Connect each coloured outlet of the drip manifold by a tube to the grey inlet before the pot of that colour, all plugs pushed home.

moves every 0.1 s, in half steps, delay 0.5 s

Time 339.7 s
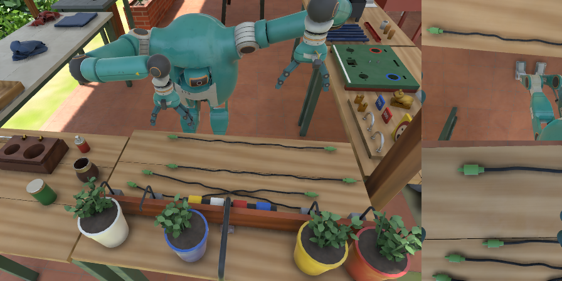C547 R458653411500600500599500490126t500425646i512574647m488574647e386606432 L570619412500600500400500510126t500575645i512426647m488426647e606589472

hold
B500502500
B501506499
B503511499
B505517498
B506522498
B507526497
B508530497
B509533496
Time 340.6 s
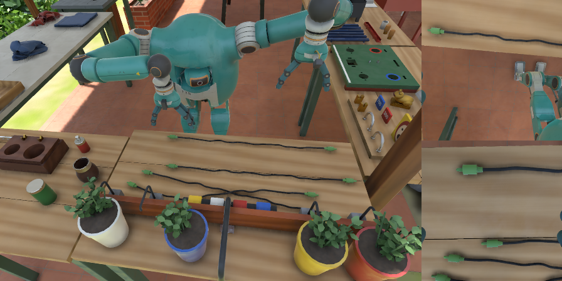C547 R459653410500600500599500489126t500425646i512574647m488574647e389606431 L572619412501600500400501510126t500575645i512426647m488426647e608589471

B509535496
B509536496
B509536497
B509536497
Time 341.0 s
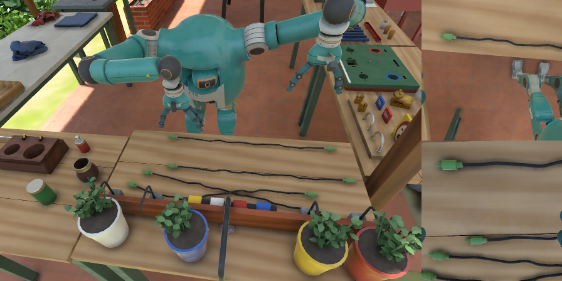C547 R469653406500600500599500489126t500425646i512574647m488574647e398606428 L581619407501600500401501511126t500575645i512426647m488426647e618589465

B509534496
B509531496
B508528497
B506525498
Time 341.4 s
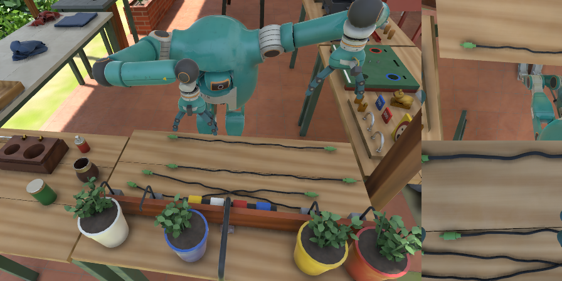C547 R483653400500600500599500487126t500425646i512574647m488574647e412606423 L595619400500600500401500512126t500575645i512426647m488426647e632589458

B505520498
B504514498
B503509499
hold
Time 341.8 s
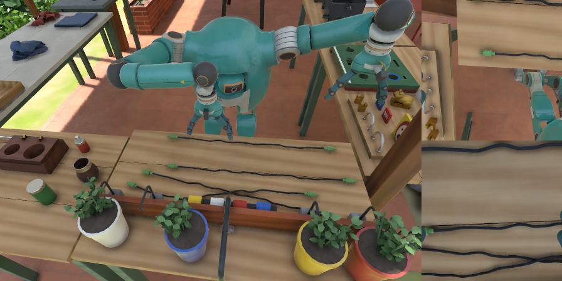C547 R495653395500600500599500486126t500425646i512574647m488574647e425606419 L608619393500600500401500513126t500575645i512426647m488426647e645589452

hold
hold
hold
hold
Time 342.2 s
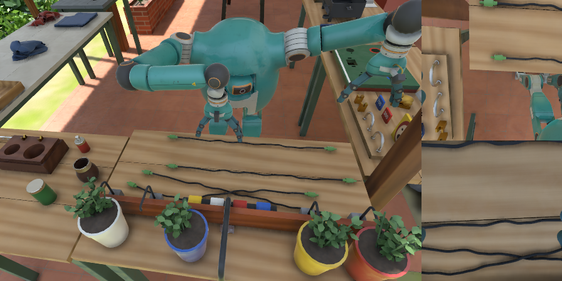C547 R501653393500600500599500486126t500425646i512574647m488574647e431606417 L614619390500600500401500513126t500575645i512426647m488426647e651589448

hold
R496500498t500508500i500492500m500492500 L492506497500498504500t500492500i500509500m500509500
R492502497500504500500t500512500i500488500m500488500 L479512494501496512500t500488500i500512500m500512500
R483502496500510500500t500511500i500489500m500489500 L461522488504492522500t500489500i500511500m500511500
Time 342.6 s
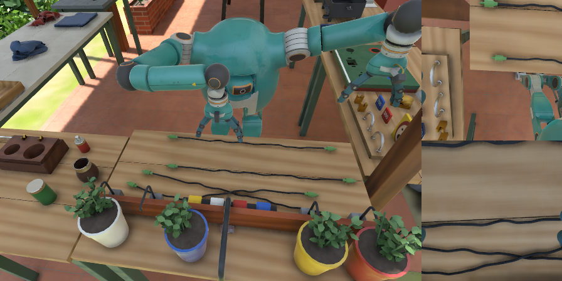C547 R501653393500600500599500486126t500425646i512574647m488574647e431606417 L613619391500600500401500513126t500575645i512426647m488426647e651589448

R477504494500516500500t500509499i500490499m500490499 L446530483507486529500t500491500i500511500m500511500
R471506491500520500500t500507500i500489500m500489500 L431534479510480537500t500493500i500511500m500511500e498510484
R469506489500522500500t500506500i500489500m500489500 L421532478513474545500t500494500i500511500m500511500
R467506489500522500500t500506500i500488500m500488500 L421530476515470547500t500494500i500511500m500511500
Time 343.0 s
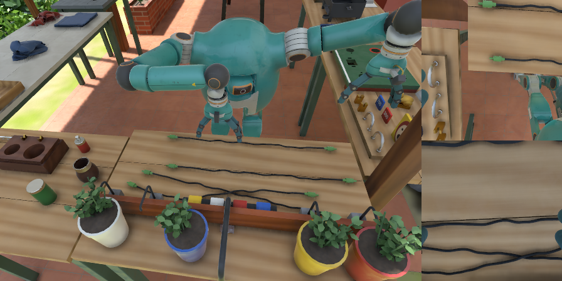C547 R500653392500600500599500485116t500432646i512566647m488566647e430607417 L611620390497600500401497512116t500568646i512434647m488434647e651589448

R467506489500522500500t500507500i500489500m500489500 L421524476515468547500t500494500i500511500m500511500
R465506490500522500500t500507500i500496500m500496500 L425520477519466544500t500493500i500511500m500511500
R465506490500522500500t500508500i500496500m500496500 L430514479521464544500t500492500i500511500m500511500
R467504489500522500500t500509500 L435510478523460544500t500491500i500512500m500512500
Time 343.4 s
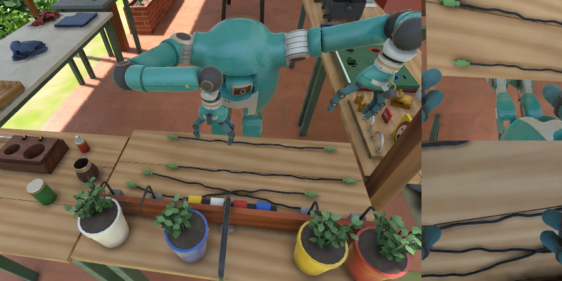C547 R495654390500600500596500471093t500442646i512553647m488553647e426607419 L597627386470595505405470497093t500558646i512447647m488447647e651591445

R467504489500522500500t500502500i500495500m500495500 L440506480524460542500t500491500i500512500m500512500
R467506489500522500500t500515498i500484498m500484498 L444504480526460540500t500491500i500512500m500512500
R465508490500522502500t500502500i500499500m500499500 L448502481528460539500t500491500i500506500m500506500
R465506490500522502500i500504500m500504500 L456500482532458539500t500489500i500505500m500505500
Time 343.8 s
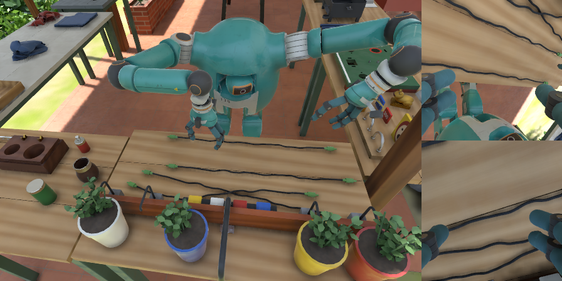C547 R487655388500600500590500456076t500451646i512544647m488544647e421608422 L580631381440579506423444469072t500550646i512460647m488460647e651592443

R467504491500522500500 L462500482534458537500t500488500
R467506491500522500500t500498500 L466500483534458535500t500495499i500505499m500505499
R467506489500522500500 L470500485535458533500t500484495i500514496m500514496
R467506489500522500500e485494514 L476502486537460530500t500495499i500503499m500503499
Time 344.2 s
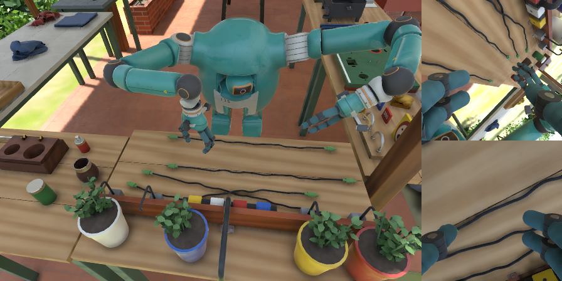C547 R480657386500600501581500442055t500462645i512534646m488534646e416609425 L566632376418557498456435438048t500539646i512473647m488473647e651594443

R467506489500522500500 L481504488539460530500t500499501i500496501m500496501
R467506489498520500500 L487508489541460528500t500504502
R465506490498520500500 L491512489543458526500
R465504490500522500500 L493516489543458524500
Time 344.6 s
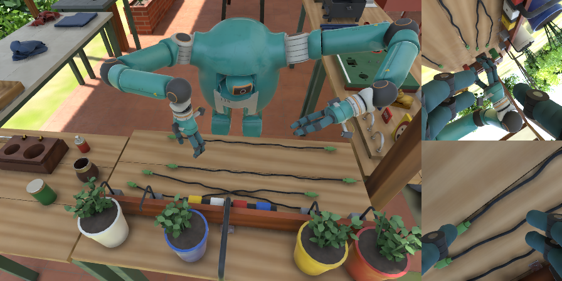C547 R473658384500600501570500429067t500457646i512541647m488541647e413609428 L558631372409537482495448415030t500527645i512480646m488480646e652596444

R467506491500522500500 L497518490542460520500
R471506491500520500500 L503522492540464516500
R473504493500518500500 L505522491536468514500
R477504492500514500500 L505520493529474511500
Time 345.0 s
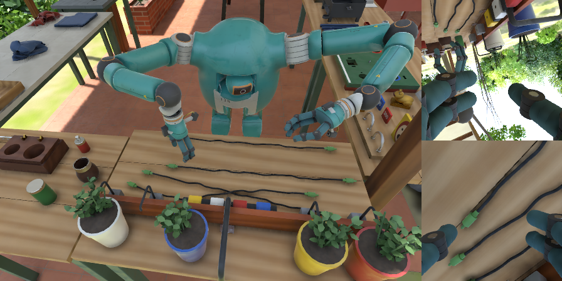C547 R465659381500600500558500419067t500457646i512541646m488541646e409609431 L555632369410526464531479407032t500525645i512476647m488476647e654598446

R485502493500510500500 L504516496521482508500
R492502497500506502500 L504512498513488505500
R494502499500504502500 L504510498508492503500e506508499
R492500499500504500500 L504508498508492503500e504514500
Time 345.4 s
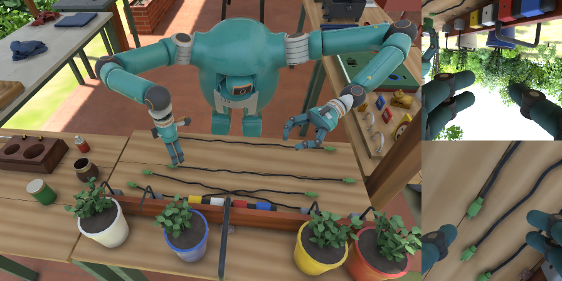C547 R459660380501600500545500411067t500457646i512541646m488541646e407609433 L556637367419528448556512418032t500526645i512476647m488476647e654598447

R492500497500504500500 L502510498510490503500e506514499
R494502497500504500500 L502508498508490501500
R494502499500506500500 L504506496508490503500
R492502499500506500500 L504506496508492503500
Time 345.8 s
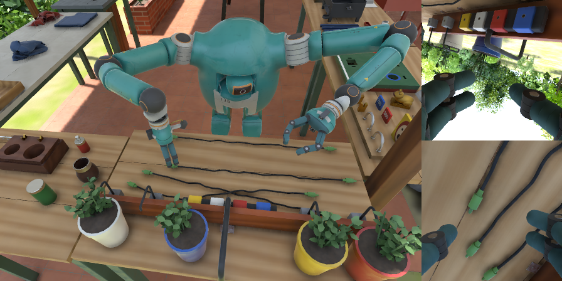C547 R456661379500600500540500408067t500457646i512541646m488541646e406609434 L557639366423531444564523426032t500526645i512476647m488476647e654599447

R490502497500506500500 L506510495511490505500
R481504494500512500500 L513524493525476506500
R473506491500518500500 L521538488537464508500
R467506489500520500500 L526546483541458508500
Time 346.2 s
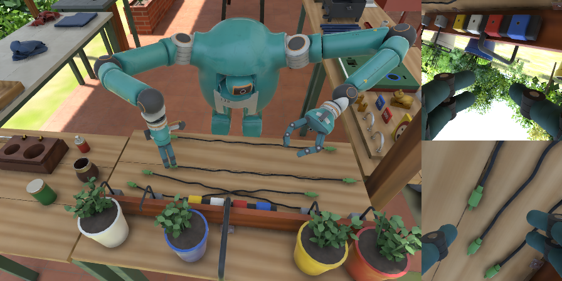C547 R455661378500600500537500407067t500457646i512541646m488541646e405610435 L557642365427534440568530433032t500526645i512476647m488476647e655601446

R465506490500522500500 L530548479543454506500
R467504489500522500500 L534548476543452504500
R467504489498522500500 L536546474541452504500
R467506489498522500500 L537546472539452504500
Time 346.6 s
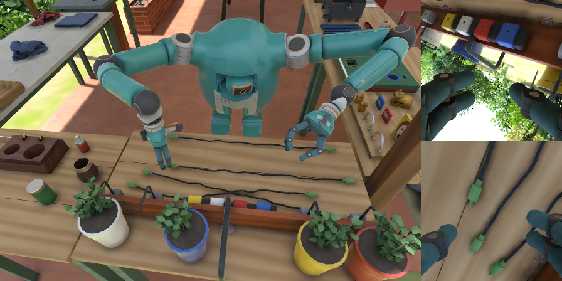C547 R451661377500600500528500404067t500457646i512541646m488541646e404610436 L560646363436541435576543452032t500526645i512476647m488476647e655602445

R465506492500522500500 L539544472538452502500
R465506492500522500500e496494504 L537540472540450502500
R467506489500522502500 L531536471538450502500
R467506489500522500500 L527534473538450502500
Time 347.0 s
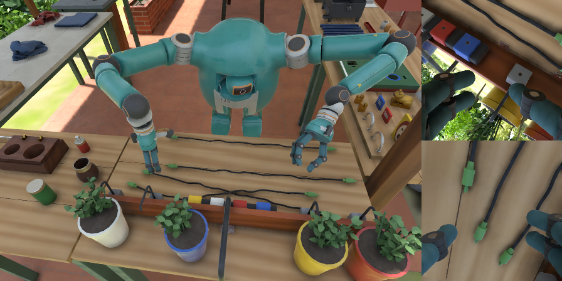C547 R443663375500600500512500401067t500457646i512541646m488541646e403610438 L568657358457560432583555496032t500526645i512476647m488476647e653605439

R467506489500522500500 L522530476540448502500
R465506490500522500500 L514524480540450502500
R467508489500522500500 L507520485540450502500
R469514491500522500500 L497518492542452502500
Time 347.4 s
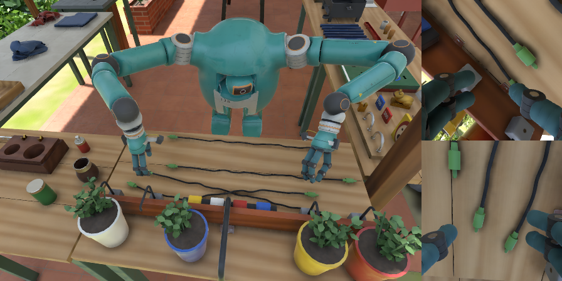C547 R436664372500600500495500400067t500457646i512541646m488541646e401610439 L576667352479578441575551541032t500526645i512476647m488476647e648609430

R475520492498522500500 L486514499544454502500e442510444
R481532494498522502500 L479508506542460502500e445502453
R488538497500520502500 L477502508536466502500e452504463
R496532498500516500500 L483500508524476502500
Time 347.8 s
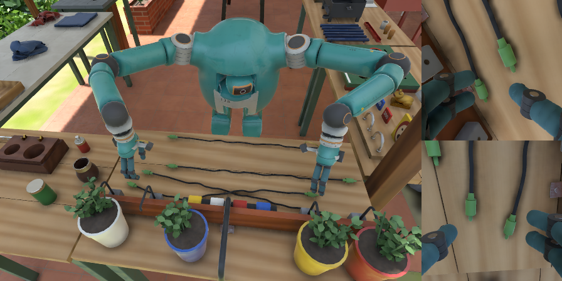C547 R429665370500600500479500402067t500457646i512541646m488541646e401611440 L580673348495593463551534579032t500526645i512476647m488476647e640614418

R500524500500512500500 L489502507516486500500
R502510500 L494498503508494501500
R500504502500502500500
hold
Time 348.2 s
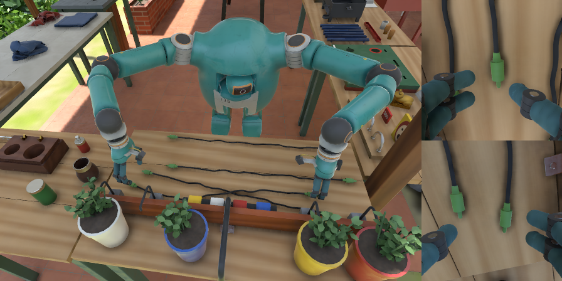C547 R424671369500600500463500407067t500457646i512541646m488541646e400613440 L576675349500600493523507597032t500526645i512476647m488476647e628615407

hold
R497510490t500504500i500496500m500496500 L498514498t500496500i500505500m500505500
R496522484t500505500i500495500m500495500 L498526496t500495500
R499528488t500505500i500495500m500495500 L498534496t500495500i500505500m500505500
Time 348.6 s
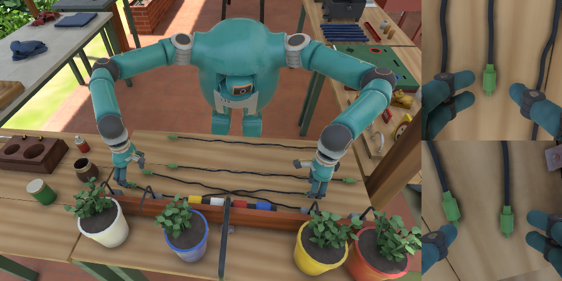C547 R424675369500600500458500409067t500457646i512541646m488541646e400615440 L575675351500600501517499599032t500526645i512476647m488476647e625616405

R500526496t500505500i500495500m500495500 L500534498500498500500t500495500i500505500m500505500
R500526500t500505500i500495500m500495500 L500530500t500495500i500505500m500505500
R500526500t500505500i500495500m500495500 L500522500t500495500i500505500m500505500
R500520500t500505500i500495500m500495500 L500514500t500495500i500505500m500505500
R500512500t500505500i500495500m500495500 Lt500495500i500505500m500505500
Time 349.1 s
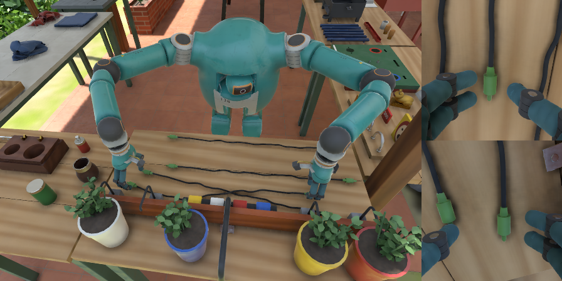C547 R424678367500600500458500409060t500461646i512538647m488538647e401617438 L574678350500600500517500599025t500522645i512480647m488480647e625618405

R500506500t500506500i500495500m500495500 Lt500501500i500505500m500500499
Ri500495500m500495500 Lt500501500i500505500m500500499
Rt500506500i500495500m500495500 Lt500491497i500506498m500507498
Rt500506500i500495500m500495500 Lt500475488i500516492m500519493
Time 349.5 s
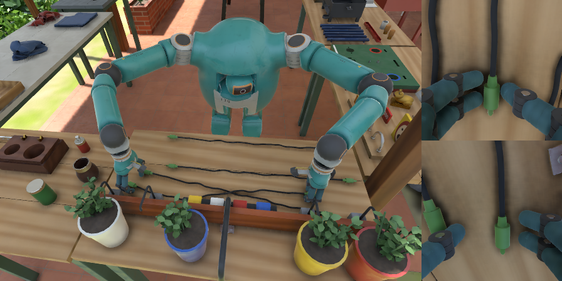C547 R424683367500600500458500409049t500466646i512533647m488533647e401619438 L574684350500600500516500599014t500516645i512485647m488485647e624620405

Rt500506500i500495500m500495500 Lt500463477i500526485m500529486
Rt500506499i500495500m500495500 Lt500462474i500529483m500531483
Rt500507499i500495500m500495500
Ri500495500m500495500
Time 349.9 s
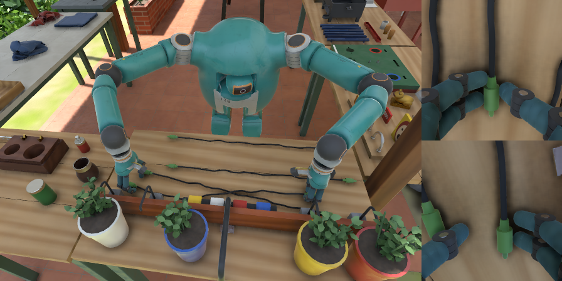C547 R424683367500600500458500409041t500469646i512528647m488527647e401619438 L574684350500600500516500599012t500516646i512489647m488485646e624620405

R500508500t500505500i500495500m500495500
R500510500t500505500i500495500m500495500 L500506500
Rt500505500i500495500m500495500
Rt500505500i500495500m500495500
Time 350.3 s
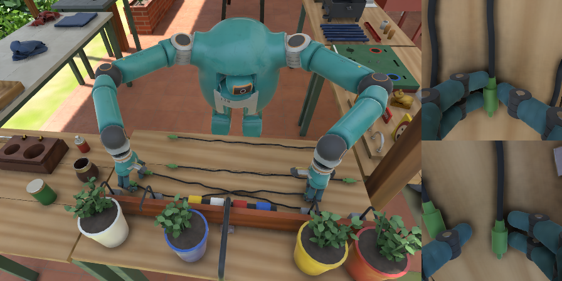C547 R424683367500600500458501409032t500473646i512522647m488522647e402619438 L574684350500600500516500599007t500512645i512490646m488487646e624620405

R498510498t500505500i500495500m500495500
Rt500506500i500495500m500495500
Ri500495500m500495500
Rt500506500i500495500m500494500
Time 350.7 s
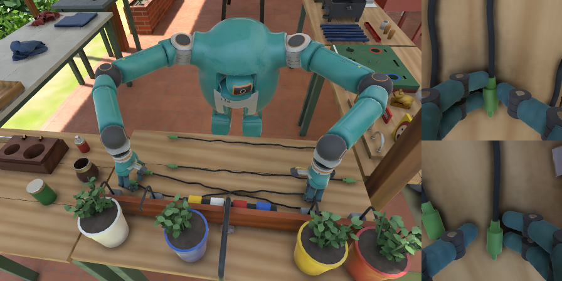C547 R424684367500600500458500409022t500478646i512517647m488517647e401619438 L574684350500600500516500599007t500512645i512490646m488487646e624620405

Rt500507499i500495500m500494500
Rt500502499i500495500m500499499
Rt500518493i500488495m500487494
R498510498t500532483i500478487m500476487
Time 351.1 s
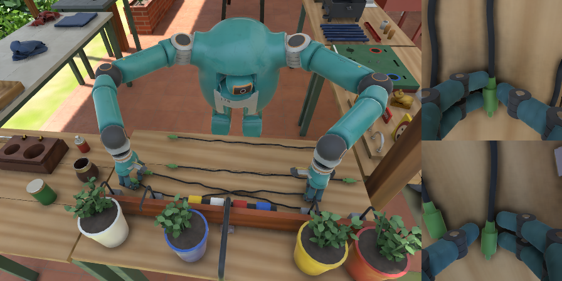C547 R424683367500600501458501409015t500480646i512511647m488511647e402619438 L574684350500600500516500599007t500512645i512490646m488487646e624620405

R498506498t500542473i500470480m500468480 L500504500
R498500498i500471481m500469481 L500498500
R498480498498498500500 L500478500500502500500
R500454498498494500500t500539475 L500452498500506500500
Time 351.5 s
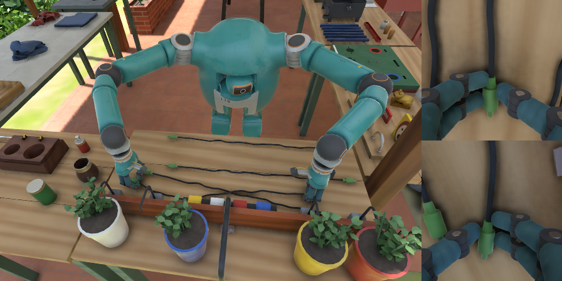C547 R424683367500600500458501409010t500480646i512507647m488508647e402619438 L574684350500600500516500599007t500512645i512490646m488487646e624620405

R512428499496478500500t500535480i500475485m500472484e502462500 L500428500500520500500
R526422499496462502500t500530484i500479488m500477487 L498422500502532500500
R542440496496452502500t500529485m500477488 L496440498502540500500
R558468494496448500500 L492470497502542500500
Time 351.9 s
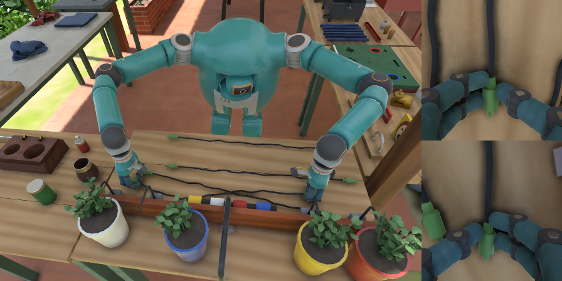C547 R424683367500600500458500409006t500483645i512506646m488507646e401619438 L574684350500600500516500599007t500512645i512490646m488487646e625620405

R568490493494448501500 L489490495502544500500e489490495
R574496492494448501500 L490496497500544500500
R576500492494448499500 L492500497500544500500
R576502492494448497500 L492502497502544500500
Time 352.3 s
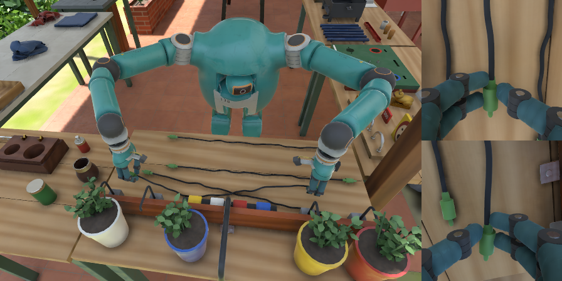C547 R428668366499600497477497403007t500483645i512506646m488508647e402612438 L574668350500600500533500594007t500512645i512490646m488487646e624614405

R576502492496448496500 L492502497502542500500
R576502492496448496500 L490500497500542500500
R576500492496448496500e528502475 L492500497500544500500
R574502492496448496500e530500475 L492502497500544500500
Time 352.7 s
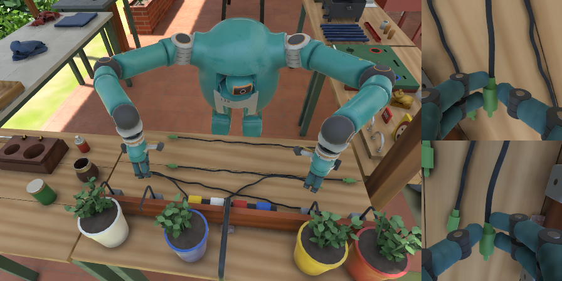C547 R442666365501600493516493402007t500483645i512506646m488508647e406612434 L572666349501600501562499579007t500512645i512490646m488487646e622613403

R573500491496448496500 L490500497500544500500
R573502491495450494500 L490502497500542498500
R567508487495450494500 L491508493500542498500
R555516484497448494500 L493516487502544500500
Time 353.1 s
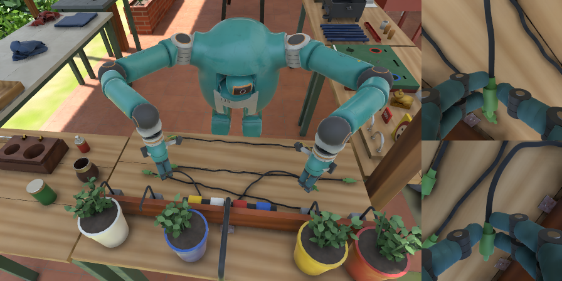C547 R459666363506599490552488416007t500483645i512506646m488508647e411614428 L570666348502600501583498555007t500512645i512490646m488487646e620614402

R536528478497448494500 L492528481502544500500
R519534472497450494500 L492534477500542500500
R508530477498458496500 L494530479500534500500
R501522486498470496500 L499522486500524500500e489504495
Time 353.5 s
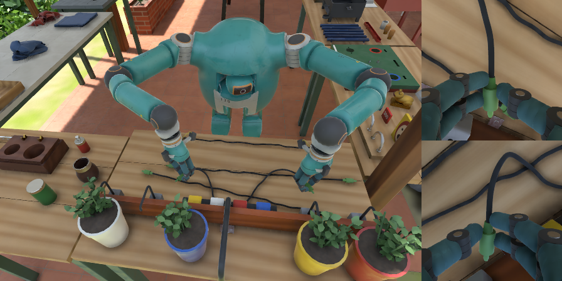C547 R475666361513599491580484442007t500483645i512506646m488508647e419616422 L568666348503600500597497525007t500512645i512490646m488487646e618614401

R499512494500484498500 L499512494498514500500
hold
R500500500
hold
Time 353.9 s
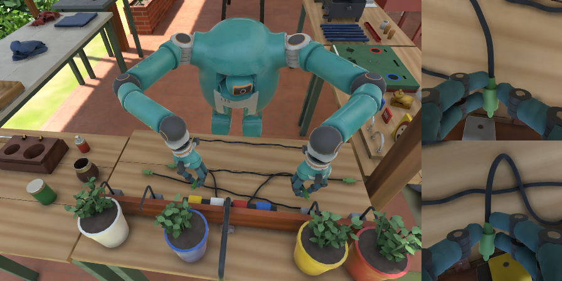C547 R482672356520598495595479476007t500483645i512506646m488508647e425621418 L566672343503600500600497494007t500512645i512490646m488487646e614618399

hold
hold
R503496492496486500500 L501496488504504500500
R508492483492476501500 L500494478506506499500
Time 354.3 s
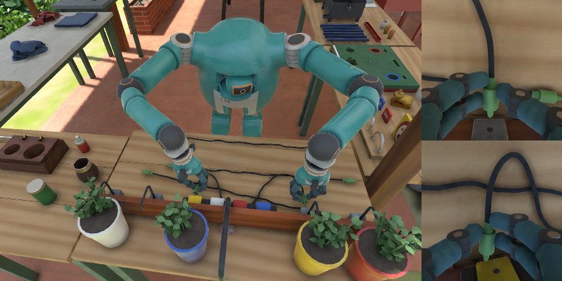C547 R482674355522598497597478486007t500483645i512506646m488508647e426622418 L566674342503600499599497485007t500512645i512490646m488487646e614618399

R506494481494482501500 L498496478
R503498486 L498498484500502500500
R498500484 L498498484
R496500482 L498500482
R497500486t500531483i500478487m500475486 L498500484
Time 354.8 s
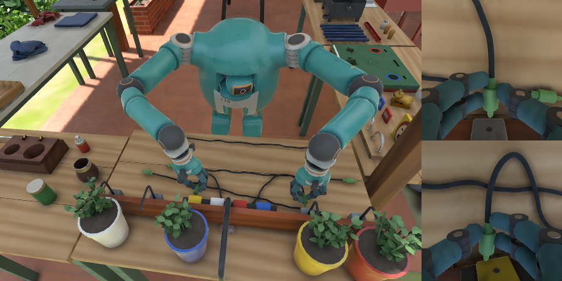C547 R482673354522598496597478493007t500483645i512506646m488508647e427622417 L566674341503600501599497483007t500512645i512490646m488487646e611618398

R499500490498500500500t500534480i500475485m500472484
Rt500537477i500472483m500470482
Rt500539475i500471482m500469481
R497500490
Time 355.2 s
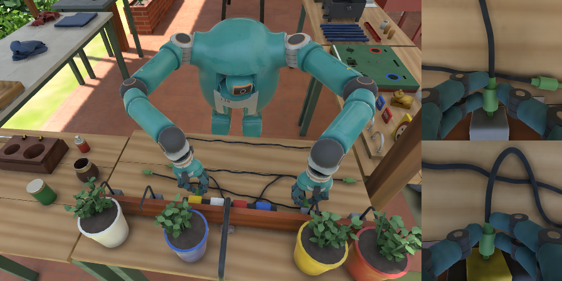C547 R483673351522598496598478498007t500483645i512506646m488508647e430622416 L566673337504600502598497482007t500512645i512490646m488487646e607618396

R496500482 L498502484
R495500474 L497502474
R495502470 L497502470
R495502466 L497502470
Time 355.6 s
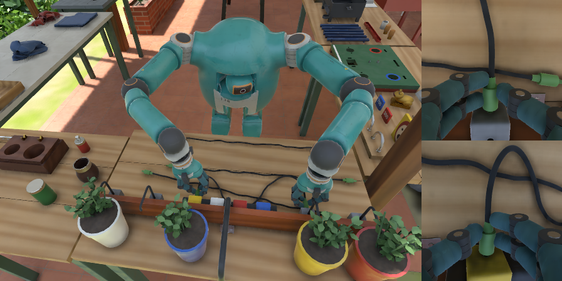C547 R483673350521598496598478499006t500483645i512506646m488508647e430622416 L566673336504600502598497482007t500512645i512490646m488487646e606618396

L498502476
hold
R498502484 L498500484
R499502492 L501500494
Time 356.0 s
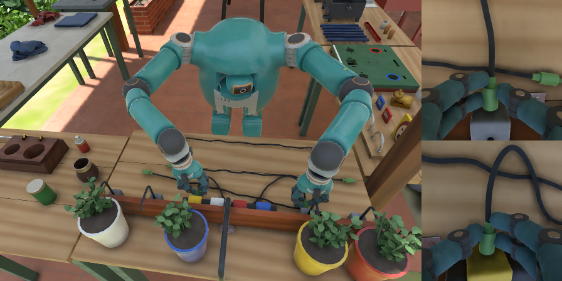C547 R482673349522598497598478499006t500484645i512506646m488508647e432622415 L565673335504600502598497482007t500512645i512490646m488487646e604618395

R500502500 L502500500
R500500504e488492503 L502500504
L502500504
Rt500536477i500472483m500470482
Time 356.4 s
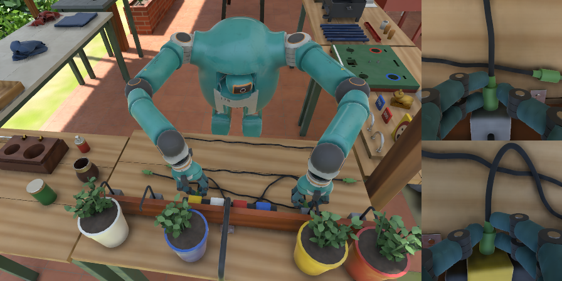C547 R482673349521598497598478499006t500484645i512506646m488508647e433622415 L565673335504600503598496482006t500512645i512490646m488487646e603618395

R500500502t500532482i500476486m500474485
Rt500529485i500479488m500476487
Rt500528486i500479489m500477488 Lt500465476
R500502500t500520490i500488493m500486492 L502500500t500478486i500516491m500518491
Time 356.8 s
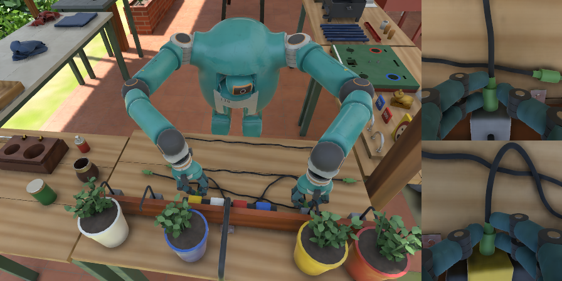C547 R482673349522598496598478498006t500484645i512506646m488508647e430621415 L565673335504600501598497482006t500512644i512490646m488487646e606618396

R500502496t500504497i500505498m500503497 L502500498t500506498i500490499m500493499
R500500496t500492500i500516500m500514499 Lt500528501i500473500m500474500
R502496500t500490501i500518501m500516500 L500496500t500533502i500468501m500471501
R503486514500508500500t500489502m500514501 L503486514500494500500t500526502i500476501
R499476530500518502500t500495501i500506501m500506501 L507474527500486500500t500510500i500489500m500491500
R488468541500532504500t500499500 L511468531500474500500i500497500
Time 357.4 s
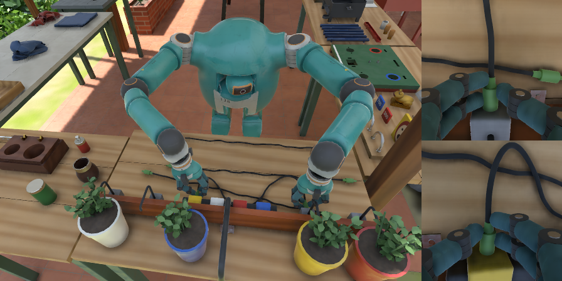C547 R482673349522598496598478498007t500484645i512507646m488509647e431621415 L565673335503600501598497482007t500512644i512489646m488486646e606618396

R474470545503546506500t500501500 L515470525500464500500t500499500e527480513
R456482539505554506500 L519482512500458500500e521484510
R441494534504556504500 L520492500500456500500
R433502533504556504500 L523500494500456500500
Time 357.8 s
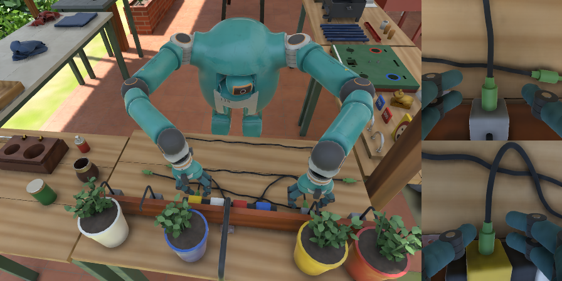C547 R483671351521598495598479494034t500474645i512524647m488525646e428620417 L566671337504600501599497485067t500543646i512459647m488459647e609617397

R431498531504556504500e454486537 L525498491498456500500
R431498531507556505500e459482536 L525500491498456500500
R433500531506556503500e463482536 L525500491500458502500
R433500531506556503500e464488538 L525500491500458502500
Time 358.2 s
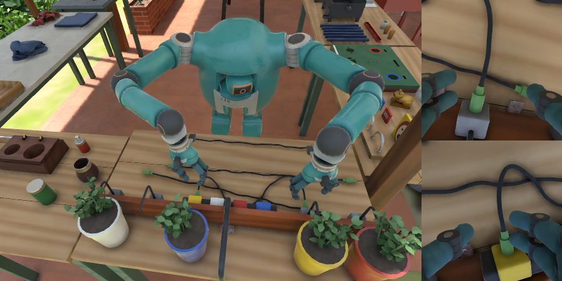C547 R475666359514598490591483461034t500474646i512525647m488525647e417616423 L570666341503600502599497512067t500543646i512458647m488458647e613614399

R431500531506556503500 L525502491498456500500
R431500531508556501500 L523502494498456498500
R433500529508556501500 L523500492498458500500
R436510527506556501500 L521508492500458500500
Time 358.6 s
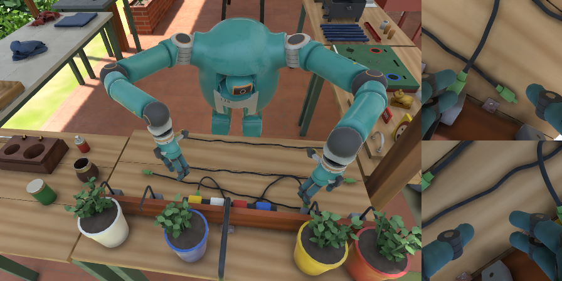C547 R460666366507599489567488427034t500474646i512525647m488525647e408613432 L575666339502600502590498544067t500543646i512458647m488458647e616614400

R446520524506554499500 L519520494500456500500
R462534518508554499500 L512534497498456498500
R477542510506554499500 L508542497498458498500e509512505
R490538503504544500500 L504538498498466500500
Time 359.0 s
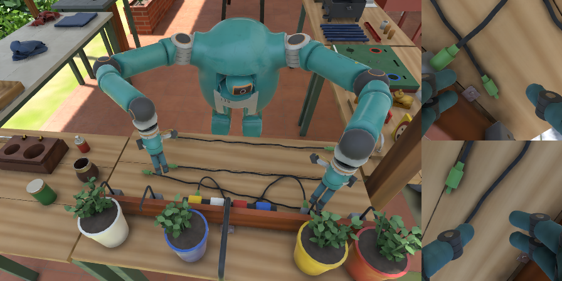C547 R445666373502600493532493405034t500474646i512525647m488525647e401611440 L580666338501600501571499570067t500543646i512458647m488458647e618614401

R496526500504532500500e502502498 L502526500500476500500
R500514500502516498500 L502514500500488500500
R502504498
R500502500500500500500
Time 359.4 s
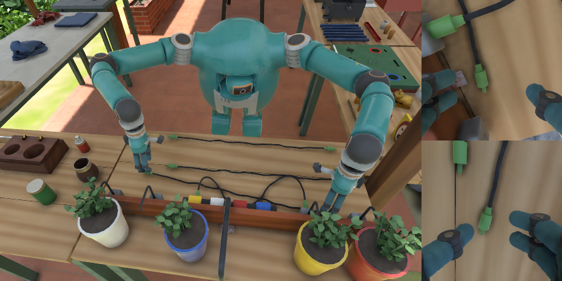C547 R435671378499600498491498400034t500474646i512525647m488525647e397613444 L583672336500600501545499590067t500543646i512458647m488458647e619617402

Lm500498500
Rt500504500i500495500m500495500 L500502498t500496500i500504500m500504500
R500510500t500505500i500494500 L498512496t500495500i500505500m500505500
R498522500t500505500i500494500m500494500 L493522495502498500500t500495500i500505500m500505500
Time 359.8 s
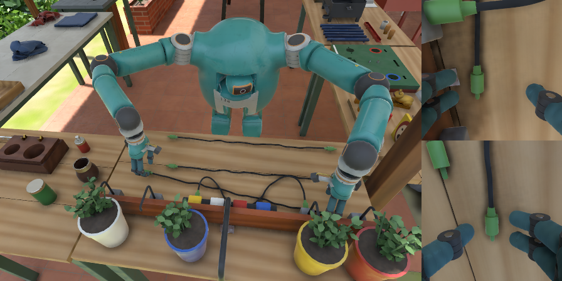C547 R434676378500600500471500404034t500474646i512525647m488525647e398613444 L584676336500600500531500595066t500543646i512458647m488460647e620618402

R498532498t500505500i500494500m500494500 L495532494t500495500i500505500m500505500
R498530496500502500500t500505500i500494500m500494500 L497532494502498500500t500495500i500505500m500506500
R500526498t500505500i500494500m500494500 L498524496t500495500i500505500m500506500
R500520500t500505500i500494500m500494500 L498516498t500495500i500505500m500506500
R500510500t500505500i500494500m500494500 L500510500t500495500i500505500m500506500
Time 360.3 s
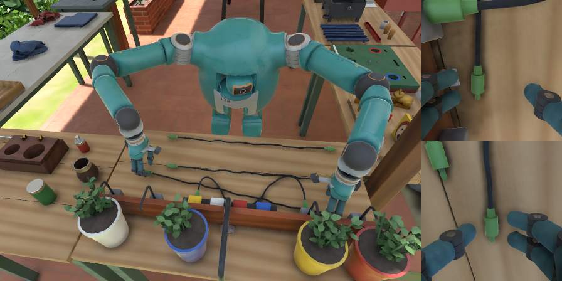C547 R434678378500600500471500404026t500478646i512521647m488521647e398614444 L584677336500600499530501595059t500539646i512461647m488464647e620619402

Rt500500499i500494500m500499500 L500506500t500495500i500505500m500506500
Rt500500499i500494499 L500504500t500495500i500505500m500506500
Rt500509497i500493497m500492497 L500506500t500494500i500505500m500506500
Rt500525488i500483491m500481491 Lt500494500i500506500m500506500
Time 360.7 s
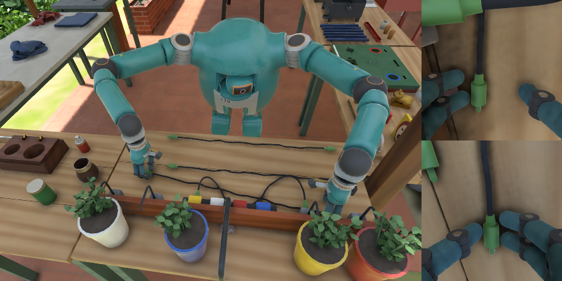C547 R434683378500600500471500404013t500483646i512514647m488514647e398617443 L583683335500600499529501596047t500533646i512467647m488472647e619621401

Rt500537477i500473484m500471484 Lt500494500i500505500m500506500
Rt500539474i500470482m500469482 Lt500494500i500505500m500506500
Rt500537475 Lt500494500i500505500m500506500
Lt500495500i500505500m500507500
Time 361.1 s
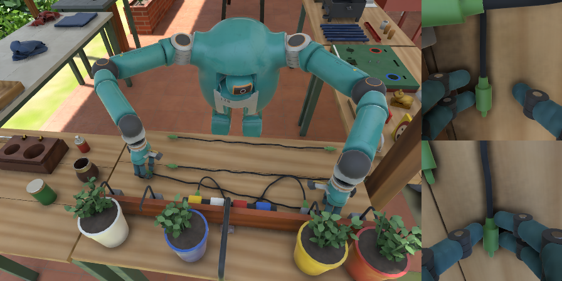C547 R434683377500600499470499404011t500483645i512510647m488513647e398617443 L583684335500600499529501596035t500527646i512472647m488478647e619622401

Lt500495500i500506500m500507500
R498508500 Lt500495500i500506500m500506500
R498510500 L500508502t500494500i500506500m500507500
Lt500500499i500506500m500502499
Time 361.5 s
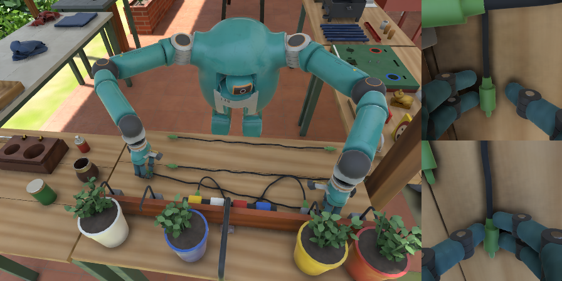C547 R434684378500600499470499404007t500486644i512508646m488512646e398617443 L583684335500600499529501596022t500520646i512479647m488482647e619622401

Lt500501499i500503500
Lt500483492i500511495m500515494
Lt500468482i500521489m500525488
Lt500460473i500530483m500533482
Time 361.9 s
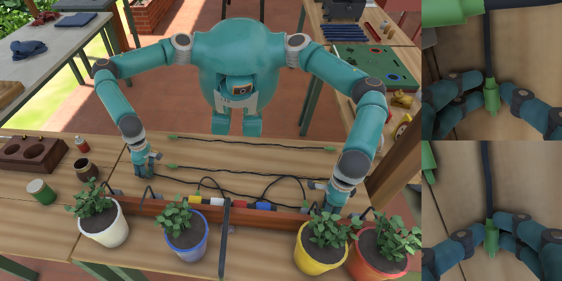C547 R434684378500600499471499404006t500486644i512508646m488512646e398617443 L583684335500600499529501596012t500515646i512485647m488486648e618622401

hold
Lt500463474i500529483
hold
R500508500
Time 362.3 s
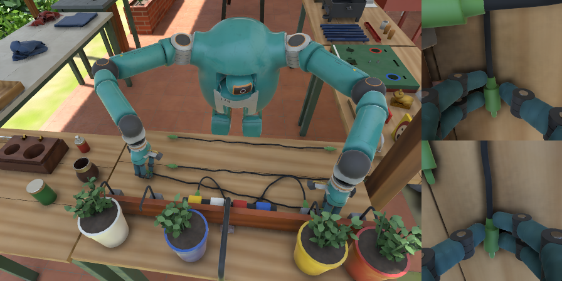C547 R434684378500600499471499404006t500486644i512508646m488512646e398617443 L583684335500600499529501596008t500514645i512488646m488487647e618622401

hold
R500506500 L500504500
R500500500 L500500500
R500480500502496500500 L500488500502502500500
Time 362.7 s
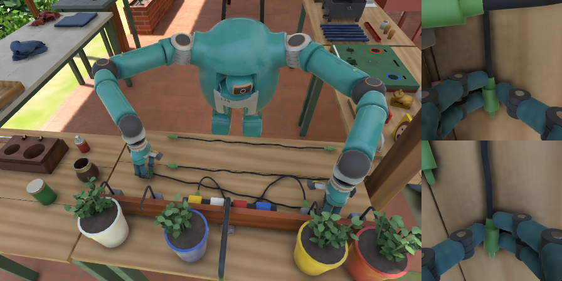C547 R434684378500600499470499404006t500486644i512508646m488512646e398617443 L583684335500600499529501596006t500512644i512489646m488487647e618622401

R504454500500492500500 L502474502502506500500
R518428494494476501500 L506460501502520500500
R539420490492460503500 L508456503504532498500
R568438481490452501500 L515468505506540497500
R596468474490448501500e536488456 L519484506508544497500
R613490468490446499500 L525496508508544497500
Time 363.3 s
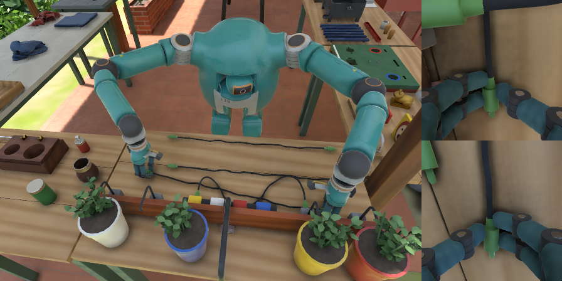C547 R434681377500600500472500404006t500486644i512509646m488512646e398615443 L583682335500600500530499595006t500512644i512489646m488487647e618621401

R621496468490446497500 L525498508506544495500
R623502467490446497500 L527500509504544496500e513492507
R625500465489446495500 L525502510504546496500e513490507
R625502465491446495500 L527502509504546496500
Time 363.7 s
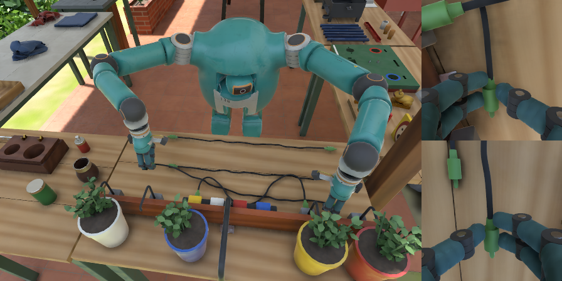C547 R445667375500600493502493400006t500486644i512509646m488512646e402611438 L586674336502600503552496585006t500512644i512489646m488487647e618618401

R623500463491446493500 L527500509504544496500
R623502465491446491500e580510454 L527500509503544494500
R619502466491448491500e582508459 L525500510503544494500
R609508465491448491500e581516466 L523502506503544494500
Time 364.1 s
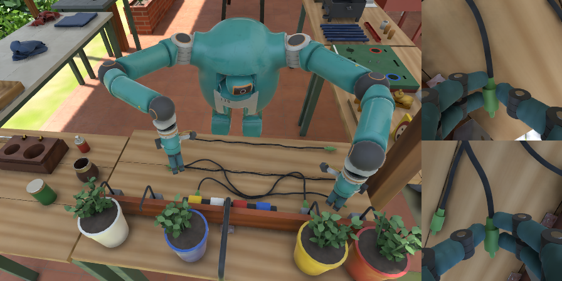C547 R471666367506599487541486410006t500486644i512508646m488512646e415614425 L591674338507600505577491563006t500512644i512489646m488487647e620616402

R593516462493446491500e576524472 L520502498501544494500
R562530461495446490500e560530482 L511502487501544494500
R535536464495448490500 L504500479501544494500
R511530473495458490500 L498498480499536494500
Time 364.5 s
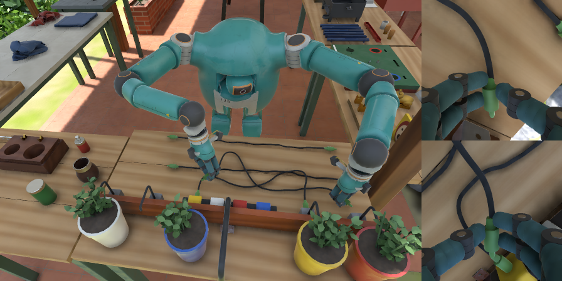C547 R498666360517598485572478434006t500486644i512508646m488512646e433616415 L597674340513599504593486534006t500512644i512489646m488487647e624615405

R502520484497468492500 L497500488500526496500
R497510492 L499500494
R500504498 L500500498500504500500
hold
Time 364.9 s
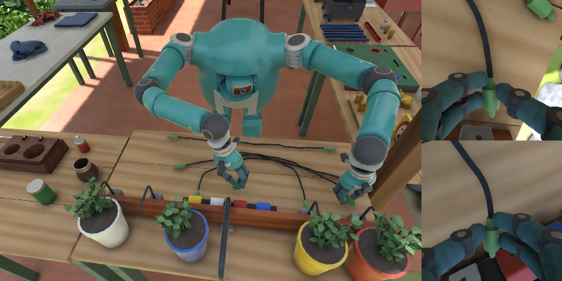C547 R516670352528595491590470468006t500486644i512508646m488512646e447622410 L601674339519598500598481502006t500512644i512489646m488487647e624615405

hold
R499496494498496500500 L501498494504510500500
R499494486 L501494486506518499500
R501494486 L498496484504514500500
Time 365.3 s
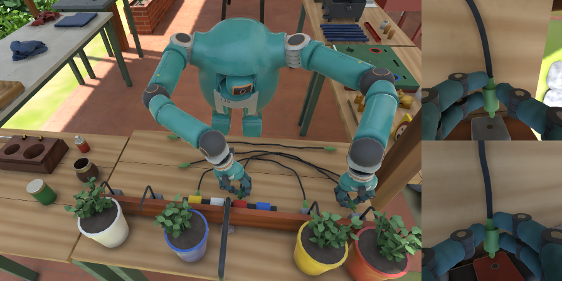C547 R517674349534594495593466486006t500486644i512508646m488512646e449624410 L600674336521598497597479486006t500512644i512489646m488487647e623615404

R499498486500498500500 L499500486502506498500
R496500484 L498500484
R498502482 L496500482
R498500484 L499500486
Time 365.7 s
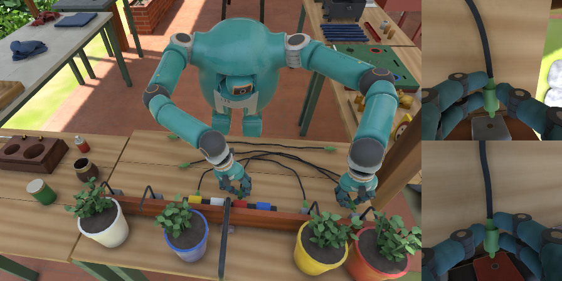C547 R517673348534594495593465488006t500486644i512509646m488512646e450624409 L601674335521598498596479481006t500512644i512489646m488487647e621615403

hold
R499500492
hold
R499500490 L499500492
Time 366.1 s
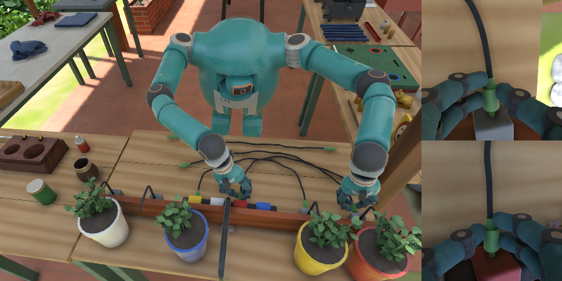C547 R516673345534594496593465489006t500486644i512509646m488512646e454624409 L600673332522598499595479476006t500511644i512489646m488487647e618616401

R496500482 L498500484
R495500474 L498500476
R495500470 L495500472
R495500468 L495502468
hold
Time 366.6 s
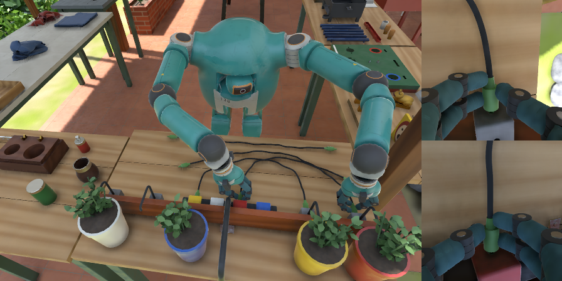C547 R516673345534594496593466489006t500486644i512509646m488512646e454624409 L600673332522598499595478476006t500511644i512489646m488487647e617616401

R496500476496502500500
R498500484 L499502486
R499500494 L499502494
R500500500 L500502502
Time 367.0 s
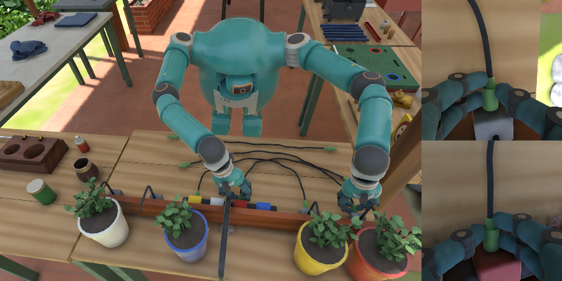C547 R516673343534594497593466489006t500486644i512508646m488511646e458624408 L600673330522597500595478476006t500511644i512488646m488486647e613617399

R501500506 L501500506
hold
R500500504 L500500504
hold
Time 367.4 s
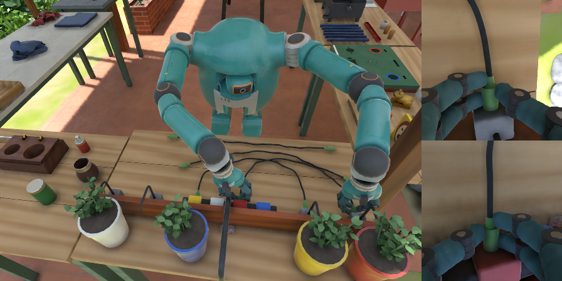C547 R516673343534594496593466489006t500486644i512508646m488512646e457624409 L600673330522597499595478476006t500511644i512488646m488486647e615616400

hold
R500500500t500533479i500474485m500472485 L500500500t500468479i500526486m500530484
R500500496t500517491i500490494m500488494 L500500498t500484491i500511494m500515492
Rt500496499i500509499m500506499 L500500498t500506499i500494499m500496498
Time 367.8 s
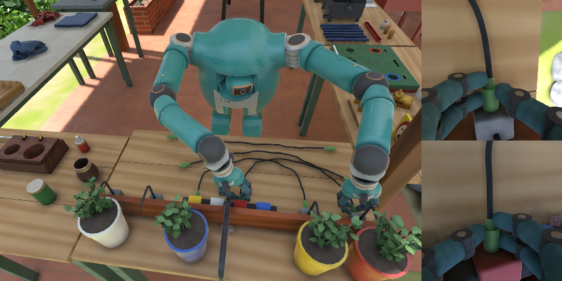C547 R516673343534594495593466489006t500486644i512509646m488512646e454624409 L600673330522598498595478476006t500511644i512488646m488487647e617616400

R500496500500502500500t500488501i500515500m500512500 L500498502t500514501i500488500m500489499
R500484516500506502500t500487502i500517501m500513501 L502486516500494502500t500516502i500486501m500488500
R497472534500514504500t500490502i500511501e458480506 L505472532500486504500i500490501
R481468552501526508500t500497500i500504500m500504500e437474510 L511466545501472506500t500504501i500496501m500497501
R462470564503538510500e421472518 L515470553501460506500e545478530
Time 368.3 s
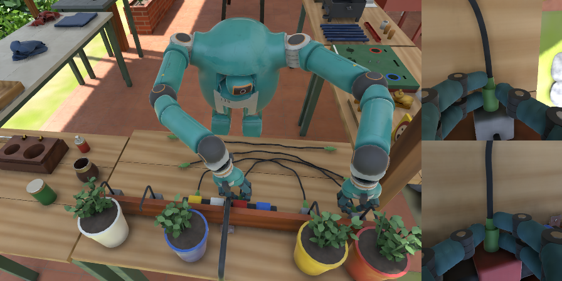C547 R516673343534594495593466489008t500486644i512510646m488513646e455624409 L600673330522598498595478476008t500512644i512488646m488486647e616616400

R437484569505544512500t500501500i500499500m500499500e412476525 L519484552499456506500t500498500i500501500m500501500
R417492571507544511500 L521490550499454508500
R407498574509544511500 L521498552499454508500
R403500574509546511500 L522500554497454508500
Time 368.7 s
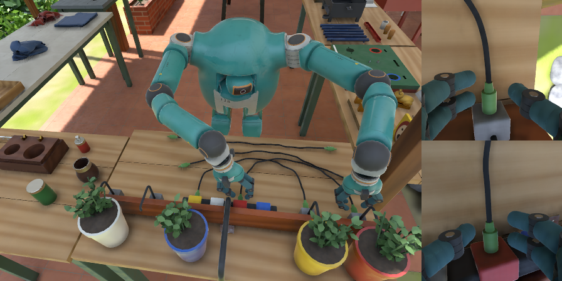C547 R515669348531595493593468481034t500474646i512525646m488525647e447620410 L601669335520598500597480483035t500527646i512475646m488475646e622614404

R403500574511546511500 L522500554497454508500
R403502572513544511500e427480554 L523500552497454506500
R412508565513544509500 L521508546497454506500
R425518556513544507500 L518518540495454507500
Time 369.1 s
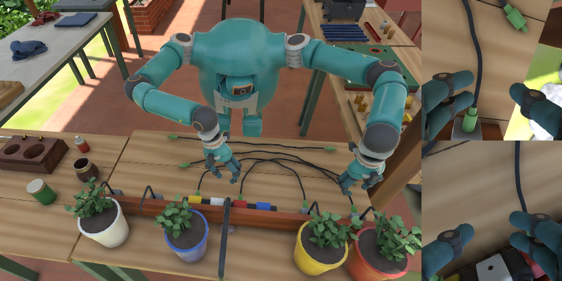C547 R500666363520597488585477452033t500474646i512525646m488525647e427616417 L605666346514599504598486516033t500526646i512475647m488475647e632611411

R448536540513546507500 L513536531495454507500
R468542523513544507500 L508542517494456505500
R487538509513534505500 L505540508494464505500
R496526500508524503500 L502528502496474502500
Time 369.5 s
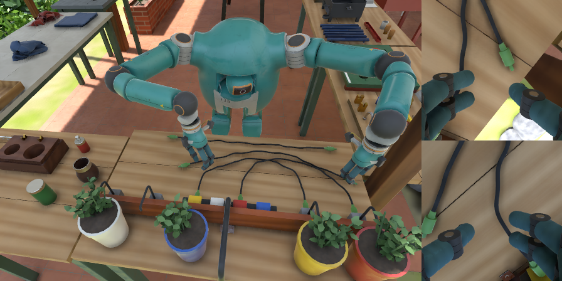C547 R479666378508599490565487425033t500474646i512524646m488524647e411612429 L609666358507600504587492548033t500525646i512475647m488475647e642609422

R500512500504514502500
R500504500 L500504500500496500500
L500500500
hold
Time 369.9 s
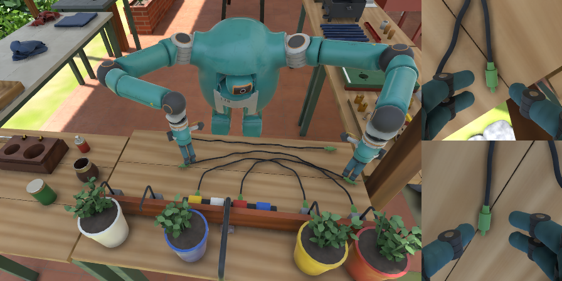C547 R469674386501600497538497407033t500474646i512524646m488524647e408615432 L611674363501600502567498574033t500525646i512475647m488475647e647609428

R500502500t500504500i500497500m500496500 L500502500t500495500i500504500m500504500
R500510500t500505500i500496500m500495500 L500510500t500494500i500505500m500505500
R500522500t500505500i500496500m500495500 L500522500500502500500t500494500i500505500m500505500
R500528500500502500500t500505500i500496500m500495500 L500528498t500494500i500505500m500505500
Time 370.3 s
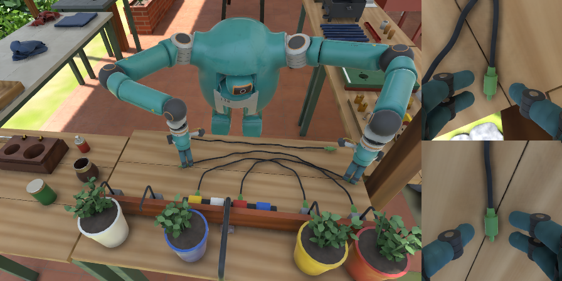C547 R469676386500600500529500404033t500474646i512524646m488524647e408616431 L612676363500600500560500580033t500525646i512475647m488475647e647610428

R500528500t500505500i500496500m500495500 L500528498500502500500t500494500i500505500m500505500
R500526500t500505500i500496500m500495500 L500526500500502500500t500494500i500505500m500505500
R500522500t500505500i500496500m500495500e502504498 L500522500t500494500i500505500m500505500
R500512500500502500500t500505500i500496500m500495500 L500512500t500494500i500505500m500505500
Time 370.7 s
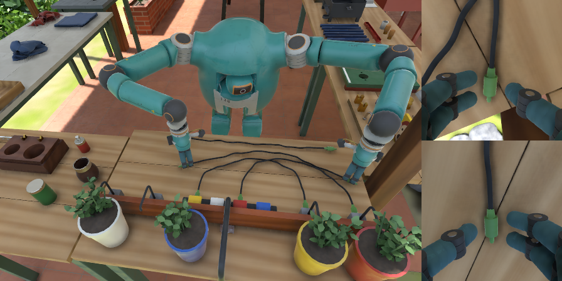C547 R469678386500600500530500404025t500479646i512521646m488520647e408617431 L612679363500600500561499580023t500520646i512479647m488480647e647611428

Rt500501500i500496500m500498500 L500506500500502500500t500500499i500505500m500501500
R500508500500500500500i500496501m500500499 Li500505500m500500499
Ri500496500 Lt500490496i500505498m500508497
Ri500495500 Lt500474487i500515492m500518492
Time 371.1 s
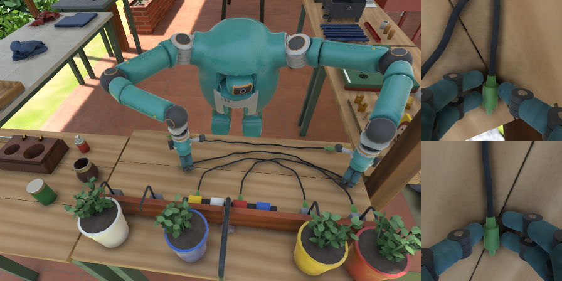C547 R469684386500600500529500404015t500484646i512517646m488515647e408619431 L612684363500600500561500579012t500514646i512485647m488484647e647612427

Ri500494500 Lt500463476i500526485m500529485
Rt500507497i500495498m500495498 Lt500461473i500530483m500532483
R500506500t500522489i500484492m500483493
Rt500535478i500475485m500474487 Li500529483
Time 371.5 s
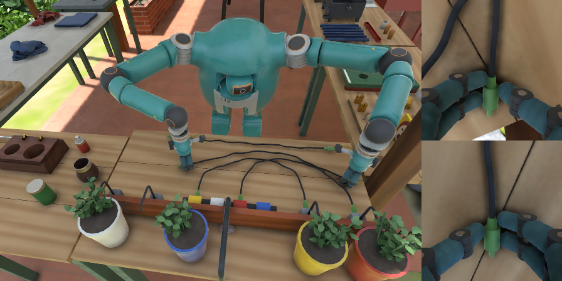C547 R469684386500600500528500404012t500484646i512513647m488515647e408619431 L611684363500600500562500578010t500514646i512489647m488485646e647613427

Rt500537475i500471483m500471484
R500502500 L500500500
R500496500 L500494500
R500476500500498500500 L498476500e500486502
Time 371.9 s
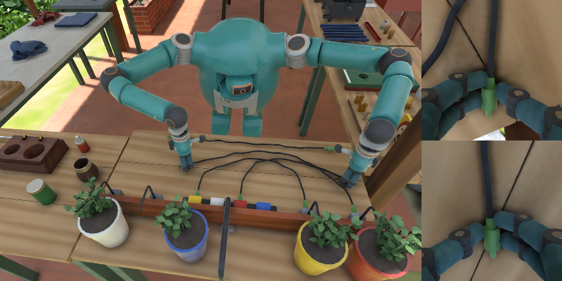C547 R469684386500600500528500404009t500486645i512510646m488514646e408619431 L612684363500600500562500578007t500511645i512489646m488485646e647613427

R500452500500494500500 L496452498498504500500e500474504
R495430494500484500500 L484430498498514502500e496478502
R491420489500474500500 L465420495498524504500e493484493
R486442481500468500500 L437442490498530504500e481492474
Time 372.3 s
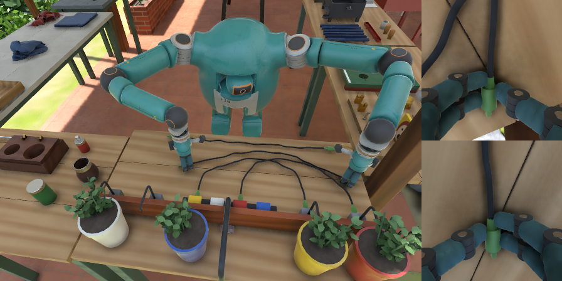C547 R469684386500600500528500404007t500488644i512510646m488513646e408619431 L612684363500600500562500578006t500510645i512488646m488485646e647613427

R481468474500466500500 L414468485496532502500
R475490470500464500500 L398490482496534502500
R473496469498464500500 L390496483496534504500
R473500469500464500500 L386500484499532506500
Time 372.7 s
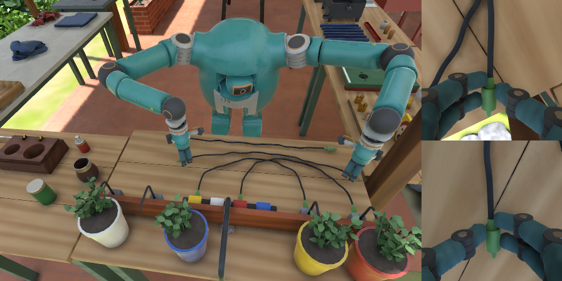C547 R468670385500600500539500408007t500488644i512510646m488513646e408613431 L608670363499600499569502572006t500510645i512488646m488485646e647608427

R474500466500464500500 L388500481499532506500
R474502466498464500500 L388502481498532504500e434512444
R474502466498464500500 L388500481498532504500e426504447
R475500468500464500500 L388500483499532506500
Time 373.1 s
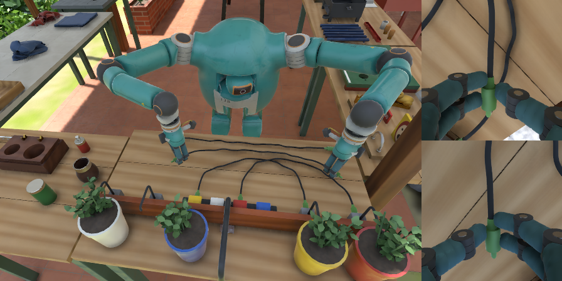C547 R463666379501600499562499421007t500488644i512510646m488513646e408612431 L587666359496600497585505552006t500510645i512488646m488485646e639610417

R475500468500464500500 L388502481499532506500
R476510466500464500500 L397510480499532506500
R478516464498464500500 L411514475499532506500
R482526466498464500500 L439526472499532506500
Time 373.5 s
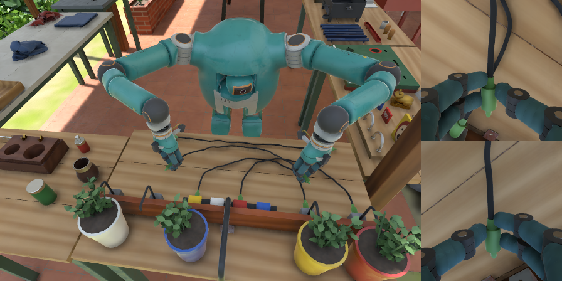C547 R457666372501600499580498441007t500488644i512510646m488513646e409613430 L562666356492600498595508531006t500510645i512488646m488485646e624613405

R489532467500466500500 L461534470499532506500
R493530475500472500500 L481532476499526506500
R496520484498480500500 L494522484500518504500
R499510494498488500500 L499510494500510502500
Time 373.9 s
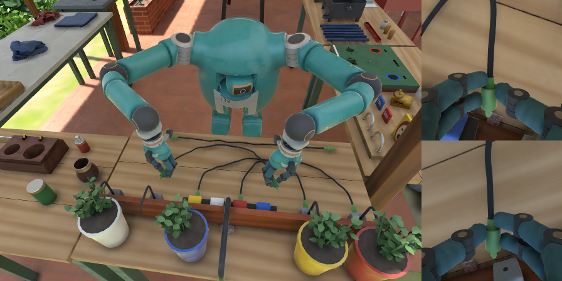C547 R452668364502600500593498464007t500488644i512510646m488513646e411614428 L540668351488599500599512507006t500510645i512488646m488485646e607616396

hold
R500500500
L502500500
R500500498 L502500498
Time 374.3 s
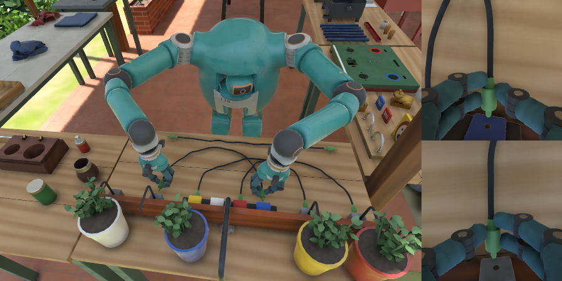C547 R450673359502600500599498484007t500488644i512510646m488513646e414618426 L534674346484599502598516488006t500510645i512488646m488485646e600620394

R499496490 L501498490502502500500
R498494484502502500500 L500494482504504500500
R498496484 L500496482
R499498486 L498498484
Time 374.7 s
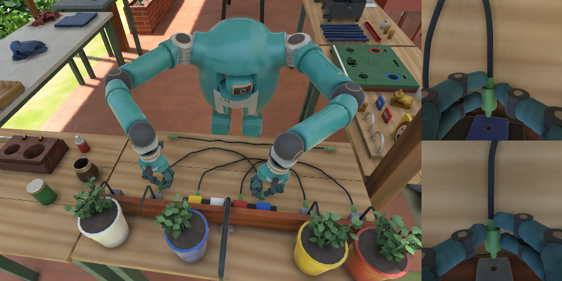C547 R450674359502600499599497486007t500488644i512510646m488513646e414618426 L534674346484599502598516486006t500510645i512488646m488485646e599621394

R496498484 L498500484
R496500482 L498500482
R499500486
R499500488 L499500490
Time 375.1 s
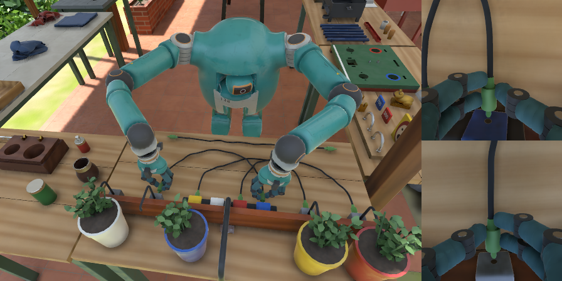C547 R450673356503600500599497485007t500488644i512510646m488513646e416618424 L534673343484599504597516484006t500510645i512488646m488485646e596621394

hold
R499500492498500500500
L499500492
R496500484 L498500484
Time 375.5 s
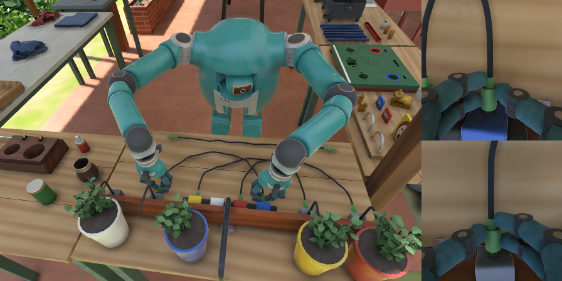C547 R450673354503600501599498486007t500488644i512510646m488513646e419618422 L534673341485599505597516484006t500510645i512488646m488485646e593621393

R496500476 L498500476
R495500472 L497500472
R495500470 L497502470
R495500470 L497502474
hold
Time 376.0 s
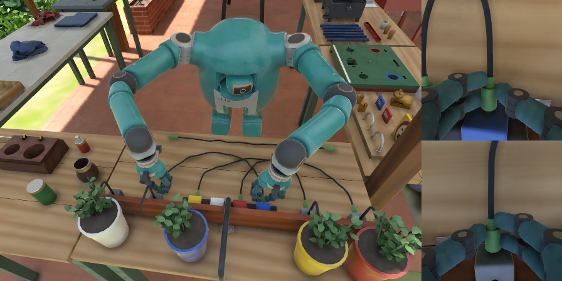C547 R450673354502600501599498486007t500488644i512510646m488513646e419618422 L534673341485599505597516484006t500510645i512488646m488485646e592621393

R497498486 L499500486
R500498496e487488507 L499500494
R500498502 L502500502e518490500
R501498506 L503500506
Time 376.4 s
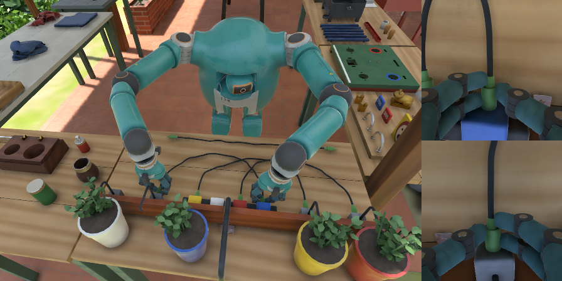C547 R450673352503600502599498486007t500488644i512510646m488513646e422619420 L534673339485599506597516484006t500510645i512488646m488485646e589621393

L503500506
R500498504
hold
hold
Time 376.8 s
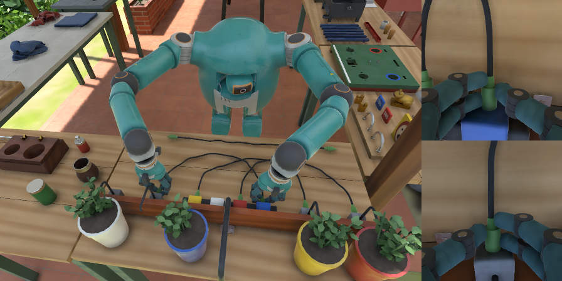C547 R450673352502600500599498486007t500488644i512510646m488513646e420617421 L534673339485599505597516484006t500510645i512488646m488485646e592620393

R500498500t500531480i500475486m500474487 L500500500t500467478i500526486m500529486
R500498496t500515492i500490494m500488495 L500500498t500484490i500512493m500515493
Rt500495500i500508500m500505500 Lt500507499i500494499m500497499
R500496500t500487502i500514501m500511501 L502496502t500515501i500487501m500491500
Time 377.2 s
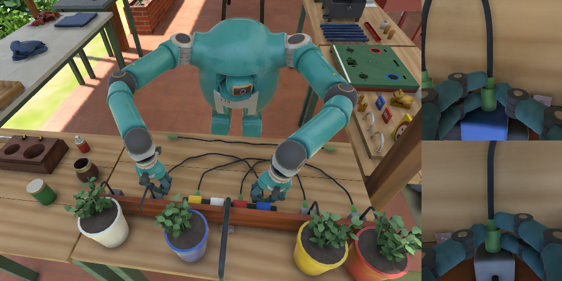C547 R450673352503600500599497485007t500488644i512510646m488513646e419617422 L534673340484599504597516485006t500510645i512488646m488485646e593620393

R502484516500506500500t500486502i500516501m500512501 L506484516500494498500t500516501i500486501m500490500
R506474536500516500500i500510501m500508501 L513472533500486498500i500491501
R506468558500530500500t500497500i500504500m500503500 L529468551500472496500t500504500m500497500
R505472572500540500500 L549470565500460496500
R506482582500546500500 L572480571500454496500t500499500
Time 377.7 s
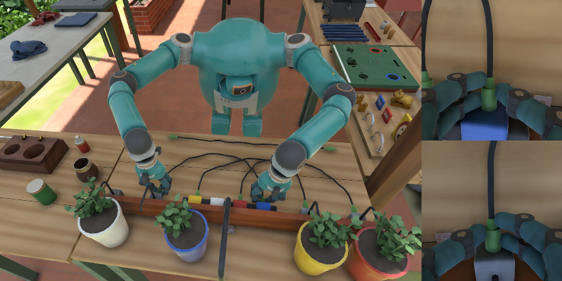C547 R450673352503600500599498486012t500485644i512513645m488516646e419617422 L534673340484599504597516484012t500514644i512486645m488483646e593620393

R507492586502548500500 L588492571501452494500i500501500
R505498590502550500500e455484551 L596498573503452494500e602478556
R505500590502550500500e457480553 L600500576504452496500e599474566
R505500592502548500500 L602500578504454496500
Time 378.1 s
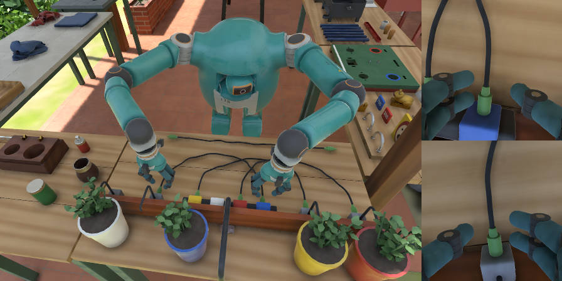C547 R450667361502600499595498470034t500474646i512525647m488525647e411614428 L538668348486599501599514499035t500527645i512475646m488475646e606616396

R505500592502548500500 L600500576504454496500
R503498592502548500500 L600500574504452496500
R503500592502550500500 L600500576503452494500
R505500592502550498500 L600498576504454496500
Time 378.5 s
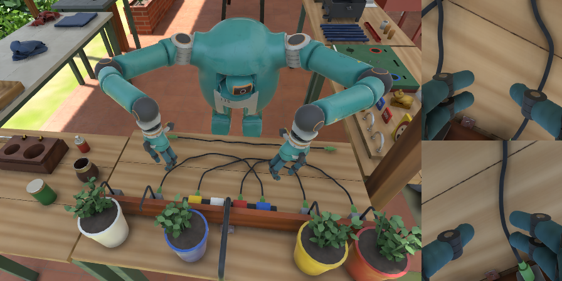C547 R451666380501600498579498438034t500474645i512525647m488525646e401611439 L557666363490599497593511534034t500526645i512476646m488475646e628612408

R505502590502548498500 L598500574504454496500
R502508582502548500500 L589508567506452495500
R503518568502548500500 L576520557506452495500
R503534548502548500500e490498523 L554534541506454497500
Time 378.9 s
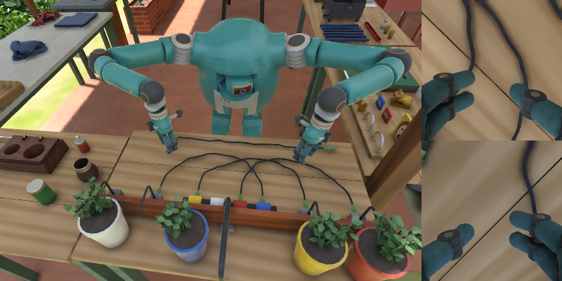C547 R452666399500600499552499415034t500474645i512525647m488525646e394608451 L580666379494600496576507565034t500526645i512476646m488475646e646606428

R501542530502548500500e495502511 L532542523506456497500
R501538514502540500500 L515538509504462498500
R500526502502528500500 L504526502502474498500
R500514500500514500500 L500514500502486500500
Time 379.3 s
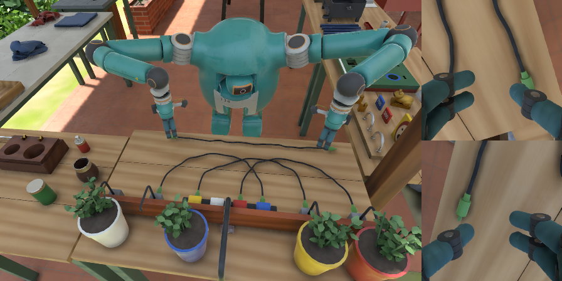C547 R453667418500600499518499402034t500474645i512525647m488525646e390605461 L600667395498600497549504587034t500526645i512476646m488475646e655598450

hold
hold
hold
R496512498t500505500i500495500m500495500 L500510500t500496500i500505500m500504500
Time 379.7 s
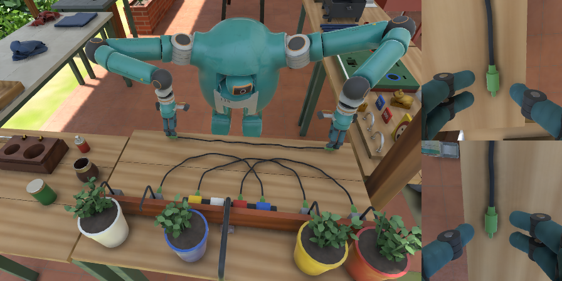C547 R453675424500600500487500401034t500474645i512525647m488525646e389607461 L606675399500600500520500598034t500526645i512476646m488475646e656598452

R492524499 L500522502
R494530501502498500500t500505500i500495500 L500528502500498500500t500496500m500504500
R498530500t500505500i500495500m500495500 L500528500t500496500i500505500m500504500
R500528500500498500500t500505500i500495500m500495500 L502526500500498500500t500496500m500504500
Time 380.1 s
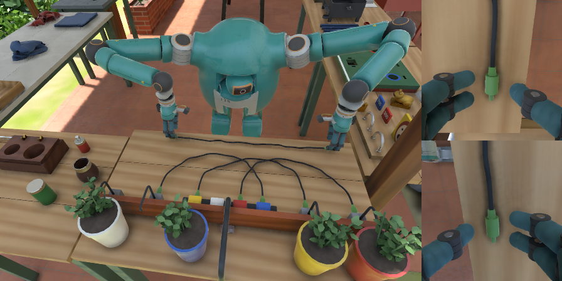C547 R453676424500600500483500401034t500474645i512525647m488525646e389607461 L606676399500600500517500599034t500526645i512476646m488475646e656598452

R500524500t500505500i500495500m500495500 L500522500500498500500t500496500i500505500m500504500
Rt500505500i500495500m500495500 L500512500t500496500i500505500m500504500
R500510500i500495500m500495500 Lt500496500i500505500m500504500
Rt500505500i500495500m500495500 L500504500t500496500m500504500
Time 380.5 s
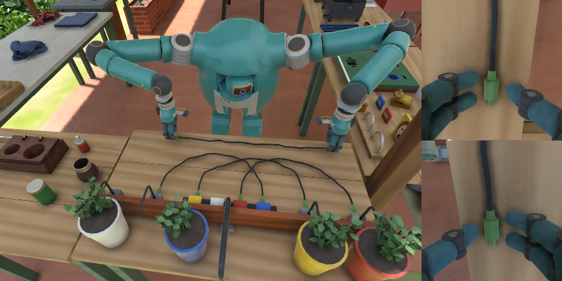C547 R452681424500600500484500401024t500479645i512520647m488520646e389609461 L606681400500600500516500599025t500522645i512480646m488479646e656600450

Rt500499500i500495500m500501500 Lt500496500i500504500m500504500
Rt500500499i500495500m500501500 Lt500501500i500504500m500499500
Rt500501500i500499500m500499500 Li500505500
Rt500517494i500490496m500488496 Lt500492497i500505498m500505498
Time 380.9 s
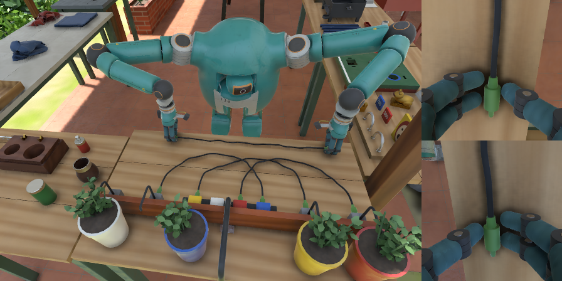C547 R452684424500600500484500401014t500484645i512515647m488515647e389610461 L606684399500600500515500599015t500517645i512485646m488484646e656600450

Rt500531484i500480490m500477490 Lt500476489i500515493m500518493
Rt500538474i500471483m500470483 Lt500465478i500525486m500528486
R500508500 L500502502t500464475i500528483m500530484
R500504502t500536476 L500500502i500529483
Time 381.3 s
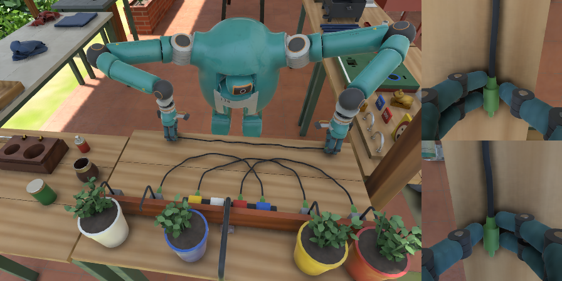C547 R452684423500600500484500401012t500483645i512511646m488514646e389610461 L606684399500600500515500599012t500516645i512488646m488485646e656600449

R500498502t500535476 L500494502t500466476
R500478500 L500474502
R500452498500498500500 L500450498
R497428490500496500500 L499430490498504500500
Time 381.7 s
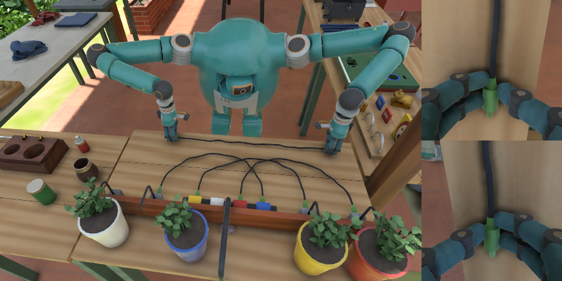C547 R452684423500600500484500401007t500487644i512510646m488512646e389611461 L606684399500600500515500599007t500512644i512490646m488486646e656600450

R496420478500492500500 L496422478498508500500
R490438461502480500500 L484440465496520500500
R485468447506468499500 L467468453494532501500
R478488440506462499500 L440490446492536503500
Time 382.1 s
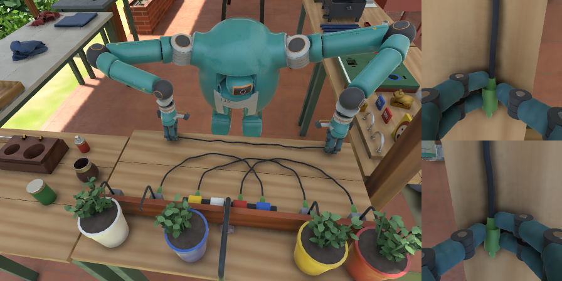C547 R452681423500600500485500401007t500487644i512510646m488512646e389608462 L606681399500600500515500599006t500512644i512490646m488486646e656599451

R469498437504460502500e509504473 L416498444492538503500e471526414
R463502435504460502500 L396500448492540503500
R459500436504460502500 L384500449492540505500
R457502436504460502500 L378502450493538507500
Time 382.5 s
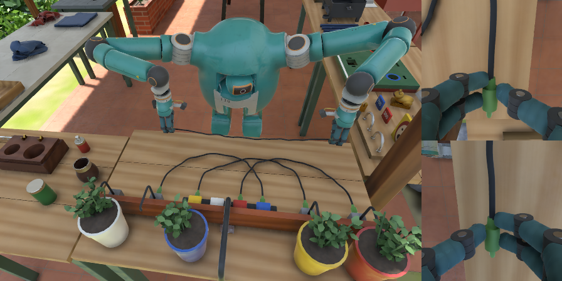C547 R451667418500600501496501400007t500487644i512510646m488512646e390605460 L604667394499600498526503597006t500512644i512490646m488486646e655599448

R459502436502460502500 L378502450493538507500
R459500436502460504500 L380500450493538507500
R459500438504460504500 L380500450493538507500
R459500436504460504500 L378500450493538509500e409518431
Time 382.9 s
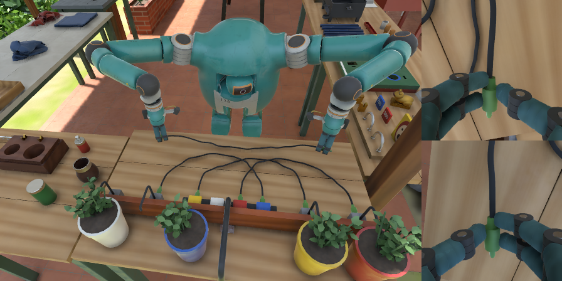C547 R444666404499600505525505403007t500487644i512510646m488512646e392607454 L585666382496600493552508585006t500512644i512490646m488486646e646606427

R459502436502460504500 L378502450495540509500e408512441
R459500438500460504500 L380500450495540509500
R460502440502460504500 L381502452495538509500
R460500448503460506500 L381500458495538511500
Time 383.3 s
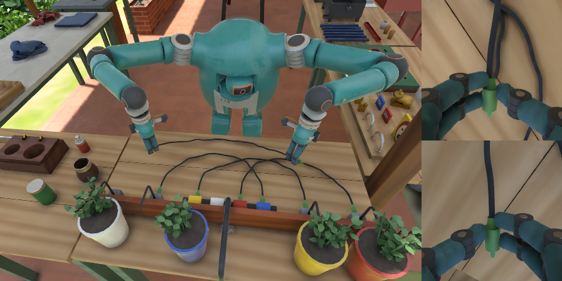C547 R435666390496600507552508415007t500487644i512510646m488512646e396610447 L558666372489599490573515566006t500512644i512490646m488486646e629612408

R463502457503460506500 L384502468497538510500
R469506469500460504500 L395508481497538510500
R473514477500460504500 L412516487497538510500
R480526480501460506500e507504489 L438526482497538510500
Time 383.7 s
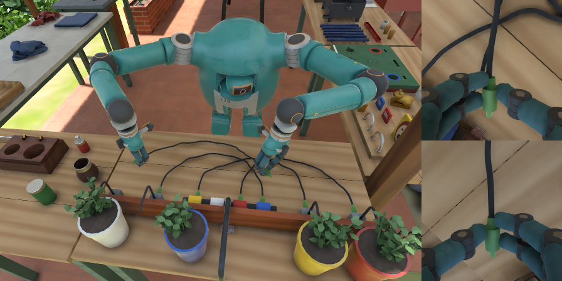C547 R426666377492599508574511434007t500487644i512510646m488512646e401612440 L532666361481598491589521541006t500512644i512490646m488486646e607616397

R488534477501462506500 L460534478499538510500
R494528481500468504500 L482532480501532508500
R497520486500476502500 L495522486500522504500
R499510494500488502500 L499510494498512502500
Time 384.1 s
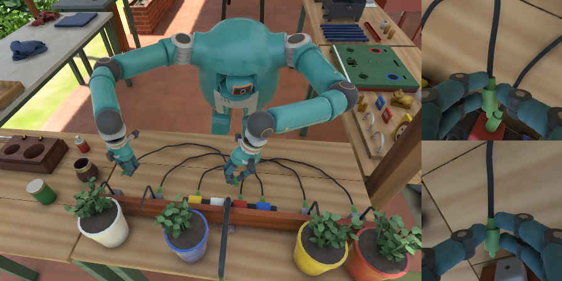C547 R419667368487599506590514459007t500487644i512510646m488512646e404613436 L507667355472596497595528514006t500512644i512490646m488486646e587620392

L500502500498504502500
L502500500
hold
R500500498 L500500498
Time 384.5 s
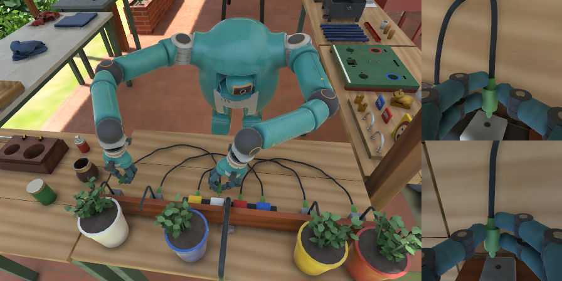C547 R416673364482598503597518483007t500487644i512510646m488512646e405615434 L500673351467594504594533490006t500512644i512490646m488486646e580625392

R499498490502496500500 L499496490502500500500
R498496482502494500500 L500494484
R498498482 L500496484502502500500
R496498484500498500500 L499498486
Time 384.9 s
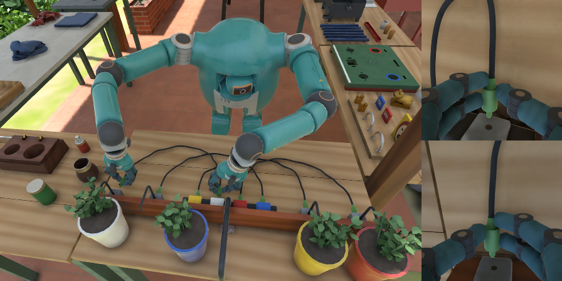C547 R416674363482598503597518486007t500487644i512510646m488512646e405615434 L500674351466594505593534487006t500512644i512490646m488486646e580625392

R498498484 L496500484
R498500482 L498500482
R499500486 L498500484
L499500488
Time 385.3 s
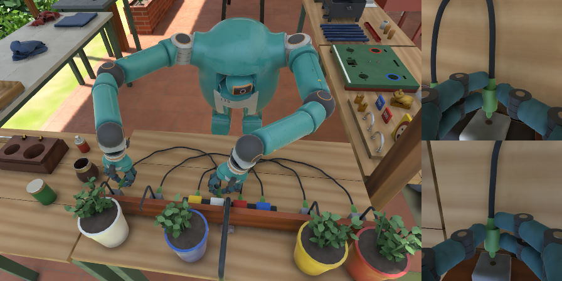C547 R416673361482598503598518489007t500487644i512510646m488512646e408615431 L500673348466594506593534487006t500512644i512490646m488486646e577625392

hold
hold
R496500484 L498500482
R496500476 L497500474
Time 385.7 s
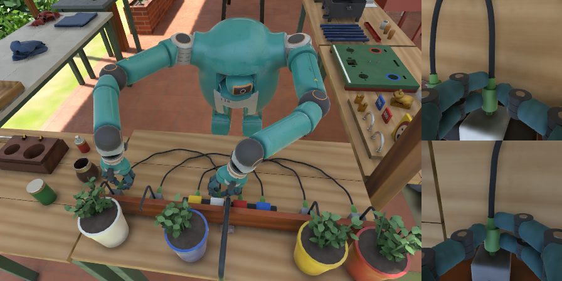C547 R416673358482598503598518490007t500487644i512510646m488513646e410616429 L499673346467594507593534486006t500512644i512490646m488486646e573625392

R495500472 L497500470
R495500470 L497500470
L497500472
hold
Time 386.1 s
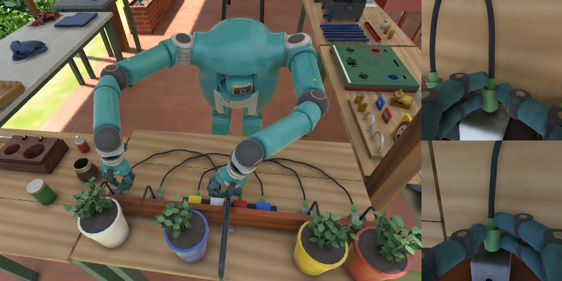C547 R416673358482598504598518490007t500487644i512510646m488513646e411616429 L499673346467594507593534486006t500512644i512490646m488486646e572625392

R499500486 L500498484
R500500496 L501500494e520492498
R500500502 L502500500
R501500506 L503498506
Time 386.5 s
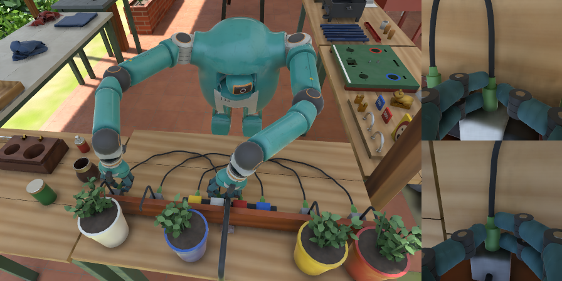C547 R415673356482598505598518490007t500488644i512510646m488513646e413617427 L499674344467594508593534486006t500512644i512490646m488486646e569624393

hold
R500498504 L502498504
hold
hold
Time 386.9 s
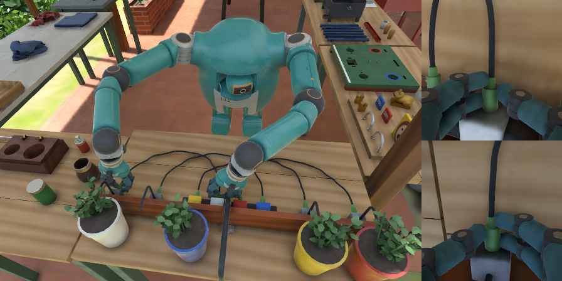C547 R415673356482598503598518490007t500488644i512510646m488513646e411616428 L499674344467594507593534486006t500512644i512490646m488486646e572624392

R500498500t500531480i500475486m500474486 L502498500t500470480i500525486m500526486
R500498496t500513493i500492495m500490495 L502498496t500488493i500508495m500510495
Rt500490501i500513500m500510500 Lt500511501i500487500m500491500
R500494502t500481502i500520501m500517501 L502494502t500520502i500480501m500484501
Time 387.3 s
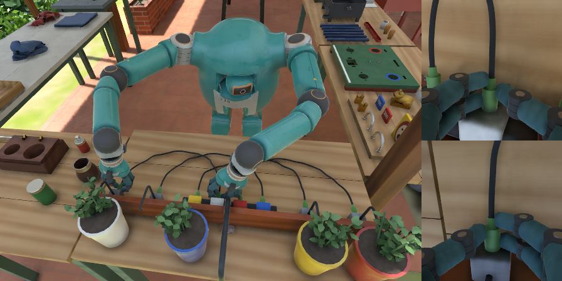C547 R415673357482598503598518490007t500488644i512510646m488513646e410616429 L499674345466594506593534487006t500512644i512490646m488486646e574624392

R504482518t500479502i500522501m500518501 L504482518500498498500t500522502i500479501m500482501
R506470540500500498500t500487501i500513501m500512501 L506470540500500496500t500513501i500488501m500489501
R508452561499502492500t500496500i500504500m500504500 L506452562499500488500t500504500i500496500m500496500
R508440576499502488500e448464564 L508438574496500480500
R508434578499502488500 L508432578496500476500t500499500
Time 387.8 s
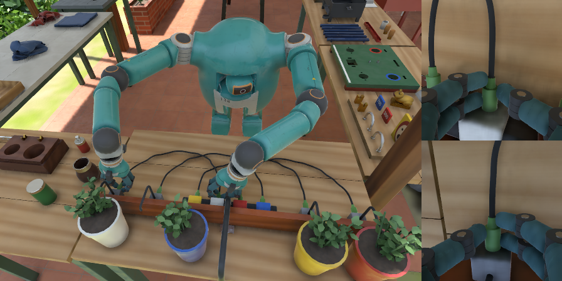C547 R415673356482598503598518490015t500484644i512515645m488517646e411616429 L499673344466594506593534486015t500516644i512485645m488482646e573623392

R510434575499502486500 L508434576497500474500
R509436573498502484500 L507436572497500472500e487440507
R507440568499504486500 L507440568495500474500
R505454552501502488500 L505454552498500478500
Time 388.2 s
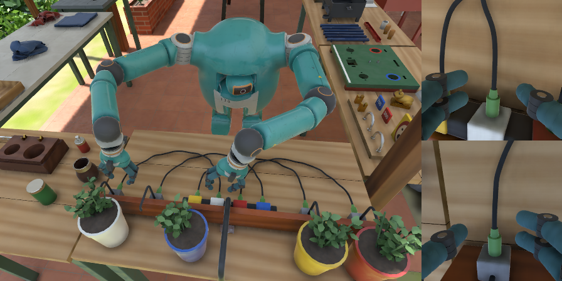C547 R417665366485599502598515489046t500468646i512531647m488531647e402610439 L501665354472596505595528487046t500533645i512469647m488469647e579618392

R505470532501502492500 L501470532498500484500
R501488514 L501488514
R500496504500500498500 L500498504
hold
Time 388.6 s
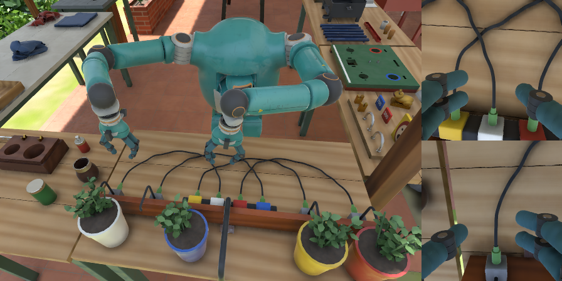C547 R419651382495600500599505487046t500468645i512531647m488531647e394604453 L503651370491600501599509486046t500532645i512469646m488469647e578605393

hold
hold
hold
hold
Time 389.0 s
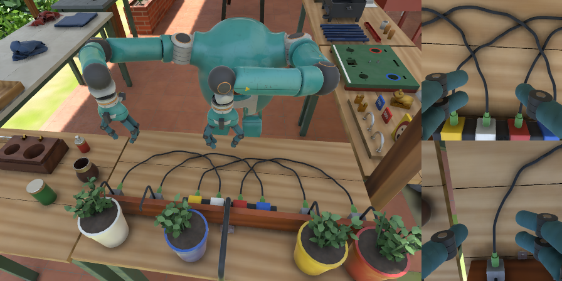C547 R420646388499600500599501486046t500468645i512531647m488531647e392603457 L504646376500600499599500486045t500532645i512469646m488469647e575602394

hold
hold
hold
hold
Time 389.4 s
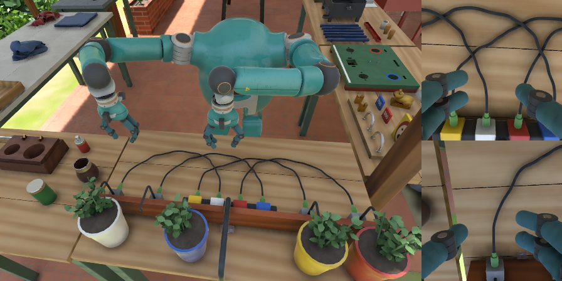C547 R420646388500600500599500486046t500468645i512531647m488531647e392603457 L504646376500600500599500486045t500532645i512469646m488469647e575602394

hold
hold
hold
hold
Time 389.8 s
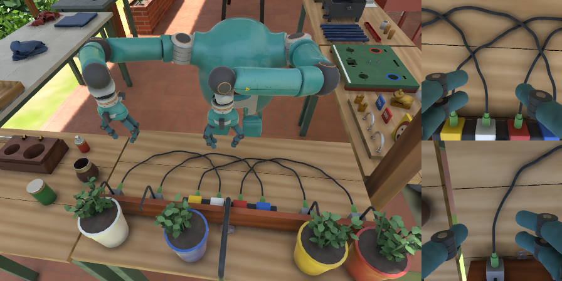C547 R420646388500600500599500486046t500468645i512531647m488531647e392603457 L504646376500600500599500486045t500532645i512469646m488469647e575602394

done
